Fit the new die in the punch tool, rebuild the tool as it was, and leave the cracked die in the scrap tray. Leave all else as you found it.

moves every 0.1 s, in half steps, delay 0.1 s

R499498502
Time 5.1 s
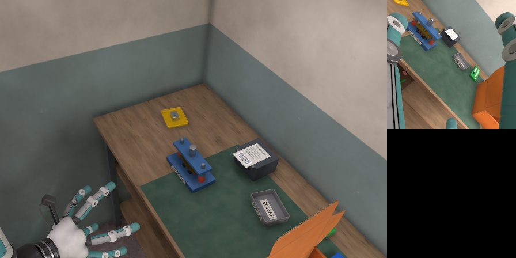C543 R469688374565524573570520431158t500410647i585472647m553573647r447573647l415472647e414574344

B502497500
B508489500
B515478500
B522467500
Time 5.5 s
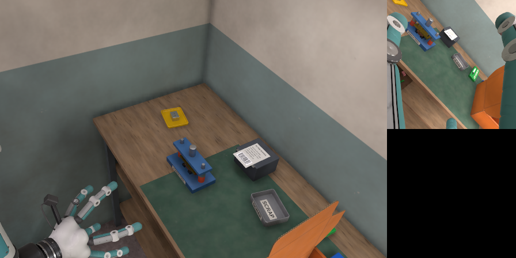C543 R473687375565523573570520431158t500410647i585472647m553573647r447573647l415472647e420573345

B528459500
B533453501
B535450501
B535450500
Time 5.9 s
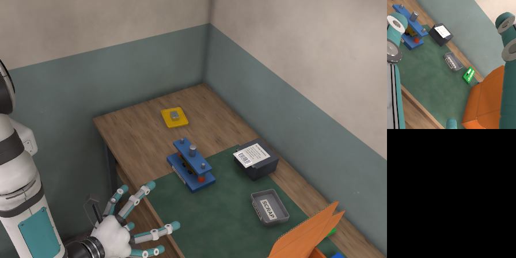C543 R495688376564524573570520431158t500410647i585472647m553573647r447573647l415472647e437574346

B533452500
B530455500
R496498503 B526461500
B521470500
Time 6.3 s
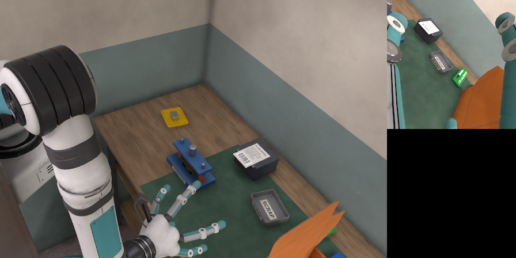C543 R521688378564524573570520431158t500410647i585472647m553573647r447573647l415472647e463573348

B514481500
B506492500
hold
hold
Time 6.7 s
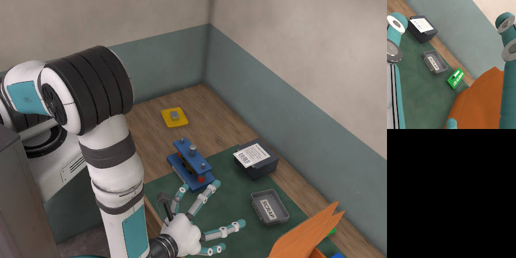C543 R529688379564524573570520432158t500410647i585472647m553573647r447573647l415472647e474573349

hold
hold
hold
hold
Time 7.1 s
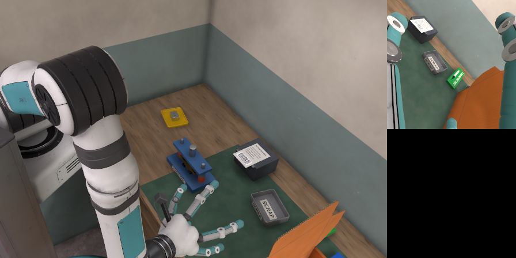C543 R529688379564524573570520431158t500410647i585472647m553573647r447573647l415472647e474574349

hold
hold
R498502529494488503500t500503500i497501500m498498500r502498500l503501500
R497504558488476509500t500506500i494502500m496495500r504495500l506502500
R497506574482470511500t500509500i492503500m495493500r505493500l508503500
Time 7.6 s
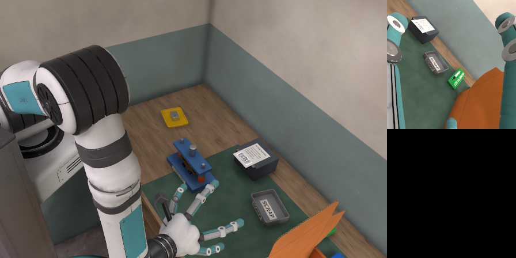C543 R528689383559527576574519435158t500412647i583473647m551571647r449571647l417473647e476572353

R495506582480466512500t500510500i491503500m495492500r505492500l509503500
R496508585477464512500t500509500i491503500m494492500r506492500l509503500
R496508585475464511500t500507500i490503500m494492500r506492500l510503500
R496508585474464510500t500505500i490503500m494491500r506491500l510503500
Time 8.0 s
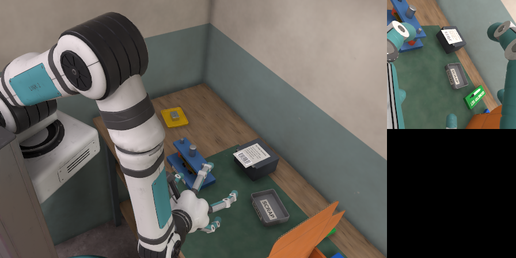C543 R527691401536544582587518453135t500425647i572477647m544561647r456561647l428477647e481565367

R496510585470464508500t500505500i490503500m494491500r506491500l510503500
R496510585468464507500t500506500i490503500m494491500r506491500l510503500
R496510585467464507500t500507500i490503500m493491500r507491500l510503500
R496512585466464504500t500508500i489504500m493491500r507491500l511504500
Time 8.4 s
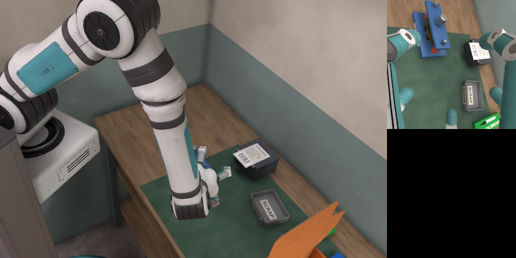C543 R526694417513561578595516472115t500431647i561480647m538552647r462552647l439480647e482561381

R494514584462464502500t500508500i489504500m493491500r507491500l511504500
R493516586462464499500t500509500i489504500m493491500r507491500l511504500
R493518586462462495500t500509500i495502500m497496500r503496500l505502500
R493520583463462493500t500509500i495501500m497496500r503496500l505501500
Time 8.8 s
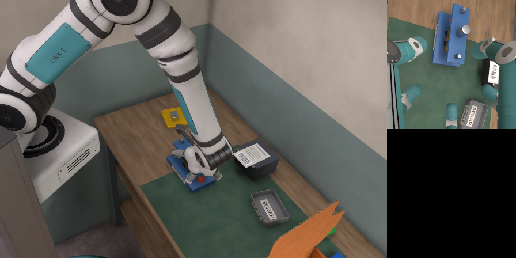C543 R525698437491583555599512498087t500443647i547485647m529540647r471540647l453485647e482557405

R494520581462462490500t500509500
R493522578464462487500t500505500
R491524577466462483500t500502499i498501499m499498499r501498499l502501499
R491528573468462480500t500503500i500500499m500500499r500500499l500500499
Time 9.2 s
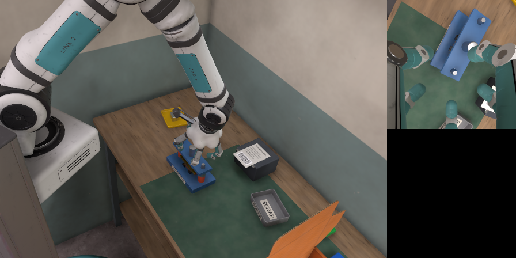C543 R523704454487596526597507525077t500452647i544485647m527537647r473537647l456485647e480558423

R493528570471460479500t500502500
R492526560476464482500i501500500l499500500
R494522547482470483500
R495512525490482490500
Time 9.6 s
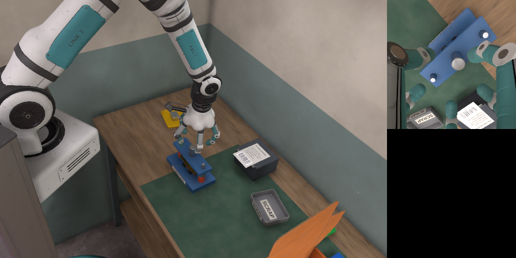C543 R522710469497600503587501550076t500454647i543486646m527537646r473537646l457486646e477563438

R499502506
hold
hold
hold
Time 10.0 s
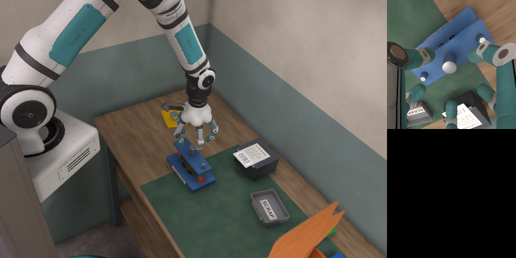C543 R522711471500600500584500554076t500454647i544486646m527537646r473537646l456486646e477563439

hold
R497498496
hold
R497498496
hold
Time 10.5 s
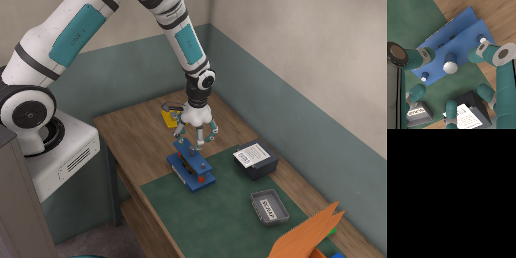C543 R522711470500600500584500554076t500454647i544486646m527537646r473537646l456486646e477563439

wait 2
R498504499t500504499i497501500m498498500r502498500l503501500
R499510497t500505499i496501500m498497500r502497500l504501500
R499514497t500505500i496501500m498496500r502497500l504501500
R499514497t500504500i496501500m498497500r502497500l504501500
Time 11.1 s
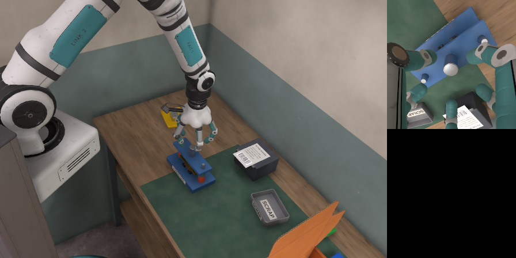C543 R522714470500600500584500554069t500459646i540487646m525534646r475535646l460487646e478564439

R499516497t500504500i496501500m498497500r502497500l504501500
R501518498t500504500i496501500m498497500r502497500l504501500
R501520498501502498500t500504500i496502500m498497500r502497500l504502500
R499518497t500504500i496502500m498497500r502497500l504502500
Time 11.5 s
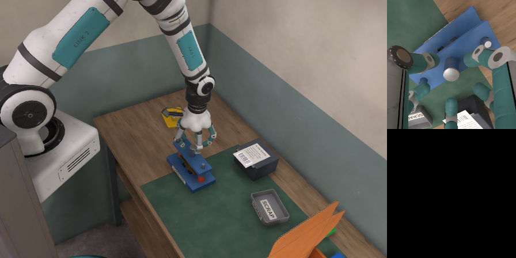C543 R522718470500600500584500554060t500464646i536488646m523531646r477531646l464488646e480567441

R497518496t500504500i496501500m498497500r502497500l504501500
R499518497t500504500i496501500m498497500r502497500l504501500
R501518498t500504500i496501500m498497500r502497500l504501500
R501518498t500504500i496501500m498497500r502497500l504501500
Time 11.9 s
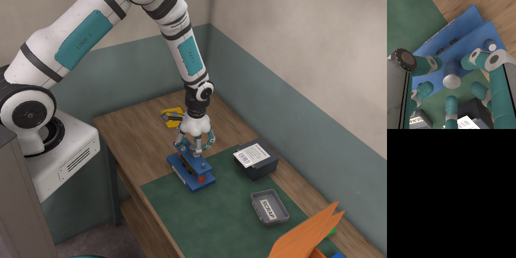C543 R522722470500600500584500553051t500469646i531490646m520528646r480528646l469490646e482570442

R498516499t500504500i496501500m498497500r502497500l504501500
R498514499t500504500i496501500m498497500r502497500l504501500
R498512499t500504500i496502500m498497500r502497500l504502500
R499510497t500504500i496502500m498497500r502497500l504502500
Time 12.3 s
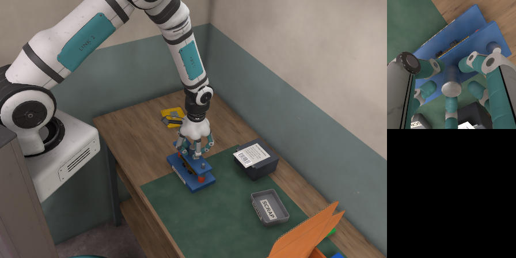C543 R522726470500600500584500553042t500474646i527491646m518524646r482525646l473491646e483573443

R499506497t500504500i496502500m498497500r502497500l504502500
R498504499t500504500i496501500m497497500r502497500l504501500
Rt500504500i496501500m497497500r502497500l504501500
Rt500504500i496501500m497497500r502497500l504501500
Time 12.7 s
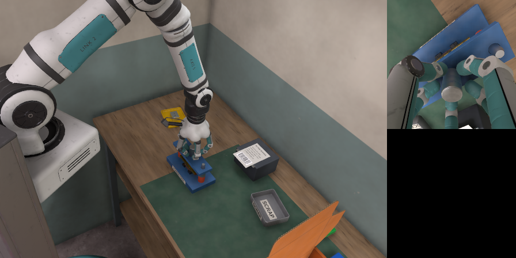C543 R522727470500600500584500553033t500479646i522493646m515521646r484521646l478493646e484573443

Rt500504500i496501500m498497500r502497500l504501500
Rt500504500i495501500m498497500r502497500l505501500
Rt500499500i495501500m498496500r502497500l505501500
Ri495502500m498496500r503497500l502501500
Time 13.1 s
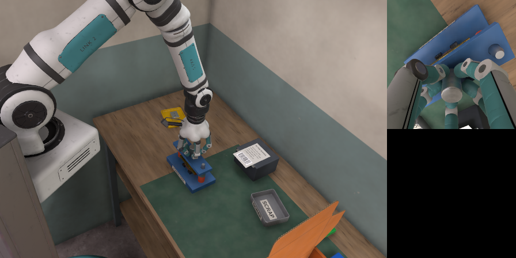C543 R522727470500600500584500553025t500482647i518494647m513517646r487518646l482494647e484573443

Ri500500499m497496501r503497501l500500499
Rm499500500r503496500l500500499
Rt500504498i492503496m496495497r503495497l508503496
R499500497t500514492i477508487m488483487r512484487l522508487
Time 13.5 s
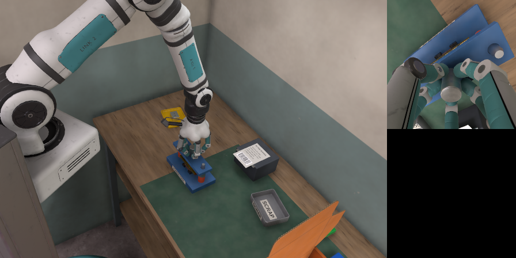C543 R522727470500600500584500553022t500481646i518494647m511515647r489515647l482494647e484573443

Rt500519489i471510481m484478482r515479482l528510481
Rt500517490l527509482
R499494497t500516491
R499480497
R499462497t500517490i472510480m483478482r516478482l528510481
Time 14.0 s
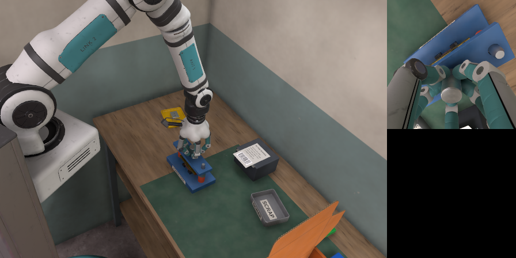C543 R522727470500600500584500554019t500483645i516495646m511514646r490515646l483494646e484573443

R500444500t500520488i469511477m482476479r517475479l531511477
R498434499t500522485i466512472m480473475r519473475l534512473
R500434500t500523484i465512470m479472473r520472473l535512471
R500426500t500522485i465512471
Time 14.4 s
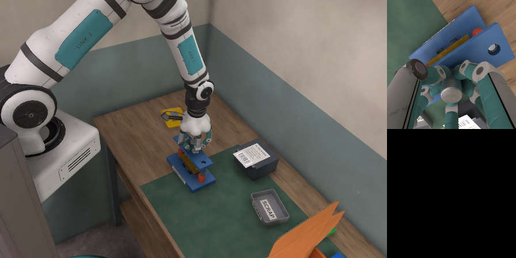C543 R522717470500600500584500553019t500484645i515495646m510514646r490515646l484495646e479565440

R497414501
R492410502
R479424509500504500500
R467444518500508500500
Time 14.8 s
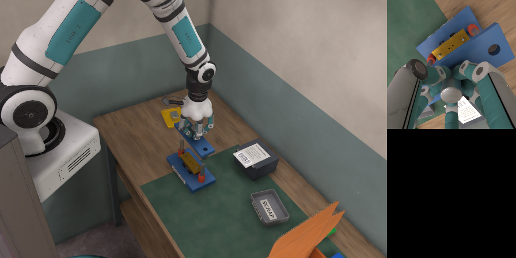C543 R522703470500600500584499553019t500484645i515495646m510514646r490515646l483495646e472557436

R450476527500514500500
R437504536500516500500
R424528542500518500500
R420542545500520500500
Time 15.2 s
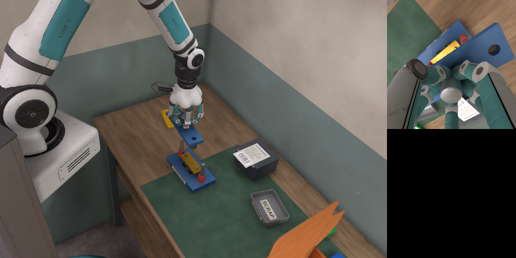C543 R509699477501600500590499544019t500484645i515495646m510514646r490515646l483495646e464554439

R418550544500522500500
R421552543502520501500
R430560539502518501500
R441570531502516501500
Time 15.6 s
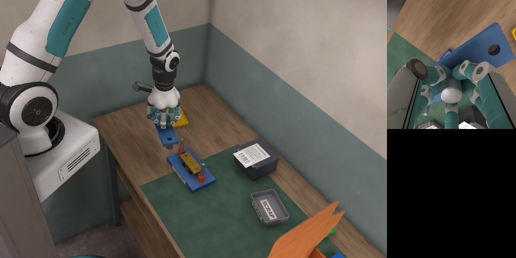C543 R492712487501600500596499529019t500484645i515495646m510514646r490515646l483495646e462561452

R457580524502512501500i465513470m479473474r519472474l535513470
R472582514500506500500
R486570504500502500500
R496552500
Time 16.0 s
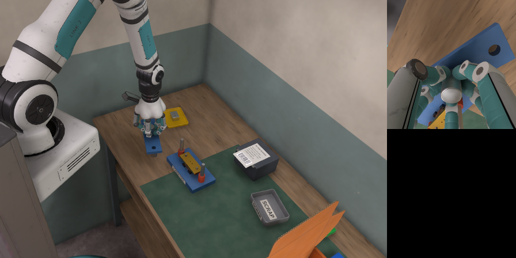C543 R483731492501600499598500522019t500484645i515495646m510514646r489515646l483495646e464574464

R501536498
R502526497
R502510497
hold
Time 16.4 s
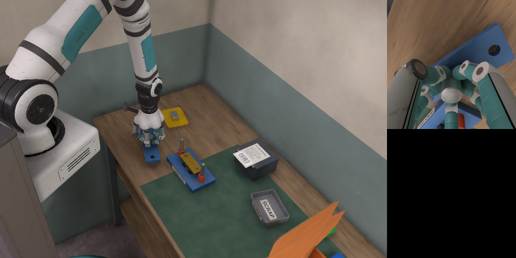C543 R483740493500600500598500522019t500484645i515495646m510514646r489515646l483495646e466580467

hold
R499500497t500517489i470511477m482477480r517476480l530511478
Rt500509495i483507490m488486490r510485490l517507490
Rt500481507i522494507m505509504r494507504l479494507
Rt500452509i572477500m527538507r476532508l430477500
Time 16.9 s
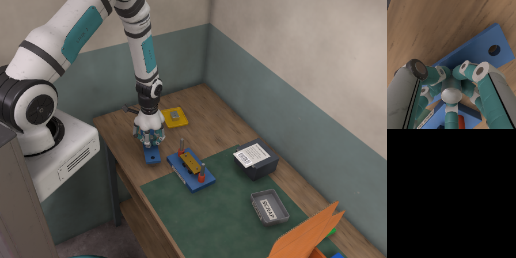C543 R483740493501600500598499522020t500483645i516495647m510515646r489516646l483495647e466580467

Rt500434502i593469484m540553502r462553502l412471487
Rt500454497m534544497r467546497
Rt500475494m519525494l466489482
Rt500488496i514495489m509512495r491513495l488496491
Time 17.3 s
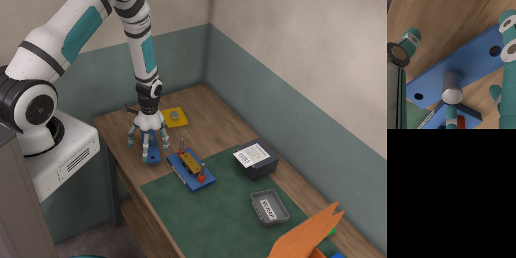C543 R483741493500600500598500522144t500419650i604466637m547564650r453564650l399467639e466581467

Rt500491497l493498494
Ri503499497l494498494
R501482498t500510499m499498499r501498499
R501452498t500514500m496495500r503495500l497499497
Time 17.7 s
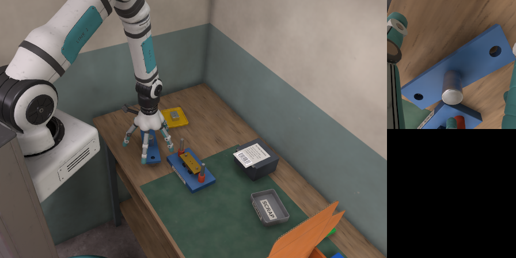C543 R483740493500600500597500522158t500409647i612463630m553572647r448572647l390464631e466579466

R503422495t500512500m494493500r505493500
R507404492t500508500m494492500r506492500
R518408487500496500500t500506500m494492500r506492500
R535428478500490500500m494492499r506492499
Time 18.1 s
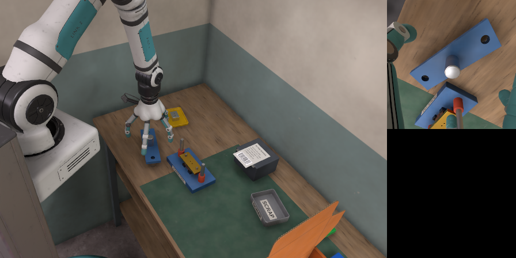C543 R484723492501600500597499523137t500426647i613463629m546563647r454563647l387463629e461565457

R555454467499486502500t500504500m494491500r506492500
R575478457499482502500t500505500m494491500r506492500
R587498450500480500500t500506500m494491500r506491500
R591510448500478500500t500507500m497496500r505492500
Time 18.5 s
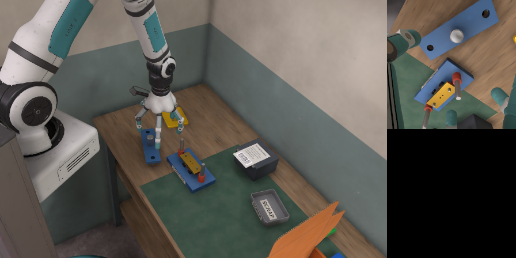C543 R498715484500600500594500534116t500432647i613463629m538552647r462553647l387463629e468562448

R591516448501476498500t500507500m497496500r502497500
R587520448499478497500t500507500r502497500
R573522456498482499500t500502500i499501501m495494500r504495500l501500502
R552524469500486500500t500496500i500501500m499499500r501499500l500500501
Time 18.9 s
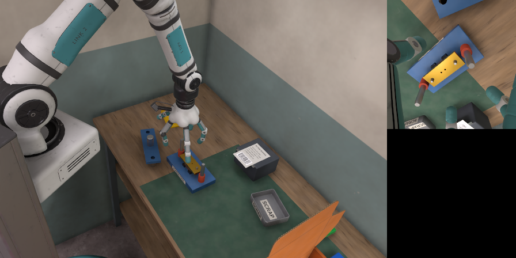C543 R517719473500600500587500549102t500440647i612463629m535547647r466547647l387463629e479568443

R529518482501492498500t500499500i501500500
R511506492t500504500m501501500
R499500497t500511499i498500502m495493499r505493499l502501502
R497498498498500499500t500500499i499500500m500501500r500500499l499500499
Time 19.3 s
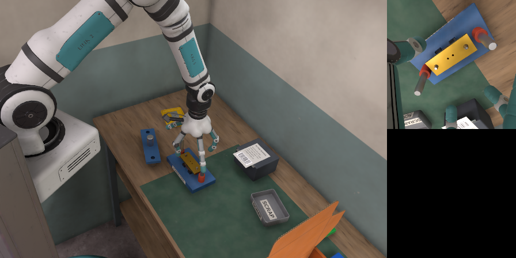C543 R523722470500600501584500554100t500440647i613463629m534546647r466546647l388464630e482570442

Rt500500499m501501500
Rt500498500i501500499m503503500
R500502500t500505500m497496500r503496500
R500510500m497496500r503496500
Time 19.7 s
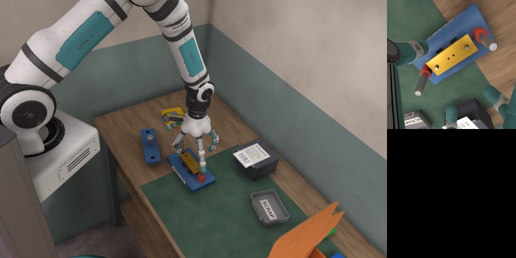C543 R523722470500600500584500554097t500443646i612464629m533545646r467545646l387464629e482570442

R498518499t500505500m497496500
R498522499t500505500m497496500r503496500
R499524497t500505500m497496500
R499526497t500504500m497496500r503496500
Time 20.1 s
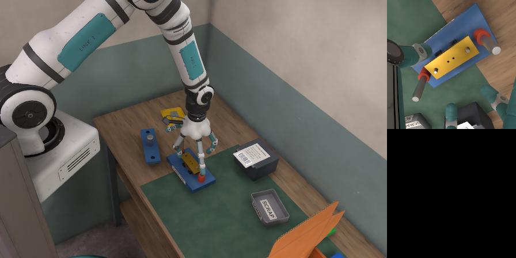C543 R523727470500600500584500554084t500450646i612464629m529540647r471540646l387463629e484574444

R499526497t500504500m497496500r503496500
R498526499t500504500m497496500
R498528499t500504500m497496500r503497500
R498526499t500504500m497496500r503497500
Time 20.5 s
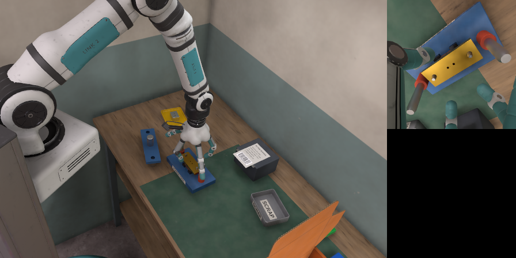C543 R523733470500600500584500554073t500455646i612464629m526536647r474536646l387463629e487579445

R499524497t500504500m497496500r502497500
R499522497t500504500m497496500r502496500
R498520499t500504500m497496500r502496500
R500518500t500504500m497496500r502497500
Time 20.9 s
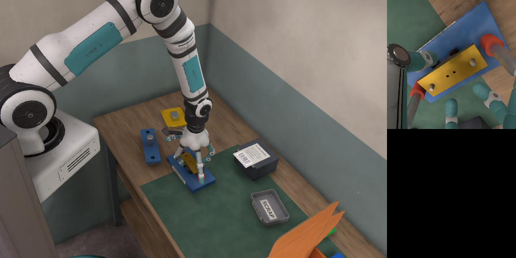C543 R523738470500600500584500554064t500460646i612464629m523531647r476533646l387463629e488582446

R498514499t500504500m497496500r503497500
R499510497t500504500m497496500r503497500
R499504497t500504500m497496500r502497500
Rt500504500m497496500r502497500
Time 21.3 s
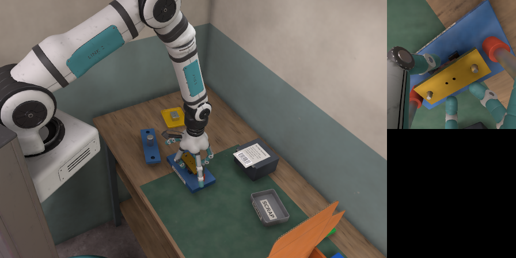C543 R523742470500600500584500554052t500465646i612464629m519526647r479529646l387463629e490585447

Rt500504500m497496500r502497500
Rt500504500m497496500r502497500
Rt500504501m500499500r502497501
R498500499t500504500r502497500
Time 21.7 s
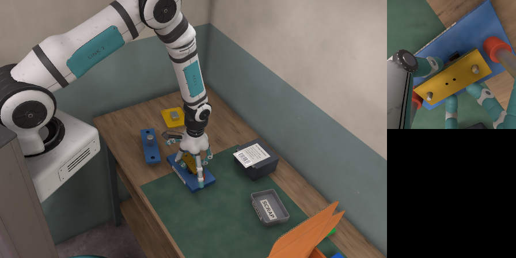C543 R523742470500600500584500554044t500470646i612464629m517523647r482525646l387463629e490585447

Rt500499500r503496500
Rt500499500r503496500
Rt500505498m497496498r502498499l501500501
R498498499t500512496i496501503m494492496r504493496l505501505
Rt500517493i494502505m491488494r507489494l506502505
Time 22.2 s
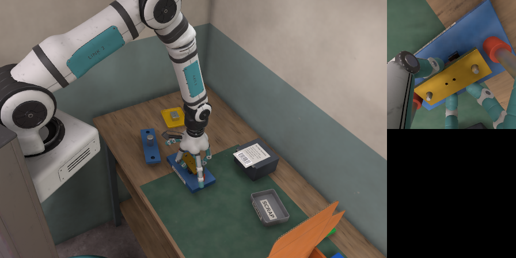C543 R523742470500600500584500554040t500472646i612464629m516523647r484523647l387463629e490585447

Rt500516492i494502505m492487493r508488493l506502505
Rt500516492i494502505l506502505
Ri494502505m493487494l506502505
Ri494502504r506488494l506502505
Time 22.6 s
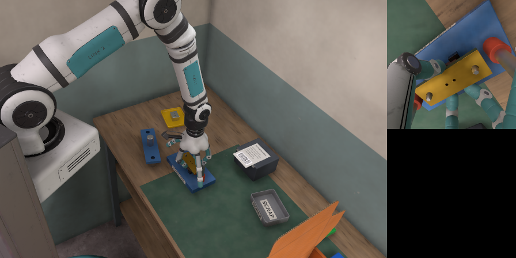C543 R523742470500600500584500554037t500474646i605466635m514522646r485522646l395466636e490585447

R500496500i494502504l506502504
Ri493502504
Ri493502504
Ri494502504m494487494l504501502
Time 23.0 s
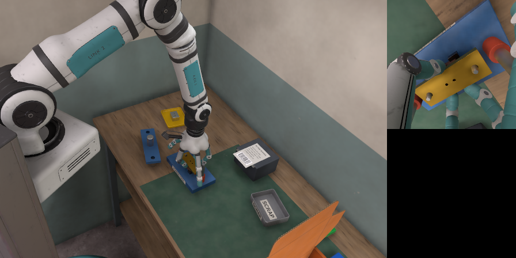C543 R523742470500600500584500554037t500474646i597468640m514522646r485522646l402468641e490585447

Ri495502503l505502503
Ri495502503l505502503
hold
R498492499
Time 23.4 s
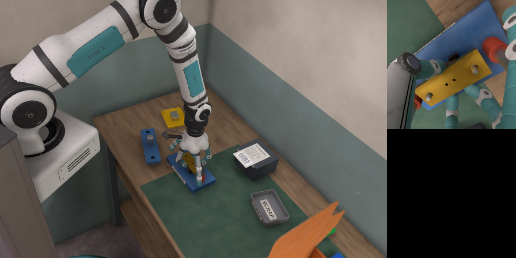C543 R523742470500600500584500554037t500474646i591471644m515522646r485522646l407470643e490585447

R499476497
R499458497
R498440499r505488495l502500500
R496426495500498500500
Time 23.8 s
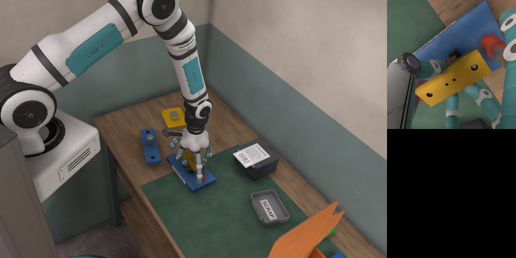C543 R523738470501600500584500554037t500474646i590471645m515522646r486522646l407470644e488582446

R491422483500494500500m494486494r504488495l502501501
R485428469500490500500
R477452451499484502500
R471480433499478502500
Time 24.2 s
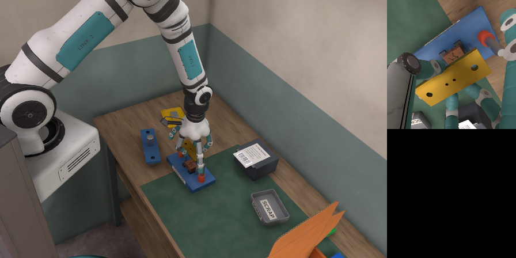C543 R521721466501600500581499559037t500473646i590471645m515522646r485522646l410471645e481566439

R465510419500474500500
R468530409500470500500
R485542409500466500500
R510544416500462500500
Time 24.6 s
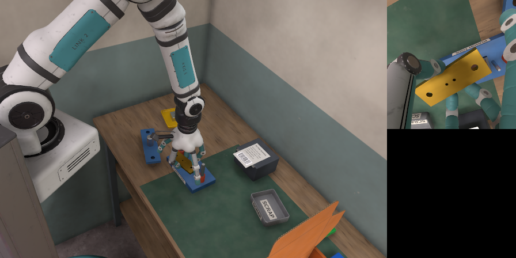C543 R514724448500600500567500575037t500473646i590471645m514522646r485522646l410471645e485566431

R542544429500462500500
R567546441500464500500
R577548452498466499500
R576552462498470499500m495486493r504488495l501500500
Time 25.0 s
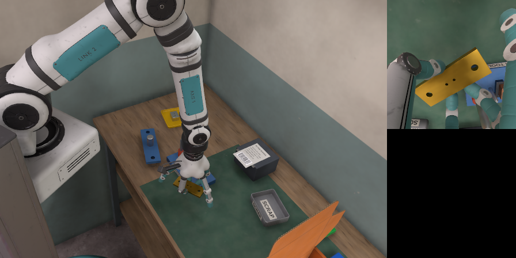C543 R525735433500600501544499590037t500473646i590471645m514522646r485522646l410471645e496577423

R556556474498478499500
R532554484500488500500
R513544493500494500500
R501532498
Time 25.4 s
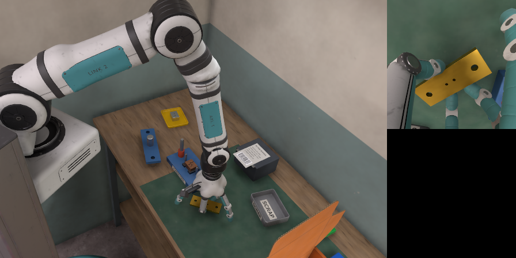C543 R536748428499600501530500595037t500473646i590471645m514522646r485522646l411471645e504590420

R497514501499500497500
hold
R498496499
hold
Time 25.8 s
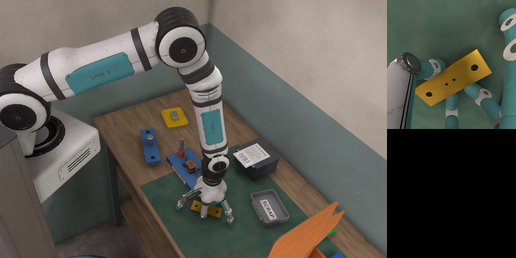C543 R536751428500600500530500595037t500473646i590471645m514522646r485522646l411471645e504592421

hold
Rm495487494r504489496
Rt500508497m498493497r501495498
Rt500499500m500499500r500500499
R498494499m500501500r500501500
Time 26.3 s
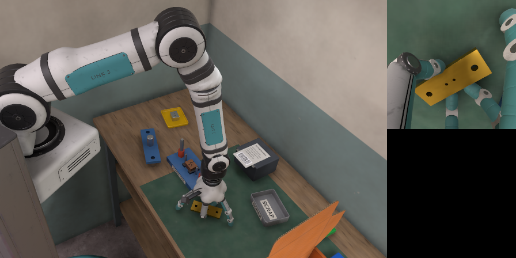C543 R536751428500600500530500595038t500473647i590471645m515522646r485522646l411471645e504592421

Rm500501500
Rt500500499m501501499r499501500
R497498501t500499500m502501500
Rt500495500i503499499m504504500r496504500l497499499
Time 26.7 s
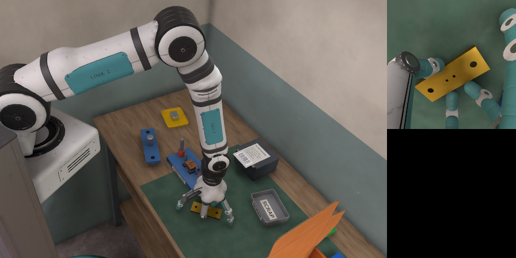C543 R536751428500600500530500595040t500471646i590471645m515523646r484523646l411471645e504591420

R498498499t500493500i512496493m505506500r495505500l488496493
Rt500495500i516495490m504505500l484495491
R498482499t500499500i516495489m502502500r499502500l485495490
R498452499t500497500i512496491m503503500r498503500l488496491
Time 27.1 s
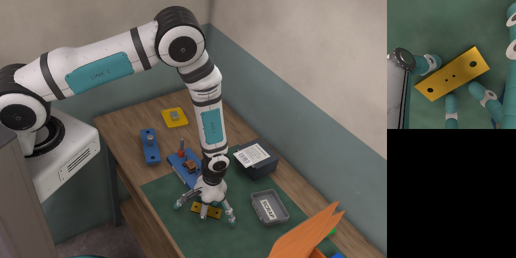C543 R536750428500600500530500595053t500465646i602467638m520528646r480528646l397467638e504590421

R497424501t500494500i507497494m504505500r496506500l496498496
R496406503500502500500t500493500m505506500r495506500l496499497
R493404512500506500500i502499498l496499496
R490412526500514500500
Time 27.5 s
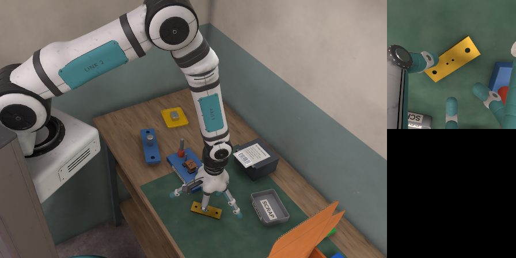C543 R536733429500600500531500595066t500459646i612464630m524533646r476533646l391465632e495575420

R484430546500522500500
R479452562500528500500
R476472571501534503500
R475486573502536501500
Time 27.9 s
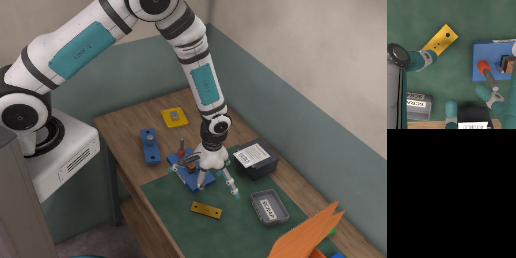C543 R533721438501600500545500589069t500458646i612463630m525535646r475534646l388464630e489567423

R475496573500536500500
R475500573500534500500
R475500573502534501500
R475502573502536501500
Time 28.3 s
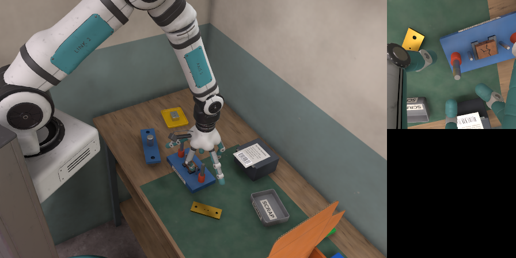C543 R527719457500600500570500572069t500458646i612463630m525535646r475534646l388464629e484567435

R478508563500532500500
R483514548500524500500
R490512531503516499500
R496506511
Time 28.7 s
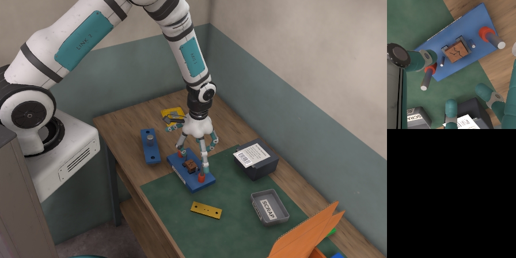C543 R523722469500600499583500555069t500458646i612463630m525535646r475534646l388464629e482570442

hold
hold
hold
R498514499t500503500m498498500r502498500
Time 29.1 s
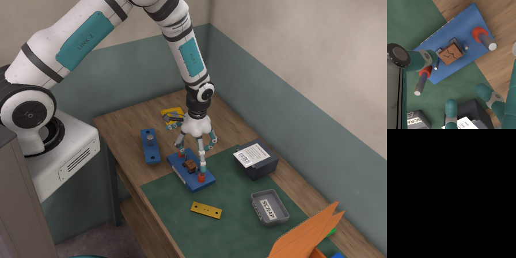C543 R523722470500600500584500554069t500458646i612463630m525535646r475534646l388464629e482570442

R498530499t500505500m498497500r502497500
R498540499m498497500
R501544498500500500500t500505500m498497500r502497500
R499548497t500505500m498497500r502497500
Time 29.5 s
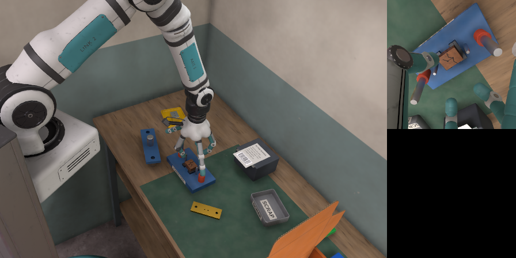C543 R523729470500600500584500554062t500462646i612463630m523532646r477532646l388464629e486577445

R498548499t500505500m498497500r502497500
R498542499t500505500m498497500r502497500
R498538499t500505500m498497500r502497500
R499528497t500505500m498497500r502497500
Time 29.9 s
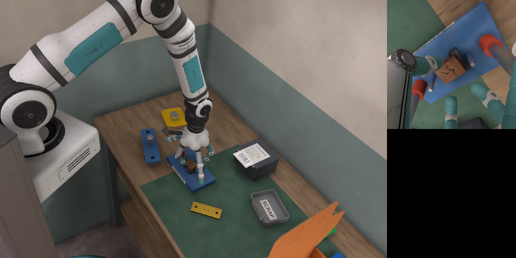C543 R523740470500600500584500554052t500469646i612463630m521529646r479528646l388464629e489584447

R499520497t500505500m498497500r502497500
Rt500505500m498497500r502497500
R498502499t500505500m498497500r502497500
Rt500505500m498497500r502497500
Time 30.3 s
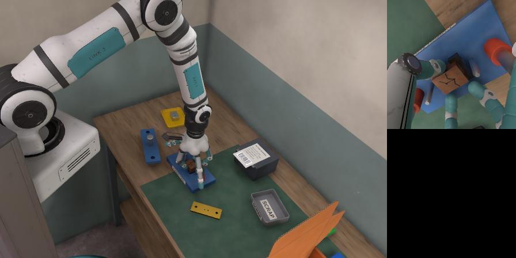C543 R523744470500600500584500554042t500475647i612463630m518525646r482525646l388464629e490587448

Rt500499500m498497501r502497501
Rm498497501r502497501
Rm497496500r503497500
Rm496495500r504496500
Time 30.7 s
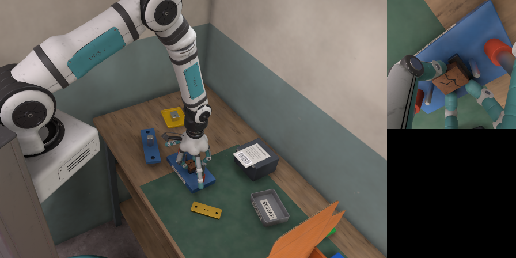C543 R523744470500600500584500554037t500475647i612463630m516522647r484522647l388464629e490587448

Rm496495500r503496500
Rm496495500r503496500
Rm499499500r503495500
Rt500502499m498498499r501498499
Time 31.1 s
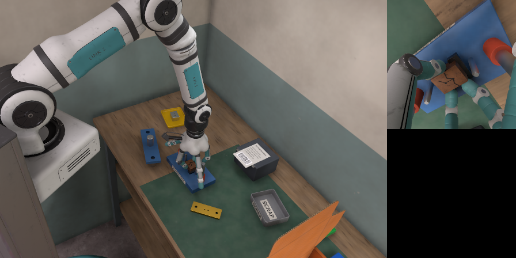C543 R523743470500600500584500554031t500474647i612463630m513518648r488517648l388464629e490587448

Rt500508497i499500501m496494497r503495497l502500502
Rt500513494i496501504m493490494r506491494l505501504
R498490499t500516492i493503506m492488492r508488493l506502505
R498472499i493503506l506502505
R499450497i494502505m493488493l506502505
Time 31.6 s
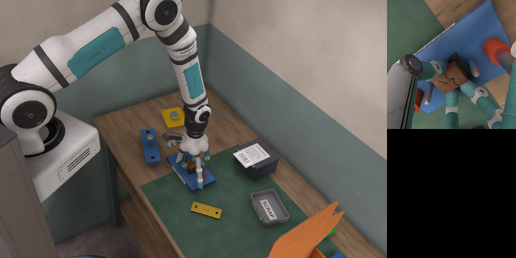C543 R523742470500600500584500554027t500476646i607465634m511517646r489517646l393465634e489585447

R499434497i494502505r506489494l506502505
R507422495500496500500i494502504m494488494l506502504
R518414489500490500500i497501502l506502504
R535422478500482500500i498501501l506502504
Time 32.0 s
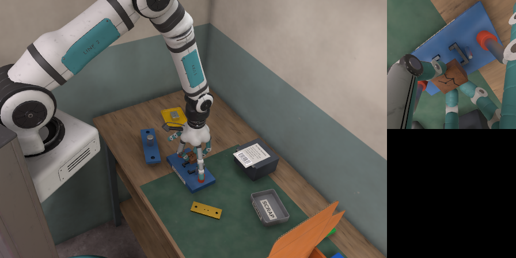C543 R524728470500600500583499556027t500476646i600468640m511516646r489516646l400467639e484573442

R551444467499472502500i496501502l507502504
R563468462499466502500
R567486457500462500500i495501503
R568498456500462500500i495502503l503501502
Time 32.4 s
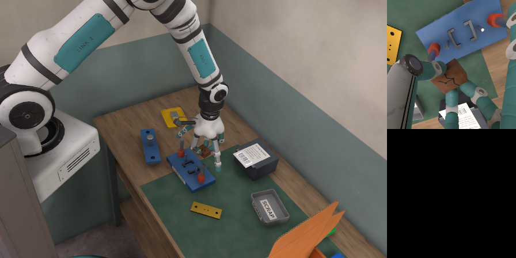C543 R536717463500600500569500573027t500476646i596469642m511516646r489516646l407470643e487570435

R567502457500462500500
R567504457499462497500
R567504457499462497500m495488493r505488493
R567504457500462500500i499500500l499500499
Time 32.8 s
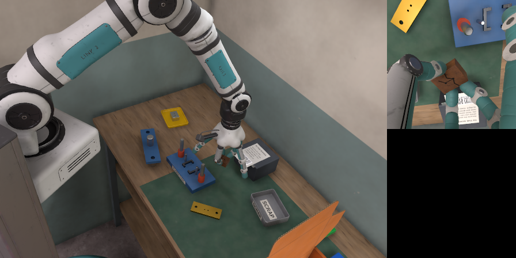C543 R551719453500600500545500589027t500476646i592470644m511516646r489516646l409470645e494576429

R569504458500462500500
R567504457501462498500
R565504458499462497500i498501501m495488494r504489494l502501501
R566504459499462497500
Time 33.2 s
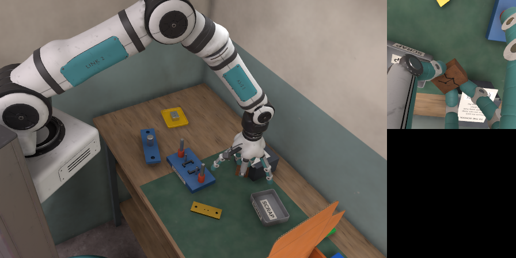C543 R565720445499600501521500598026t500475646i591471644m511516646r489516646l408470644e499582425

R566508459500462500500
R565520458500464500500
R561536461499466497500
R546548471499474497500
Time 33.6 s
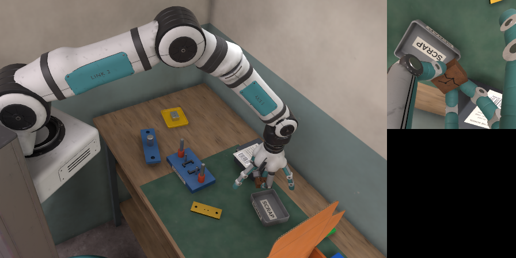C543 R581724435499600500489500599027t500476646i589471645m511516646r489516646l410471645e507597419

R525554484501484498500
R510542494t500516492m496487494r504488494
hold
R498498499498500499500
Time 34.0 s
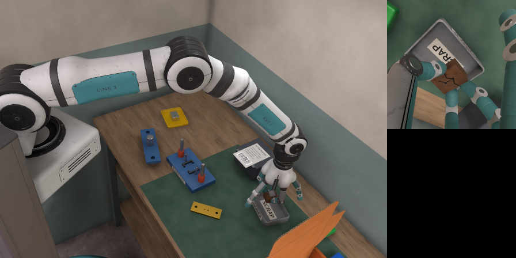C543 R587735432499600501478499598027t500476646i589471645m512516646r489516646l411471645e509607418

hold
hold
R501510498501500498500
R501524498
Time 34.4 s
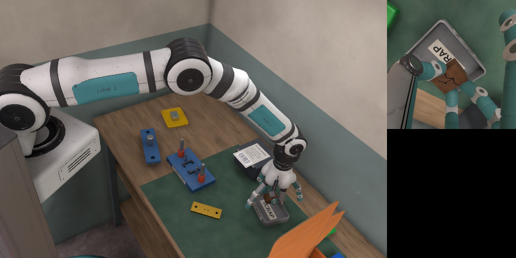C543 R587735432500600500478500598027t500475646i589471645m512516646r489516646l411471645e509608418

R502532497
R504534497
R503536499
R498532499
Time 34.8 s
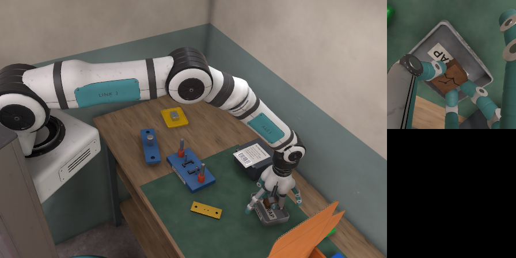C543 R588743432500600500478500598027t500475646i589471645m512516646r489516646l411471645e511616418

R497524498
R498516499
hold
Rm497487494r503488495
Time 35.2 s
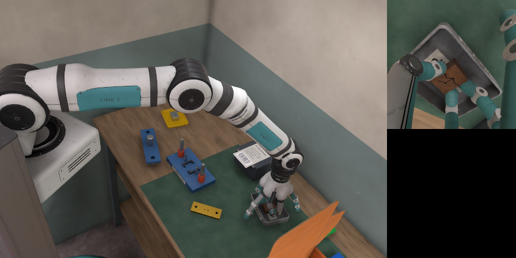C543 R588748432500600500478500598027t500476646i589471645m512516646r489516646l411471645e511620418

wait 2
Rt500508496m498493497r501494497
Rt500501500m499500500r500500499
Rt500499500m500501500r500501500
R498496499m501500500r499500500
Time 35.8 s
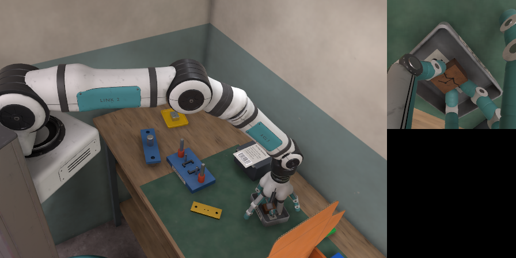C543 R588748432500600500478500598030t500474647i589471645m512518647r488518647l411471645e511620418

Rt500499500m501500500r499500500
Rm501501500r499501500
Rt500495499i502499499m504504499r496504499l498499499
Rt500492499i512496493m507509499r494508499l488496493
Rt500494500i515495491m505507500r495507500l487496492
Rt500499501i515495490l487496492
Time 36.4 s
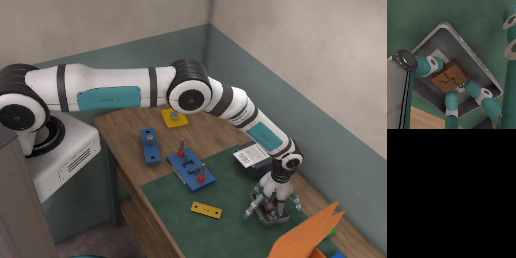C543 R589748432500600500478500598046t500466646i599468640m518524646r483524646l402468640e511620418

R496496500t500502500i512496491l488496491
Rt500502500i509497493l490497492
R496498500i506498495l495498496
Rl496499496
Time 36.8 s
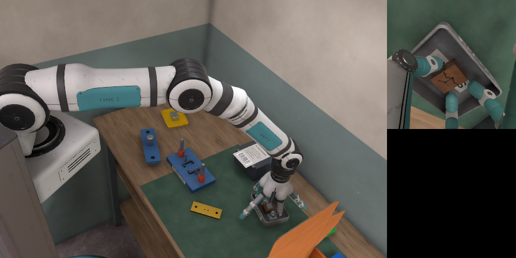C543 R588748432500600500478500598047t500468647i612464630m518525647r482526646l390464632e511620418

hold
Rl498499498
R498480499t500497500m502503500r497503500
R498448499t500493500m505506500r495506500
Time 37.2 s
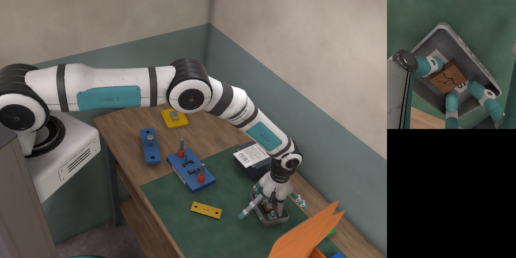C543 R588747432500600500478500598049t500468647i613464629m519526647r481526646l387463629e511619418

R494422506501502498500t500492500m505507500r495506500
R488410516500506496500
R479414537502512492500
R470428561506520485500
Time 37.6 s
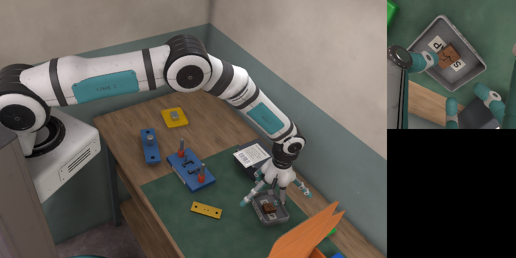C543 R586729436504600501483500599064t500460647i613464629m523532647r477532646l387463629e507600419

R461450579508526482500
R456468587512530479500
R453480593517532478500
R452484594521532479500
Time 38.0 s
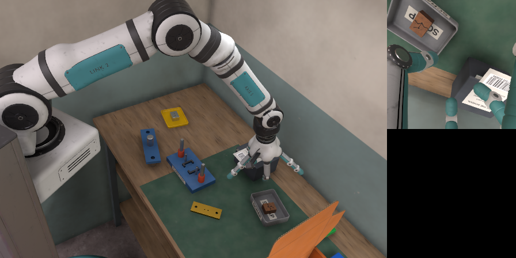C543 R578721455521598507504492600065t500460647i613464629m524533647r477532646l387463629e499585428

R450486593520530484500
R448488593523528488500
R447488592523528492500
R443490590523528497500
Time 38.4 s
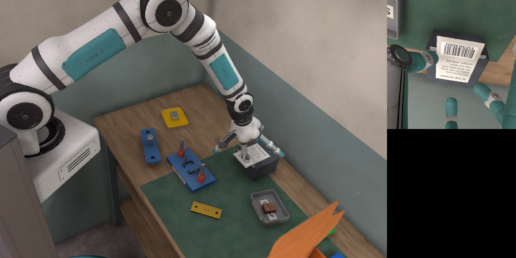C543 R567719476533593516525475594065t500460647i613464629m524533647r477532646l387463629e492579437

R441490589522526501500
R438494587521526507500
R436494586519526511500
R433494584516526513500
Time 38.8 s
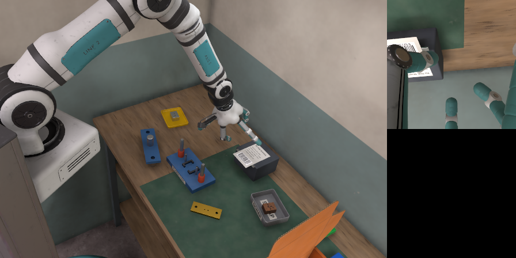C543 R556718493534591523542463583065t500460647i613464629m524533647r477532646l387463629e487577444

R429496582511526518500
R428498579509526521500
R426500575505526524500
R424498574501528523500
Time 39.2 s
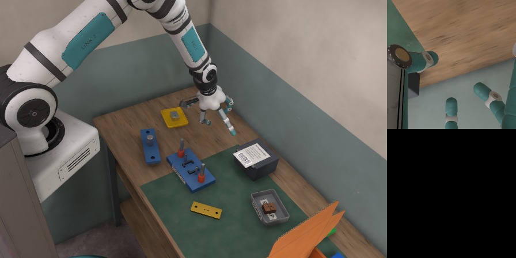C543 R541718511526593524562464570065t500460647i613464629m524533647r477532646l387463629e480577453

R422500573495530525500
R422502571490530526500
R420504570488530525500
R421508568485532523500
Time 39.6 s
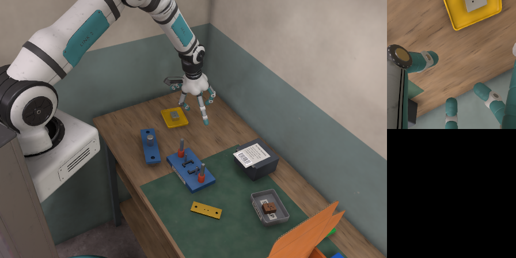C543 R521718529511599513584484552065t500460647i613464629m524533647r477532646l387463629e471583465

R426520562485530519500
R437536554487524516500
R455548539490518510500
R476554519495510504500
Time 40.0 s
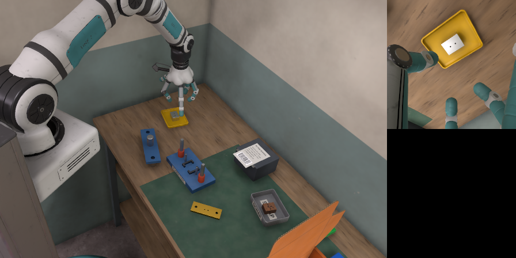C543 R508725540501600502593498537065t500460647i613464629m524533647r477532646l387463629e467592472

R490542506499504502500
R498518499
hold
hold
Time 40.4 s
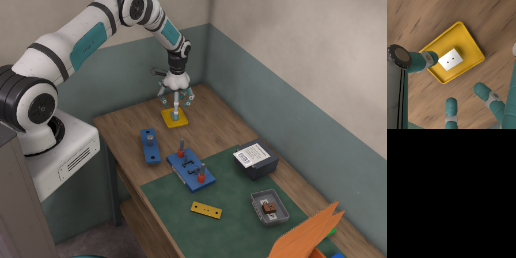C543 R506732542500600500594500534065t500460647i613464629m524533647r477532646l387463629e467601476

R499498497
hold
hold
R502498497
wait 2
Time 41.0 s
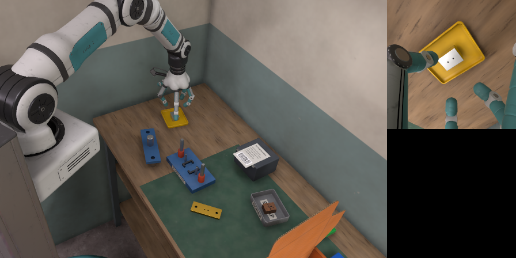C543 R506732542500600500594500534065t500460647i613464629m524533647r477532646l387463629e467601476

hold
R501514498t500504500m498497500r502498500
R501532498t500505500m497496500r503497500
R499542497500498500500t500505500m497496500r502497500
R501542498t500505500m497496500r502496500
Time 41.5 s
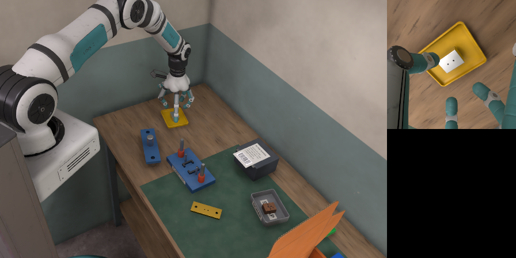C543 R506736542500600500594500534059t500463647i613464629m522531647r478531646l387463629e467604477

R501542498t500505500m497496500r502496500
R499540497t500505500m497496500r502497500
R499532497t500505500m497496500r503497500
R499522497t500505500m497495500r503497500
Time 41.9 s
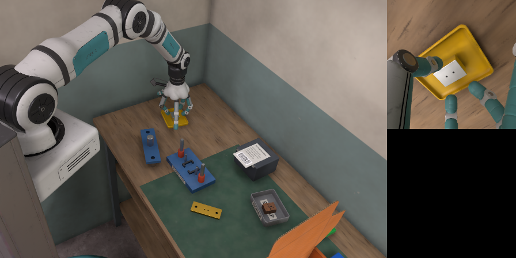C543 R506746542500600500594500535047t500470647i613464629m518526647r481526646l387463629e468614478

R501510498t500505500m497495500r503497500
Rt500505500m497495500r502496500
Rt500505500m497495500r502496500
Rt500500499m496495500r502496500
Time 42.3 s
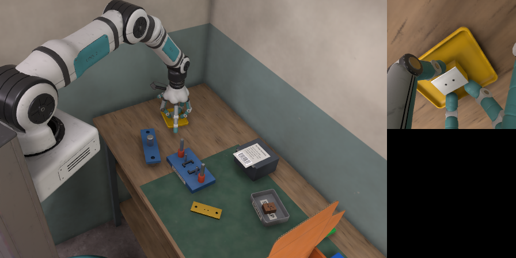C543 R506749542500600500594500535036t500476647i613464629m515520647r484522646l387463629e468615478

Rt500499499m499499499r503496500
Rr503496500
Rr503496500
Rt500504499m497496499r501498499l501500501
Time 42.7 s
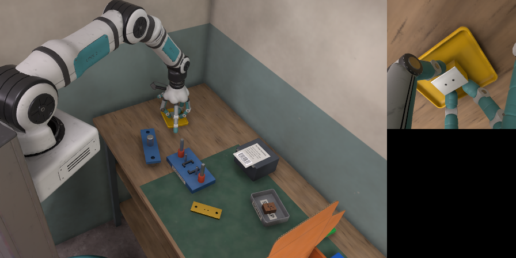C543 R506749542500600500594500535032t500474646i613464629m514519647r486519647l387463629e468615478

R499496497t500510496i497501502m494491496r504494496l504501504
R499480497t500515493i494502505m491488494r506491494l506502505
R499458497i494502505m492488493r507490493l507502506
R501432494t500515493i494502505r506490495l506502505
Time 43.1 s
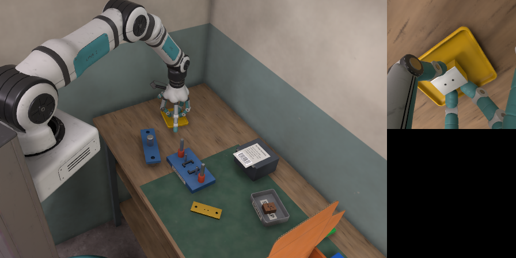C543 R506745542500600500594500535028t500476646i608465634m511517646r488517645l393465634e468611478

R502414488i494502505m495488494l506502505
R508410470500498500500i494502504r504491496l506502505
R513418448500496500500t500515492i494502504m495487494
R520438424499494502500i493502504
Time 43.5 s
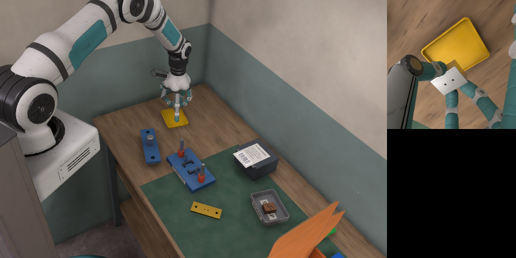C543 R507729538501600500593499536027t500476646i601467639m511517646r488517646l399467639e467598475

R522458407499492502500i493502504r503490495
R525474397500490500500i493502504
R526482396500490500500i494502503m495487493
R525486395497492501500
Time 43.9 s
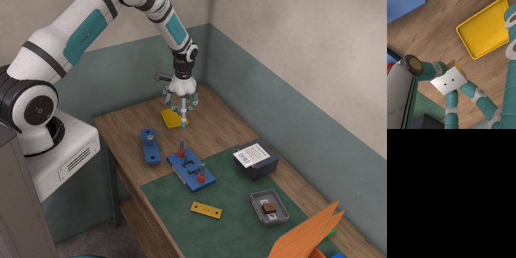C543 R512720515500600501590499543027t500476646i592470644m511517646r488517646l400467640e471579462

R523486394497492501500
R525486395500492500500
R525486395500492500500i498500501m496486493r502490495
R525492395498490499500
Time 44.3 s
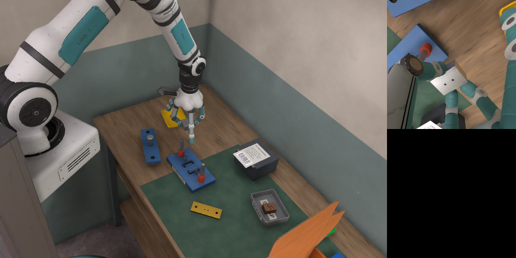C543 R517718494500600501588500547027t500476646i590471644m511517646r488517646l400467640e475573454

R523502398498490499500
R518524414500494500500
R515546433500496500500
R510562457
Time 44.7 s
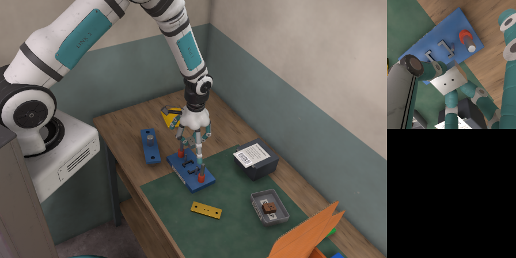C543 R522723473500600501585500553027t500476646i589471645m511517646r488517645l400467640e482571444

R505566480498498499500m497486493r501490496
R500558491
R497544496
R498536499500500500500
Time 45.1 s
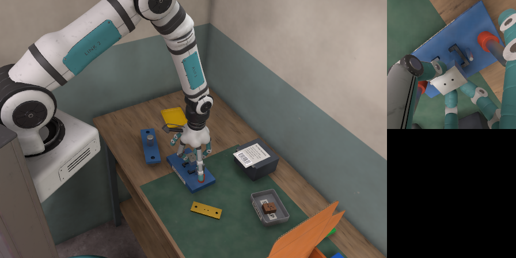C543 R523736470500600500584500554027t500476646i589471645m511517646r488517645l400467640e488581446

R498530499
R500516500m498485493
hold
hold
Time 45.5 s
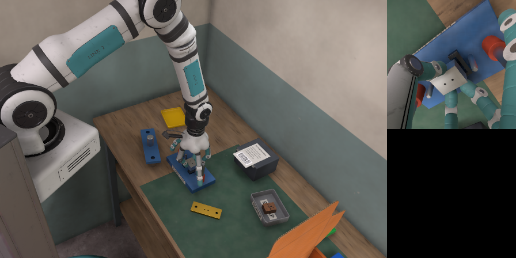C543 R523741470500600500584500554027t500476646i589471645m512516646r488516645l400467640e489585447

hold
R497498498500498488500r500491497
R497498498500496479500
R496500500499498481500
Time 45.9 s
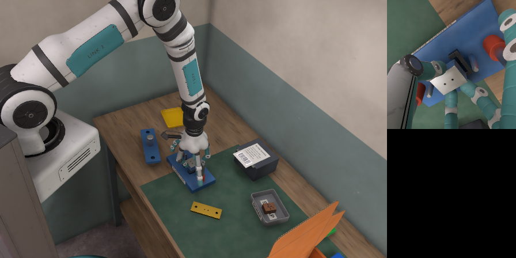C543 R523741470508600500583494555027t500476646i589471645m512516646r488516646l400467640e488584448

R496502500500500488500
R495502502501500494500
R493500501m498485493r499490496
R491498500
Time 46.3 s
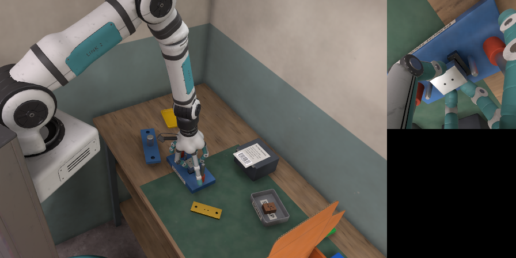C543 R522742471513599500583489555027t500476646i589471645m512516646r488516646l400467640e487584450

R494498499
R497502496499500506500
R500504496500500512500
R502506497503500515500m500484493
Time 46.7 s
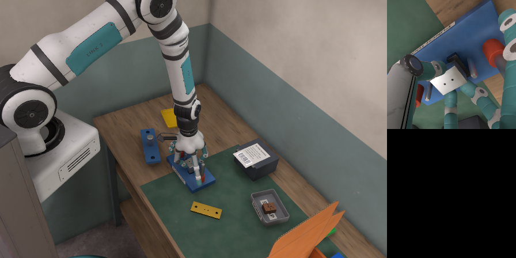C543 R522742471511599500583491555027t500476646i589471645m511516646r487516646l400467640e487584450

R502506497503500515500
R501504498502498513500
R499502497
R498500499501500503500
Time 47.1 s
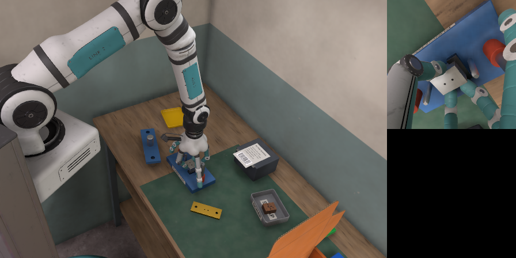C543 R523744470501600502583498556027t500476646i589471645m512516646r487516646l400467640e490587448

Rr498491497
hold
hold
Rt500513494i501500499m499487495r498494499
Rt500496502i507498496m507504503r490508505l497499497
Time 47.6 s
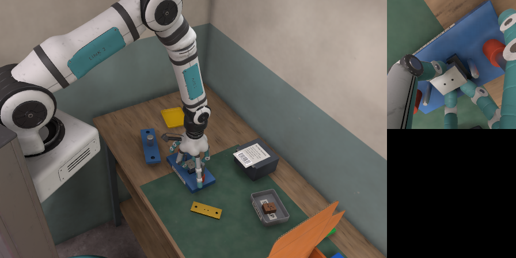C543 R523744471501600502583498555027t500476646i589471645m512516646r487516646l400467640e490587447

Rt500473506i513496492m519520506r477528507l492498494
Rt500444503i519494488m531541505r465549503l490497492
R499504497t500448499m536552498r468549500l491497493
Ri509497493r482529495
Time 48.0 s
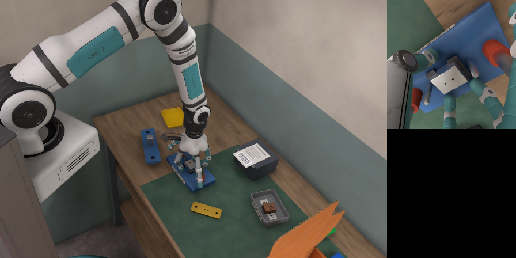C543 R522744470501600502583498556107t500435653i604466636m534544653r461551653l392465634e490587448

Rt500484496i506498495r490515495l496499496
Rt500492497r495507497
Rt500494498
R498492499t500504499m499500500r500500499
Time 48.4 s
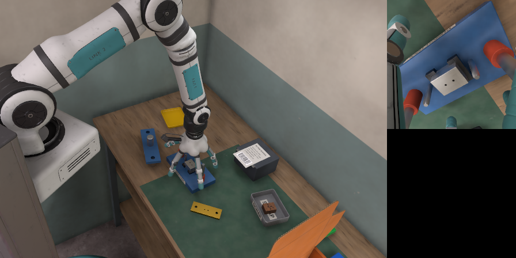C543 R523744470501600502583498556158t500412648i612463630m552572647r448571648l388464630e490587447

R498466499t500510500m497497500r503496500
R500440496t500512500m495494500r505494500
R504432481500492500500t500510499m494492499r506492499
R510438466500484500500t500507499m494492499r506492499
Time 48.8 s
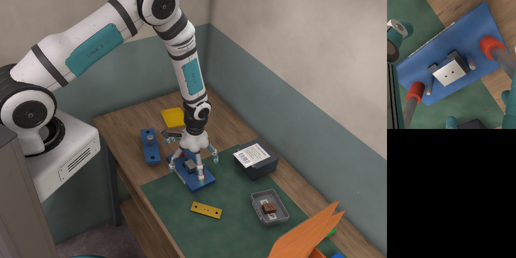C543 R523737470501600502583498556150t500420647i613463629m549568647r451568647l387464629e488581446

R518450444499474502500t500505499m494492499r506492499
R523460426499466502500t500504500m494492500r505492500
R525468418498464499500t500504500m494491500r506492500
R526468416498464499500t500506500m494491500r506491500
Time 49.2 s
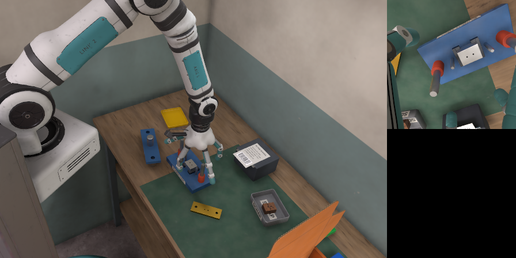C543 R526726459500600502571499570127t500429646i613463629m542558646r458558647l387463629e487572436

R526470416497462501500t500507500m494491500r507491500
R525470418498462499500t500508500m493491500r507491500
R523474421498464499500t500508500m494491500r506491500
R520482427497466501500t500508500m497496500r503496500
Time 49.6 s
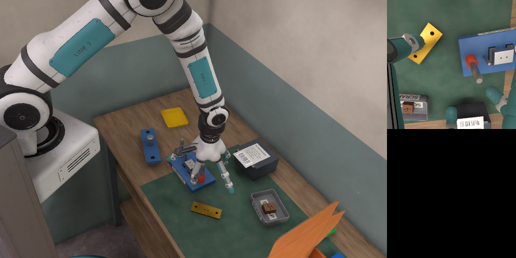C543 R533719439500600501546499589100t500438646i613463629m533545646r467546647l387464629e488566422

R517506445498474499500t500507500m498497500r502497500
R511534465498484499500
R503564483t500505500
R498582495500498500500t500502500m499498500r501498500
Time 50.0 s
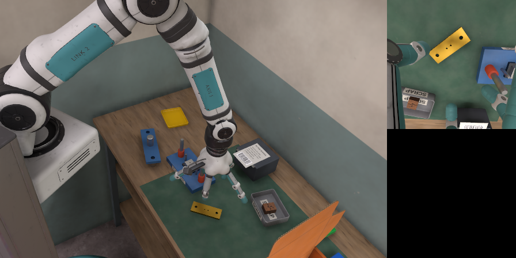C543 R536723428500600500530500595089t500446646i613463629m530542646r470542647l387463629e493571418

R500580500t500507499i498501502m496494499r504494499l503501503
R498564499t500502500i500501500m499500500r501500500l500499500
R496534500i500500499m501501500r499501500l499500500
hold
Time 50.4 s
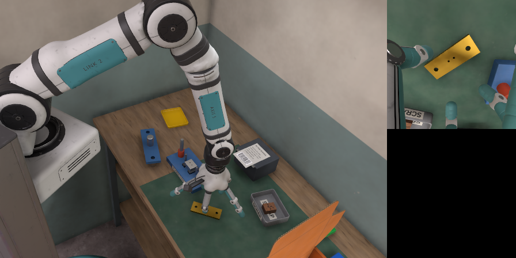C543 R536739428499600500529500596081t500451646i612464630m528539646r472539646l388463630e500582419

Ri501499499
Rl499500499
R498498499
Rl498499498
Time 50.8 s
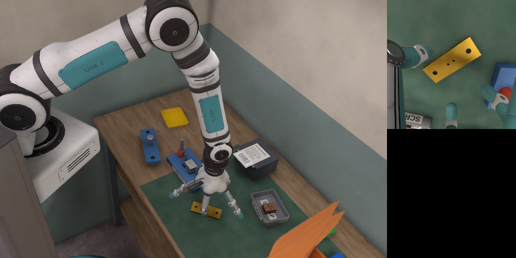C543 R536739428500600500529500596084t500450646i613463629m530540646r470540646l388464630e500582419

R498504499t500503500m498498500r502498500l499499499
R498512499t500505500m497497500r503496500
R498520499m497496500
R497526501t500505499m497496500r503496499
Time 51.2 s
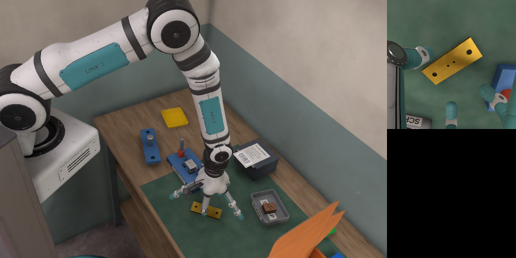C543 R536742428500600500529500596077t500454646i613463629m528538646r472538646l388463630e501584420

R497528501t500505497m497496498r503496497
R498530499t500505496m497496497
R497530498t500505494m497496494r504495494
R497528498t500504495m497496494r503496494
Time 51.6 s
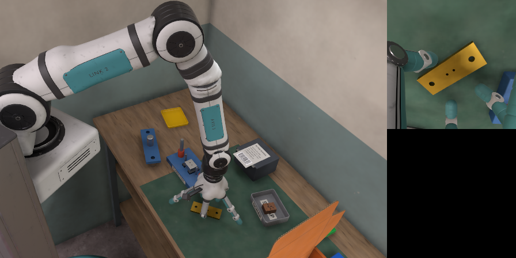C543 R536748428500600500529500596066t500460643i613463629m524533644r476533644l388463630e503589420

R498526499t500505494m497497494r503496494
R498524499t500504495m497496494r503497494
R498518499m497496494r503496494
R497512498t500502498m498496496r503496496
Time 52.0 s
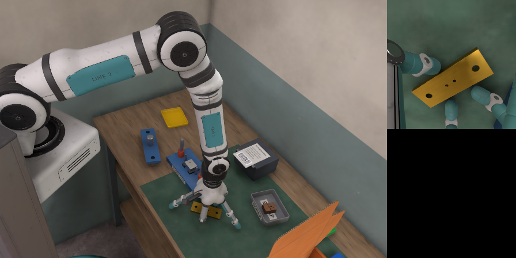C543 R536754428500600500530500596051t500466634i613463629m519527635r481527634l388463630e505595421

R497510501t500501499m498496498r503496499
Rt500502499m498496499r502496499
Rt500503500m497496500r503496500
Rt500504500m497496500r503496500
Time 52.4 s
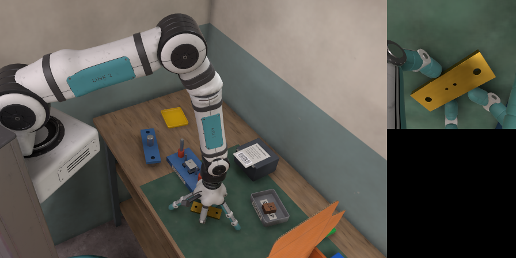C543 R536755428500600500529500596044t500468632i613463629m518523632r483523632l388463630e505595421

R497504498500500500500m497497500
Rt500501500m498499499r502499499
R497504498t500507496i496502504m495494495r505494495l502501502
Rt500514492i494502505m492489492r508489492l505502505
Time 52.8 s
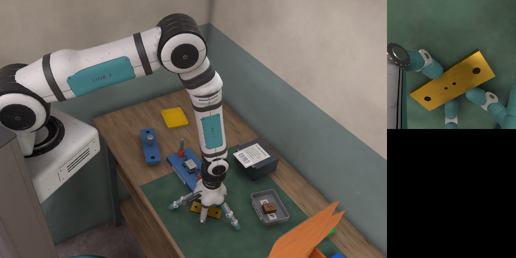C543 R536755428500600500529500596039t500470632i613463629m516521632r485521632l388463630e505596421

Rt500515491i494502505m492488491r508487491l507503506
Rt500515491i494502505m493487492l507502506
R498496499i494502505
R497488498m496487493r504487493l506502505
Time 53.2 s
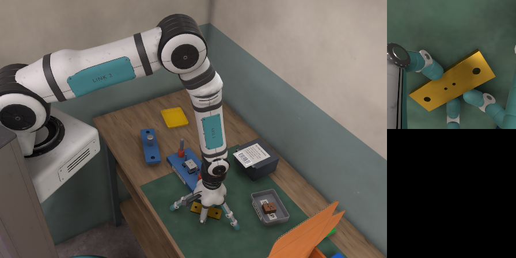C543 R536755428500600500529500596036t500471632i608465633m512521631r488521631l391465633e505596421

R498476499t500515490i494502505m496487492r504487492l508503506
R498466499i494502505l507502505
R497450501i494502504m497487492r503486492l505502503
R497428501i495502504m497486492l505502503
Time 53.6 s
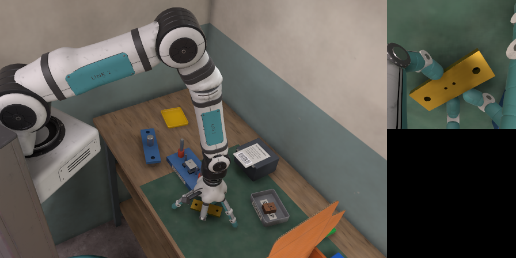C543 R536748428500600500529500596036t500471632i601467639m512521631r488521631l400468640e503589420

R496410507500504500500l506502503
R491402520500510500500i497501501r502486491l506502503
R485410540500518500500i501500499m498486491l506502503
R479430557500528500500r501485491l505501503
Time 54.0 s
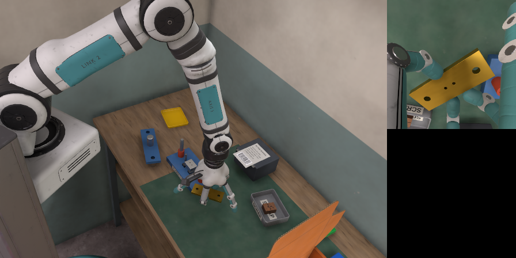C543 R535729433500600500537500593035t500471632i595469643m512520632r488520632l407470643e494573422

R476452571499534502500
R476470576500536500500
R476482576500538500500t500516489m500485492
R473488577502538501500
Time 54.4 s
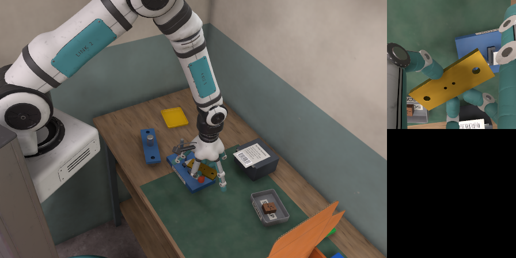C543 R530722449500600499561500580035t500470632i595470643m512520632r488520632l410471645e487568430

R473494577502536501500r500485492
R474502575502536501500
R479520566500534500500
R482540552500526500500t500517488m501485492r499485492l500500499
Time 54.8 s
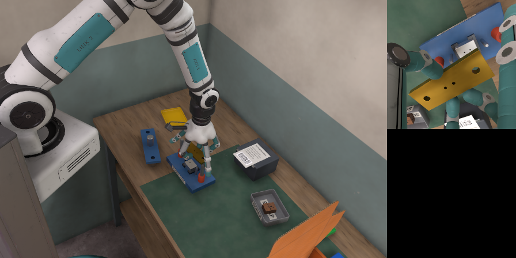C543 R524724466500600499580500560035t500470632i595470643m512520632r488520632l410471645e484571440

R489550533503516499500
R495548513503508499500
R497540501
R499534497m503485492r498485492
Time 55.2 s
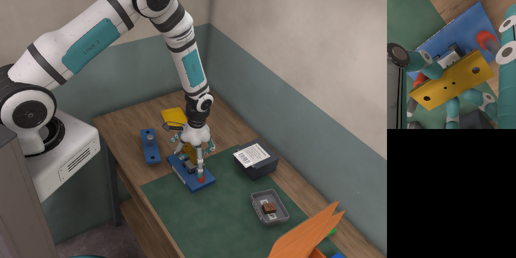C543 R523733470500600500584500554035t500470632i595470643m512520632r488520632l411471645e486578445

R499524497
R498510499t500516489r497485493l501500501
hold
hold
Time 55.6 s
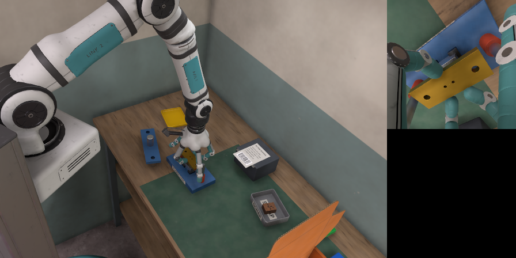C543 R523738470500600500584500554037t500469633i595470643m515519632r486519632l411471645e488582446

hold
R503502499503498495500
R505506498508498491500
R502508497507500492500
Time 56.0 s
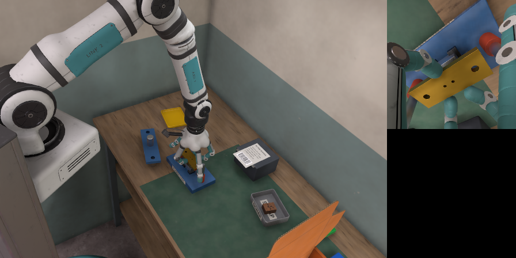C543 R524739470504600503584495554037t500469633i595470643m515519632r485519632l411471645e489582446

R499508497
R498510499t500518487m501486493
R498512499
R498516499
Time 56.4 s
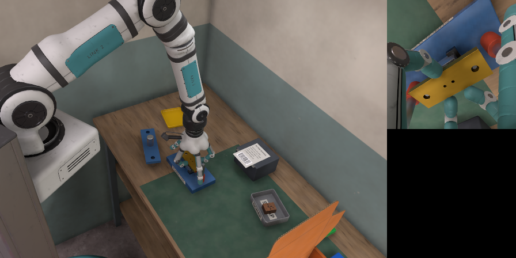C543 R524742470505600504584494554037t500469633i595470643m515519632r485519632l411471645e489585447

R498512499
R499506497
hold
hold
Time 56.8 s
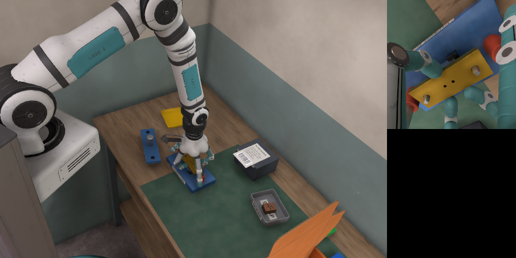C543 R524744470505600504584494554037t500469633i595470643m515519632r485519632l411471645e490586447

R498500499t500515490i504498497m500488494r500487493
Rt500508498i502499498m505493501r495493501
Rt500490511i500500499m515514515r485514514l501501500
Rt500459517i495501502m526534518r474533518l502501501
Rt500448513i493502502m530547511r473543513l503501501
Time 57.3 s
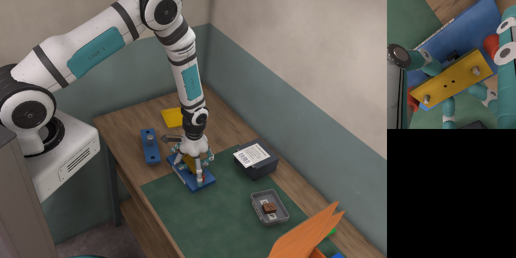C543 R524744470505600504584494554072t500455646i590471646m529532647r471532646l412471646e490586447

Rt500457502m523540500r476541501l502501501
Rt500477496r486525496
Rr493512496
hold
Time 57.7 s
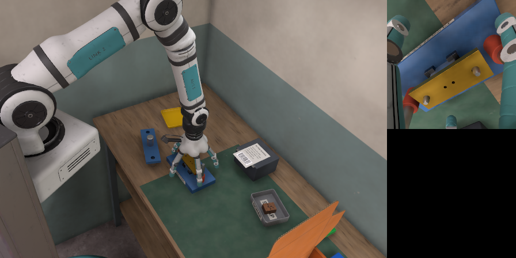C543 R524744470505600504584494554158t500411647i586472647m552571647r448571648l414472647e490586447

R499494497t500504500i498501500m500500499r500500499l502500500
R499478497t500508500i495502500m497496500r502496499l505502500
R498460499t500510500i492503500m495494500r504494500l508502500
R495452502t500510500i491503500m494492500r505493500l509503500
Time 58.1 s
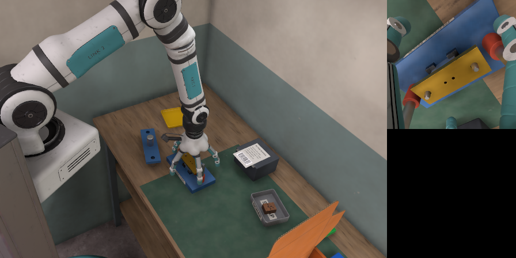C543 R524741470505600504584494554154t500417647i582474647m550569647r450569647l419474647e490585447

R491450504499502502500t500508500i491503500m494492500r506492500l509503500
R482450508499504502500t500506500i490503500m494492500r506492500l510503500
R473454512499506502500t500504500i490503500m494492500r506492500l510503500
R459460520499510502500t500505500i490503500m494491500r506492500l510503500
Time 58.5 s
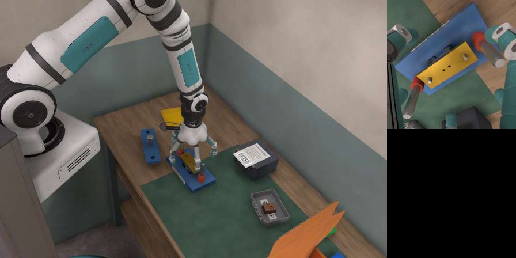C543 R520729472504600503585495552128t500427647i568478647m541557647r458558647l432478647e483574445

R449464526499512502500t500506500i490503500m494491500r506492500l510504500
R442470530499514502500t500507500i489503500m494491500r506492500l510504500
R441478531499514502500t500507500i489503500m493491500r506491500l511504500
R441482531499514502500t500508500i489504500m493491500r507491500l511503500
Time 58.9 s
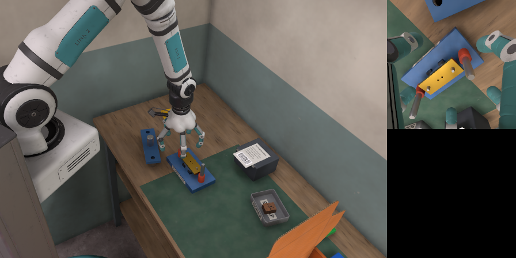C543 R508723479504600502590496543105t500436647i555482647m534547647r465548647l445482647e474568449

R439484530500516504500t500508500i490504500m494492500r507491500l511503500
R439484532500516504500t500508500i495502500m497496500r503496500l505501500
R440484530499514502500t500508500i496501500m498497500r503496500l504501500
R442490530499512502500t500505500
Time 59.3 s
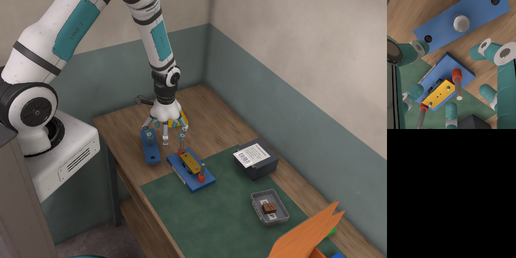C543 R495720486502600501595498532086t500446647i547485647m529540647r471541647l453485647e466564453

R445500529500512504500t500505500
R455506523501510503500t500502499i498501499m499498499r501498499l502501499
R468508516499508502500t500506499i492503498m495493498r505492498l508503498
R479516509499506502500t500502500i500500499m500499500r500499500l500501500
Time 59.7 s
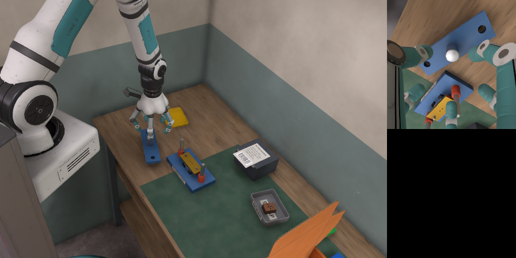C543 R485721492501600500597499525077t500451646i543486646m527537646r473537646l457486646e461565457

R489522503502504501500t500502500i502499500m501502500r499502500l498499500
R496516500502502501500i504499501m502503501
Rr499502500l498499500
hold
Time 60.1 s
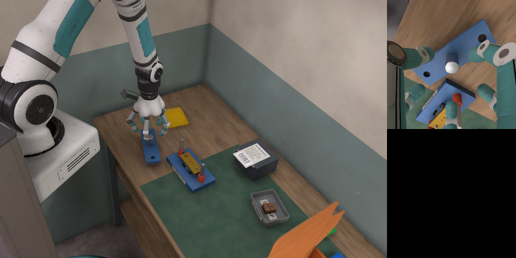C543 R483724492500600500597500523078t500453646i545486647m528538647r472538646l455485646e461568459

hold
hold
R501504498t500501500i498500500m499498500r501499500l501501500
R501510498t500505500i495501500m497496500r503496500l504502500
R501514498m497496500
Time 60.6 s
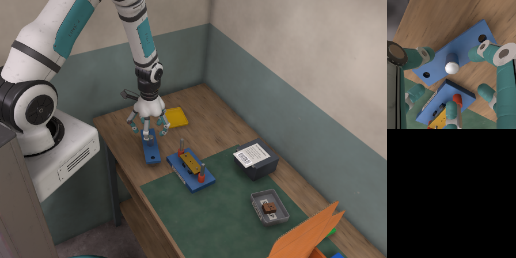C543 R483726492500600500597500523075t500455646i543486647m527537647r473537646l456486646e462568460

R501516498t500505500i495502500m497496500r503496500l504501500
R501518498t500505500i495502500m497496500r503496500l504501500
R501518498500502500500t500505500i495502500m497496500l504501500
R502518497t500505500i495502500m497496500r503496500l504501500
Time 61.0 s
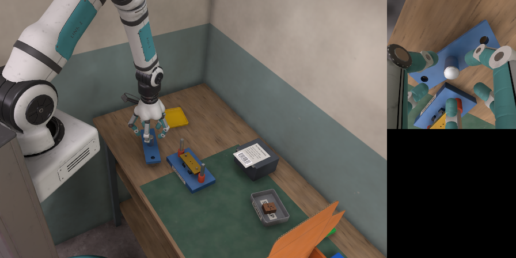C543 R484730493500600500598500522062t500461646i537488647m523532647r477532646l461488646e463572462

R502520497t500504500i495501500m497496500r503496500l504501500
R501518498t500504500i495501500m497496500l504501500
R499518497t500504500i495501500m497496500r503496500l504501500
R499518497t500504500i495502500m497496500l504501500
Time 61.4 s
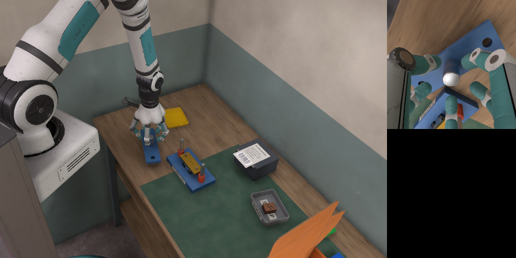C543 R484734493500600500598500522052t500467646i531489647m520527647r480528646l466489646e465575464

R501518498t500504500i495502500m497496500r503496500l504501500
R501516498t500504500i495502500m497496500r503496500l504501500
R501514498t500504500i495502500m497495500l504501500
R499512497t500504500i495502500m497495500r503496500l504501500
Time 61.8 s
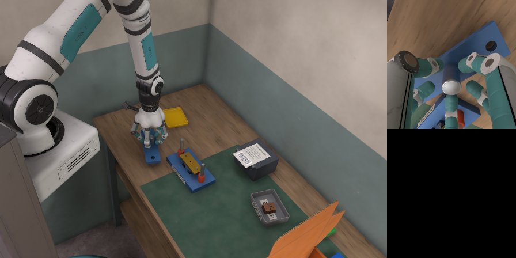C543 R484738493500600500598500522042t500471646i526491647m517523647r483524646l470490646e466578465

R499510497t500504500i495502500m497495500r503496500l504502500
R499508497t500504500i495502499m496495499r503496500l504502500
R499504497t500504500i495502499m496495499r503496500l504502500
Rt500504500i495501500m496496500r503496500l504501500
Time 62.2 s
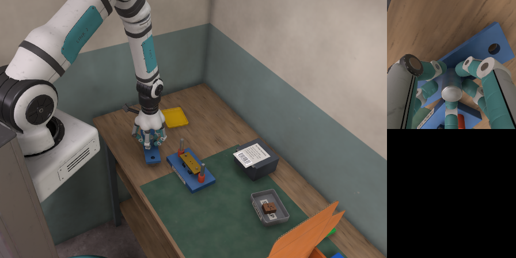C543 R484740493500600500598500522029t500477646i520494646m512516646r486519647l475492646e466580466

R501500498t500504500m499498500r503496500l504501500
Rt500504500i498500500m500501500r503496500l504501500
Rt500504500i501500500r503496500l504501500
Rt500499500r500500499l504501500
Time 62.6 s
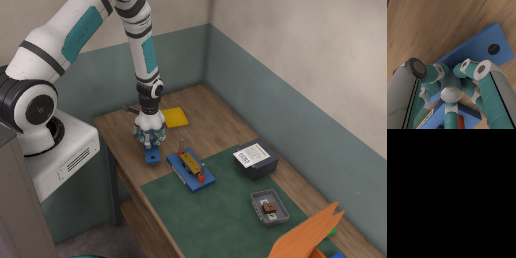C543 R484740493500600500598500522023t500481647i519494647m512516647r489516647l480494646e466580467

Rt500499500r500500499l504501500
Rl505502500
Rt500504498i494502497m497495497r503495497l505502497
Rt500512494i484505491m490486491r510486491l514505491
Rt500518490i475508484m485479484r515479485l523508484
R500494500t500518489i474508483m484478483r515478483l524508483
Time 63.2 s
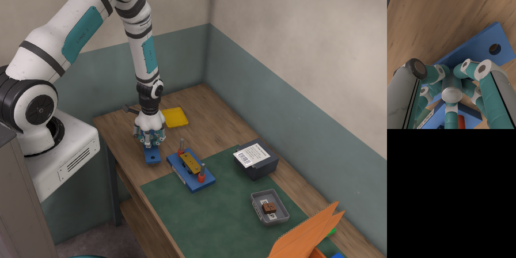C543 R484741492500600500598500522019t500483646i517494646m510515646r490514646l484495646e467581467

R499478497
R501454498t500518489i474509482m485478482r516478482l526508482
R508426493500498500500t500521487i471510479m483475479r518476479l528510479
R521402487500494500500t500523485i468511475m481473476r520473476l531511476
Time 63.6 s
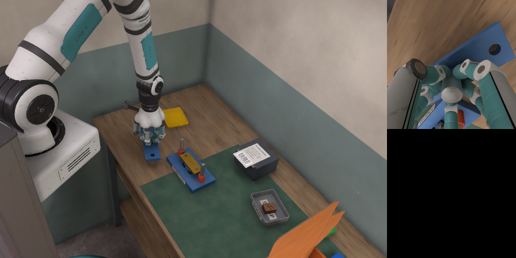C543 R484733492500600500597500522019t500483646i517494646m510514646r490514645l484494646e465574463

R540400474500490500500t500524484i467511473m480472474r521472474l532511474
R560410462500486500500
R576430453500480500500
R586444449500478500500
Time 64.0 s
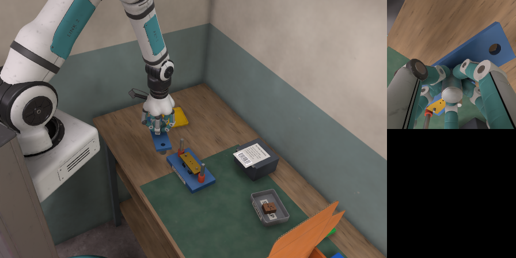C543 R496715485500600500594500533018t500483646i517494646m510514646r490514645l484494645e466562450

R589454447500478500500
R589458447500476500500
R580468451501478498500
R567484457499482497500
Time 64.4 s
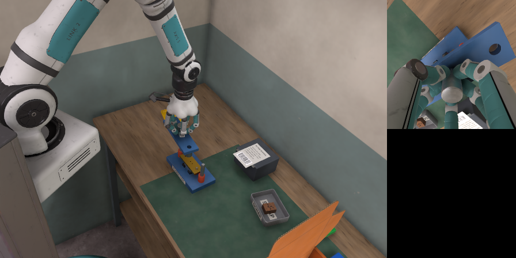C543 R515708474500600501587500549018t500483646i517494646m510514646r490514645l484494645e472559439

R546504471498488499500
R525516484500492500500
R507512495
hold
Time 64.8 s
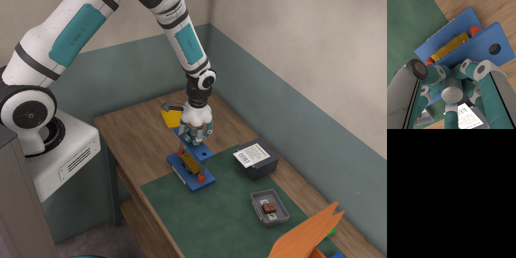C543 R522712470499600500584500554018t500483646i517494646m510514646r490514645l484494645e477563438

R498490499
hold
R498492499
R498498499
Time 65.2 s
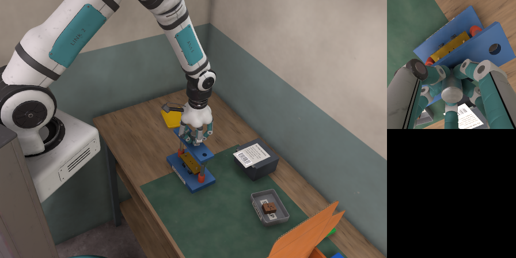C543 R522712470500600500584500554018t500483646i517494646m510514646r490514645l484494645e477563438

R499504497499500502500i467512473l531512475
R499506497
R499506497
R498510499
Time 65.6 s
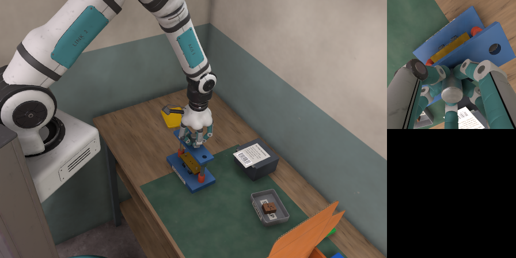C543 R522715469499600500584501554018t500483646i517494646m510515646r490514645l484495645e479565439

R497514498
R498522499
R499528497
R499530497
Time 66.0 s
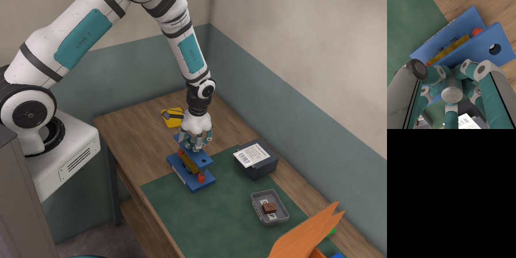C543 R522721469499600500584501554018t500483645i517495646m510515646r490514645l484495645e482569441

R498526499
R498520499
R498512499
R499502497
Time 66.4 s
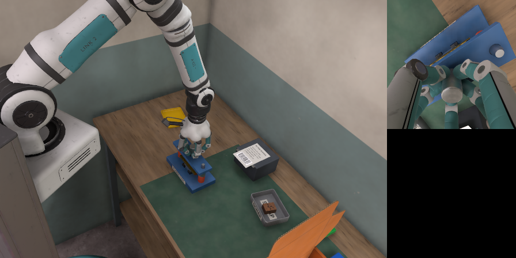C543 R522728470499600500584501554018t500483645i517495646m510515646r490514645l484495645e484574443

hold
hold
R498502499t500516490i477508484m488481486r514482486l519507487
Rt500507497i490503495m494491495r506492495l509503495
Rt500499500i500500501m500500501r500500501l500501500
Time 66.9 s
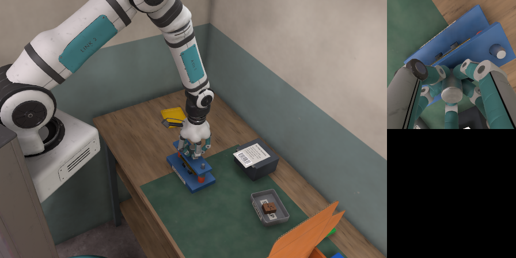C543 R522728469499600500584501554019t500483646i517494646m510515646r490514646l484495646e484574443

Ri501500500m500501500r500501500l500501500
Rt500500499m500501499l500500499
Rt500500499i500500499m500501499r500500499l500500499
Rt500498499i502500499m502502499r498502499l498500499
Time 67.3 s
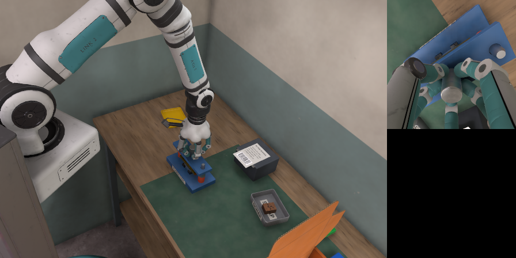C543 R522728470499600500584501554023t500480646i519493646m511516646r489515646l482494646e485574443

Rt500493500i507498500m505506500r495506500l493498500
Rt500489500i512497499m507508500r493510500l488496500
Rt500488501i512496500m507509501r493510501l487496501
R499482497t500489501i511496501m507509501r493510501l488496501
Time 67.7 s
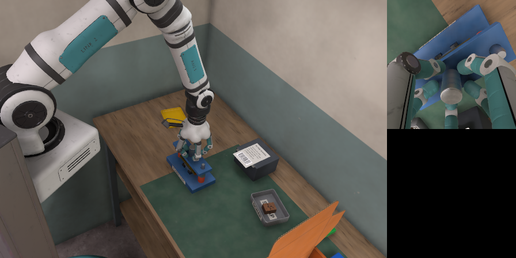C543 R522728470499600500584501554044t500470646i529491645m517524646r483524646l472491646e485574443

R499454497t500489501i510497501m507510501r493509501l489497501
R496428495501500498500t500489500i511497500m507510500r493510500l489497500
R492410493503500495500t500489500i511497500m507510500r493510500l489497500
R484402488506500490500t500489500i511496500m507509500r493510500l489496500
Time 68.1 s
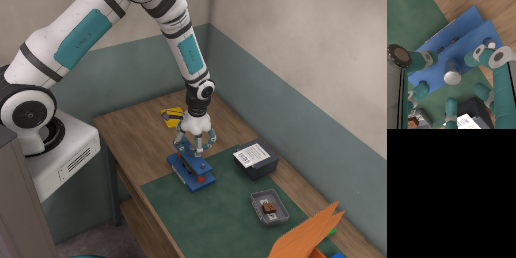C543 R522714469501600501584499554072t500455647i541487646m526535646r474535647l458487646e478564439

R470404481508500486500t500489500i511496500m507509500r493509500l489496500
R457412471511500485500t500489500i511496500m507509500r493509500l489496500
R447422464512500484500t500489500i511496500m507510500r493509500l489496500
R449438464511500485500t500489500i511496500m507510500r493510500l489496500
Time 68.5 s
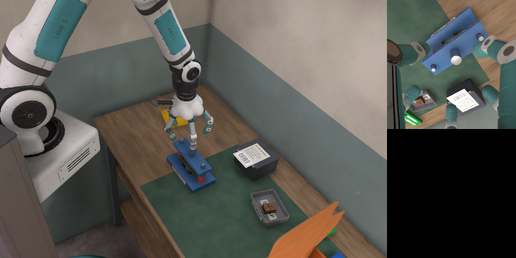C543 R514695464513599509583484554100t500441647i555482646m534546647r466546647l445482647e460547427

R458454472509500489500t500489500i511496500m507510500r493510500l489496500
R476470482505502491500t500489500i511497500m507509500r493509500l489497500
R491486492502500497500t500488500i511497500m507509500r494509500l489497500
Rt500491500i511497500m507509500r494509500l489497500
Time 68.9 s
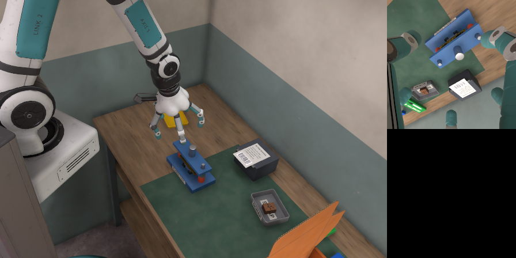C543 R507688460520597513582476553129t500427647i568478647m543558647r457558647l432478647e450541420

Rt500492500i511496500m506509500r494509500l489496500
R501500498t500492500i511496500m506509500r493509500l489496500
Rt500491500m505507500r495507500l490497499
Ri506498500m504506500r496506500l494498500
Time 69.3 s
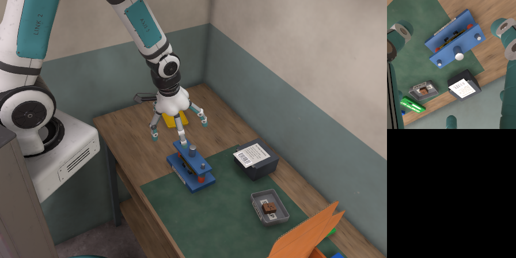C543 R508688460519597513582477553156t500415647i582473647m551570647r449570647l417473647e450541420

Rt500498501m502503500
Rt500498500
Rt500498500
Rt500498499
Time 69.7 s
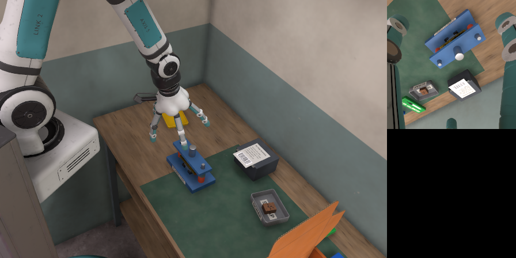C543 R508688460519597513582477553158t500411647i585472647m553573647r447573647l414472647e451541420

hold
hold
hold
hold
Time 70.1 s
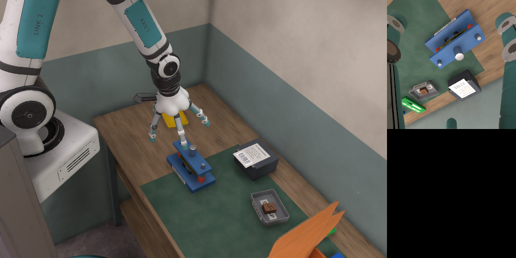C543 R508688460519597513582477553158t500410646i585472647m553573647r447573647l414472647e451541420

hold
hold
hold
hold
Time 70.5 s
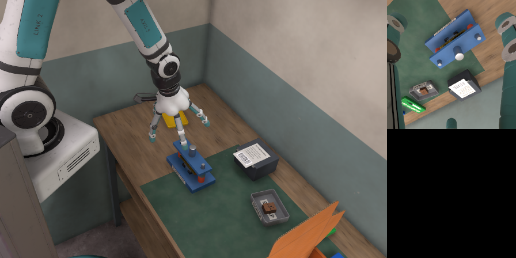C543 R508688460519597513582477553158t500410646i585472647m553573647r447573647l414472647e451541420

done
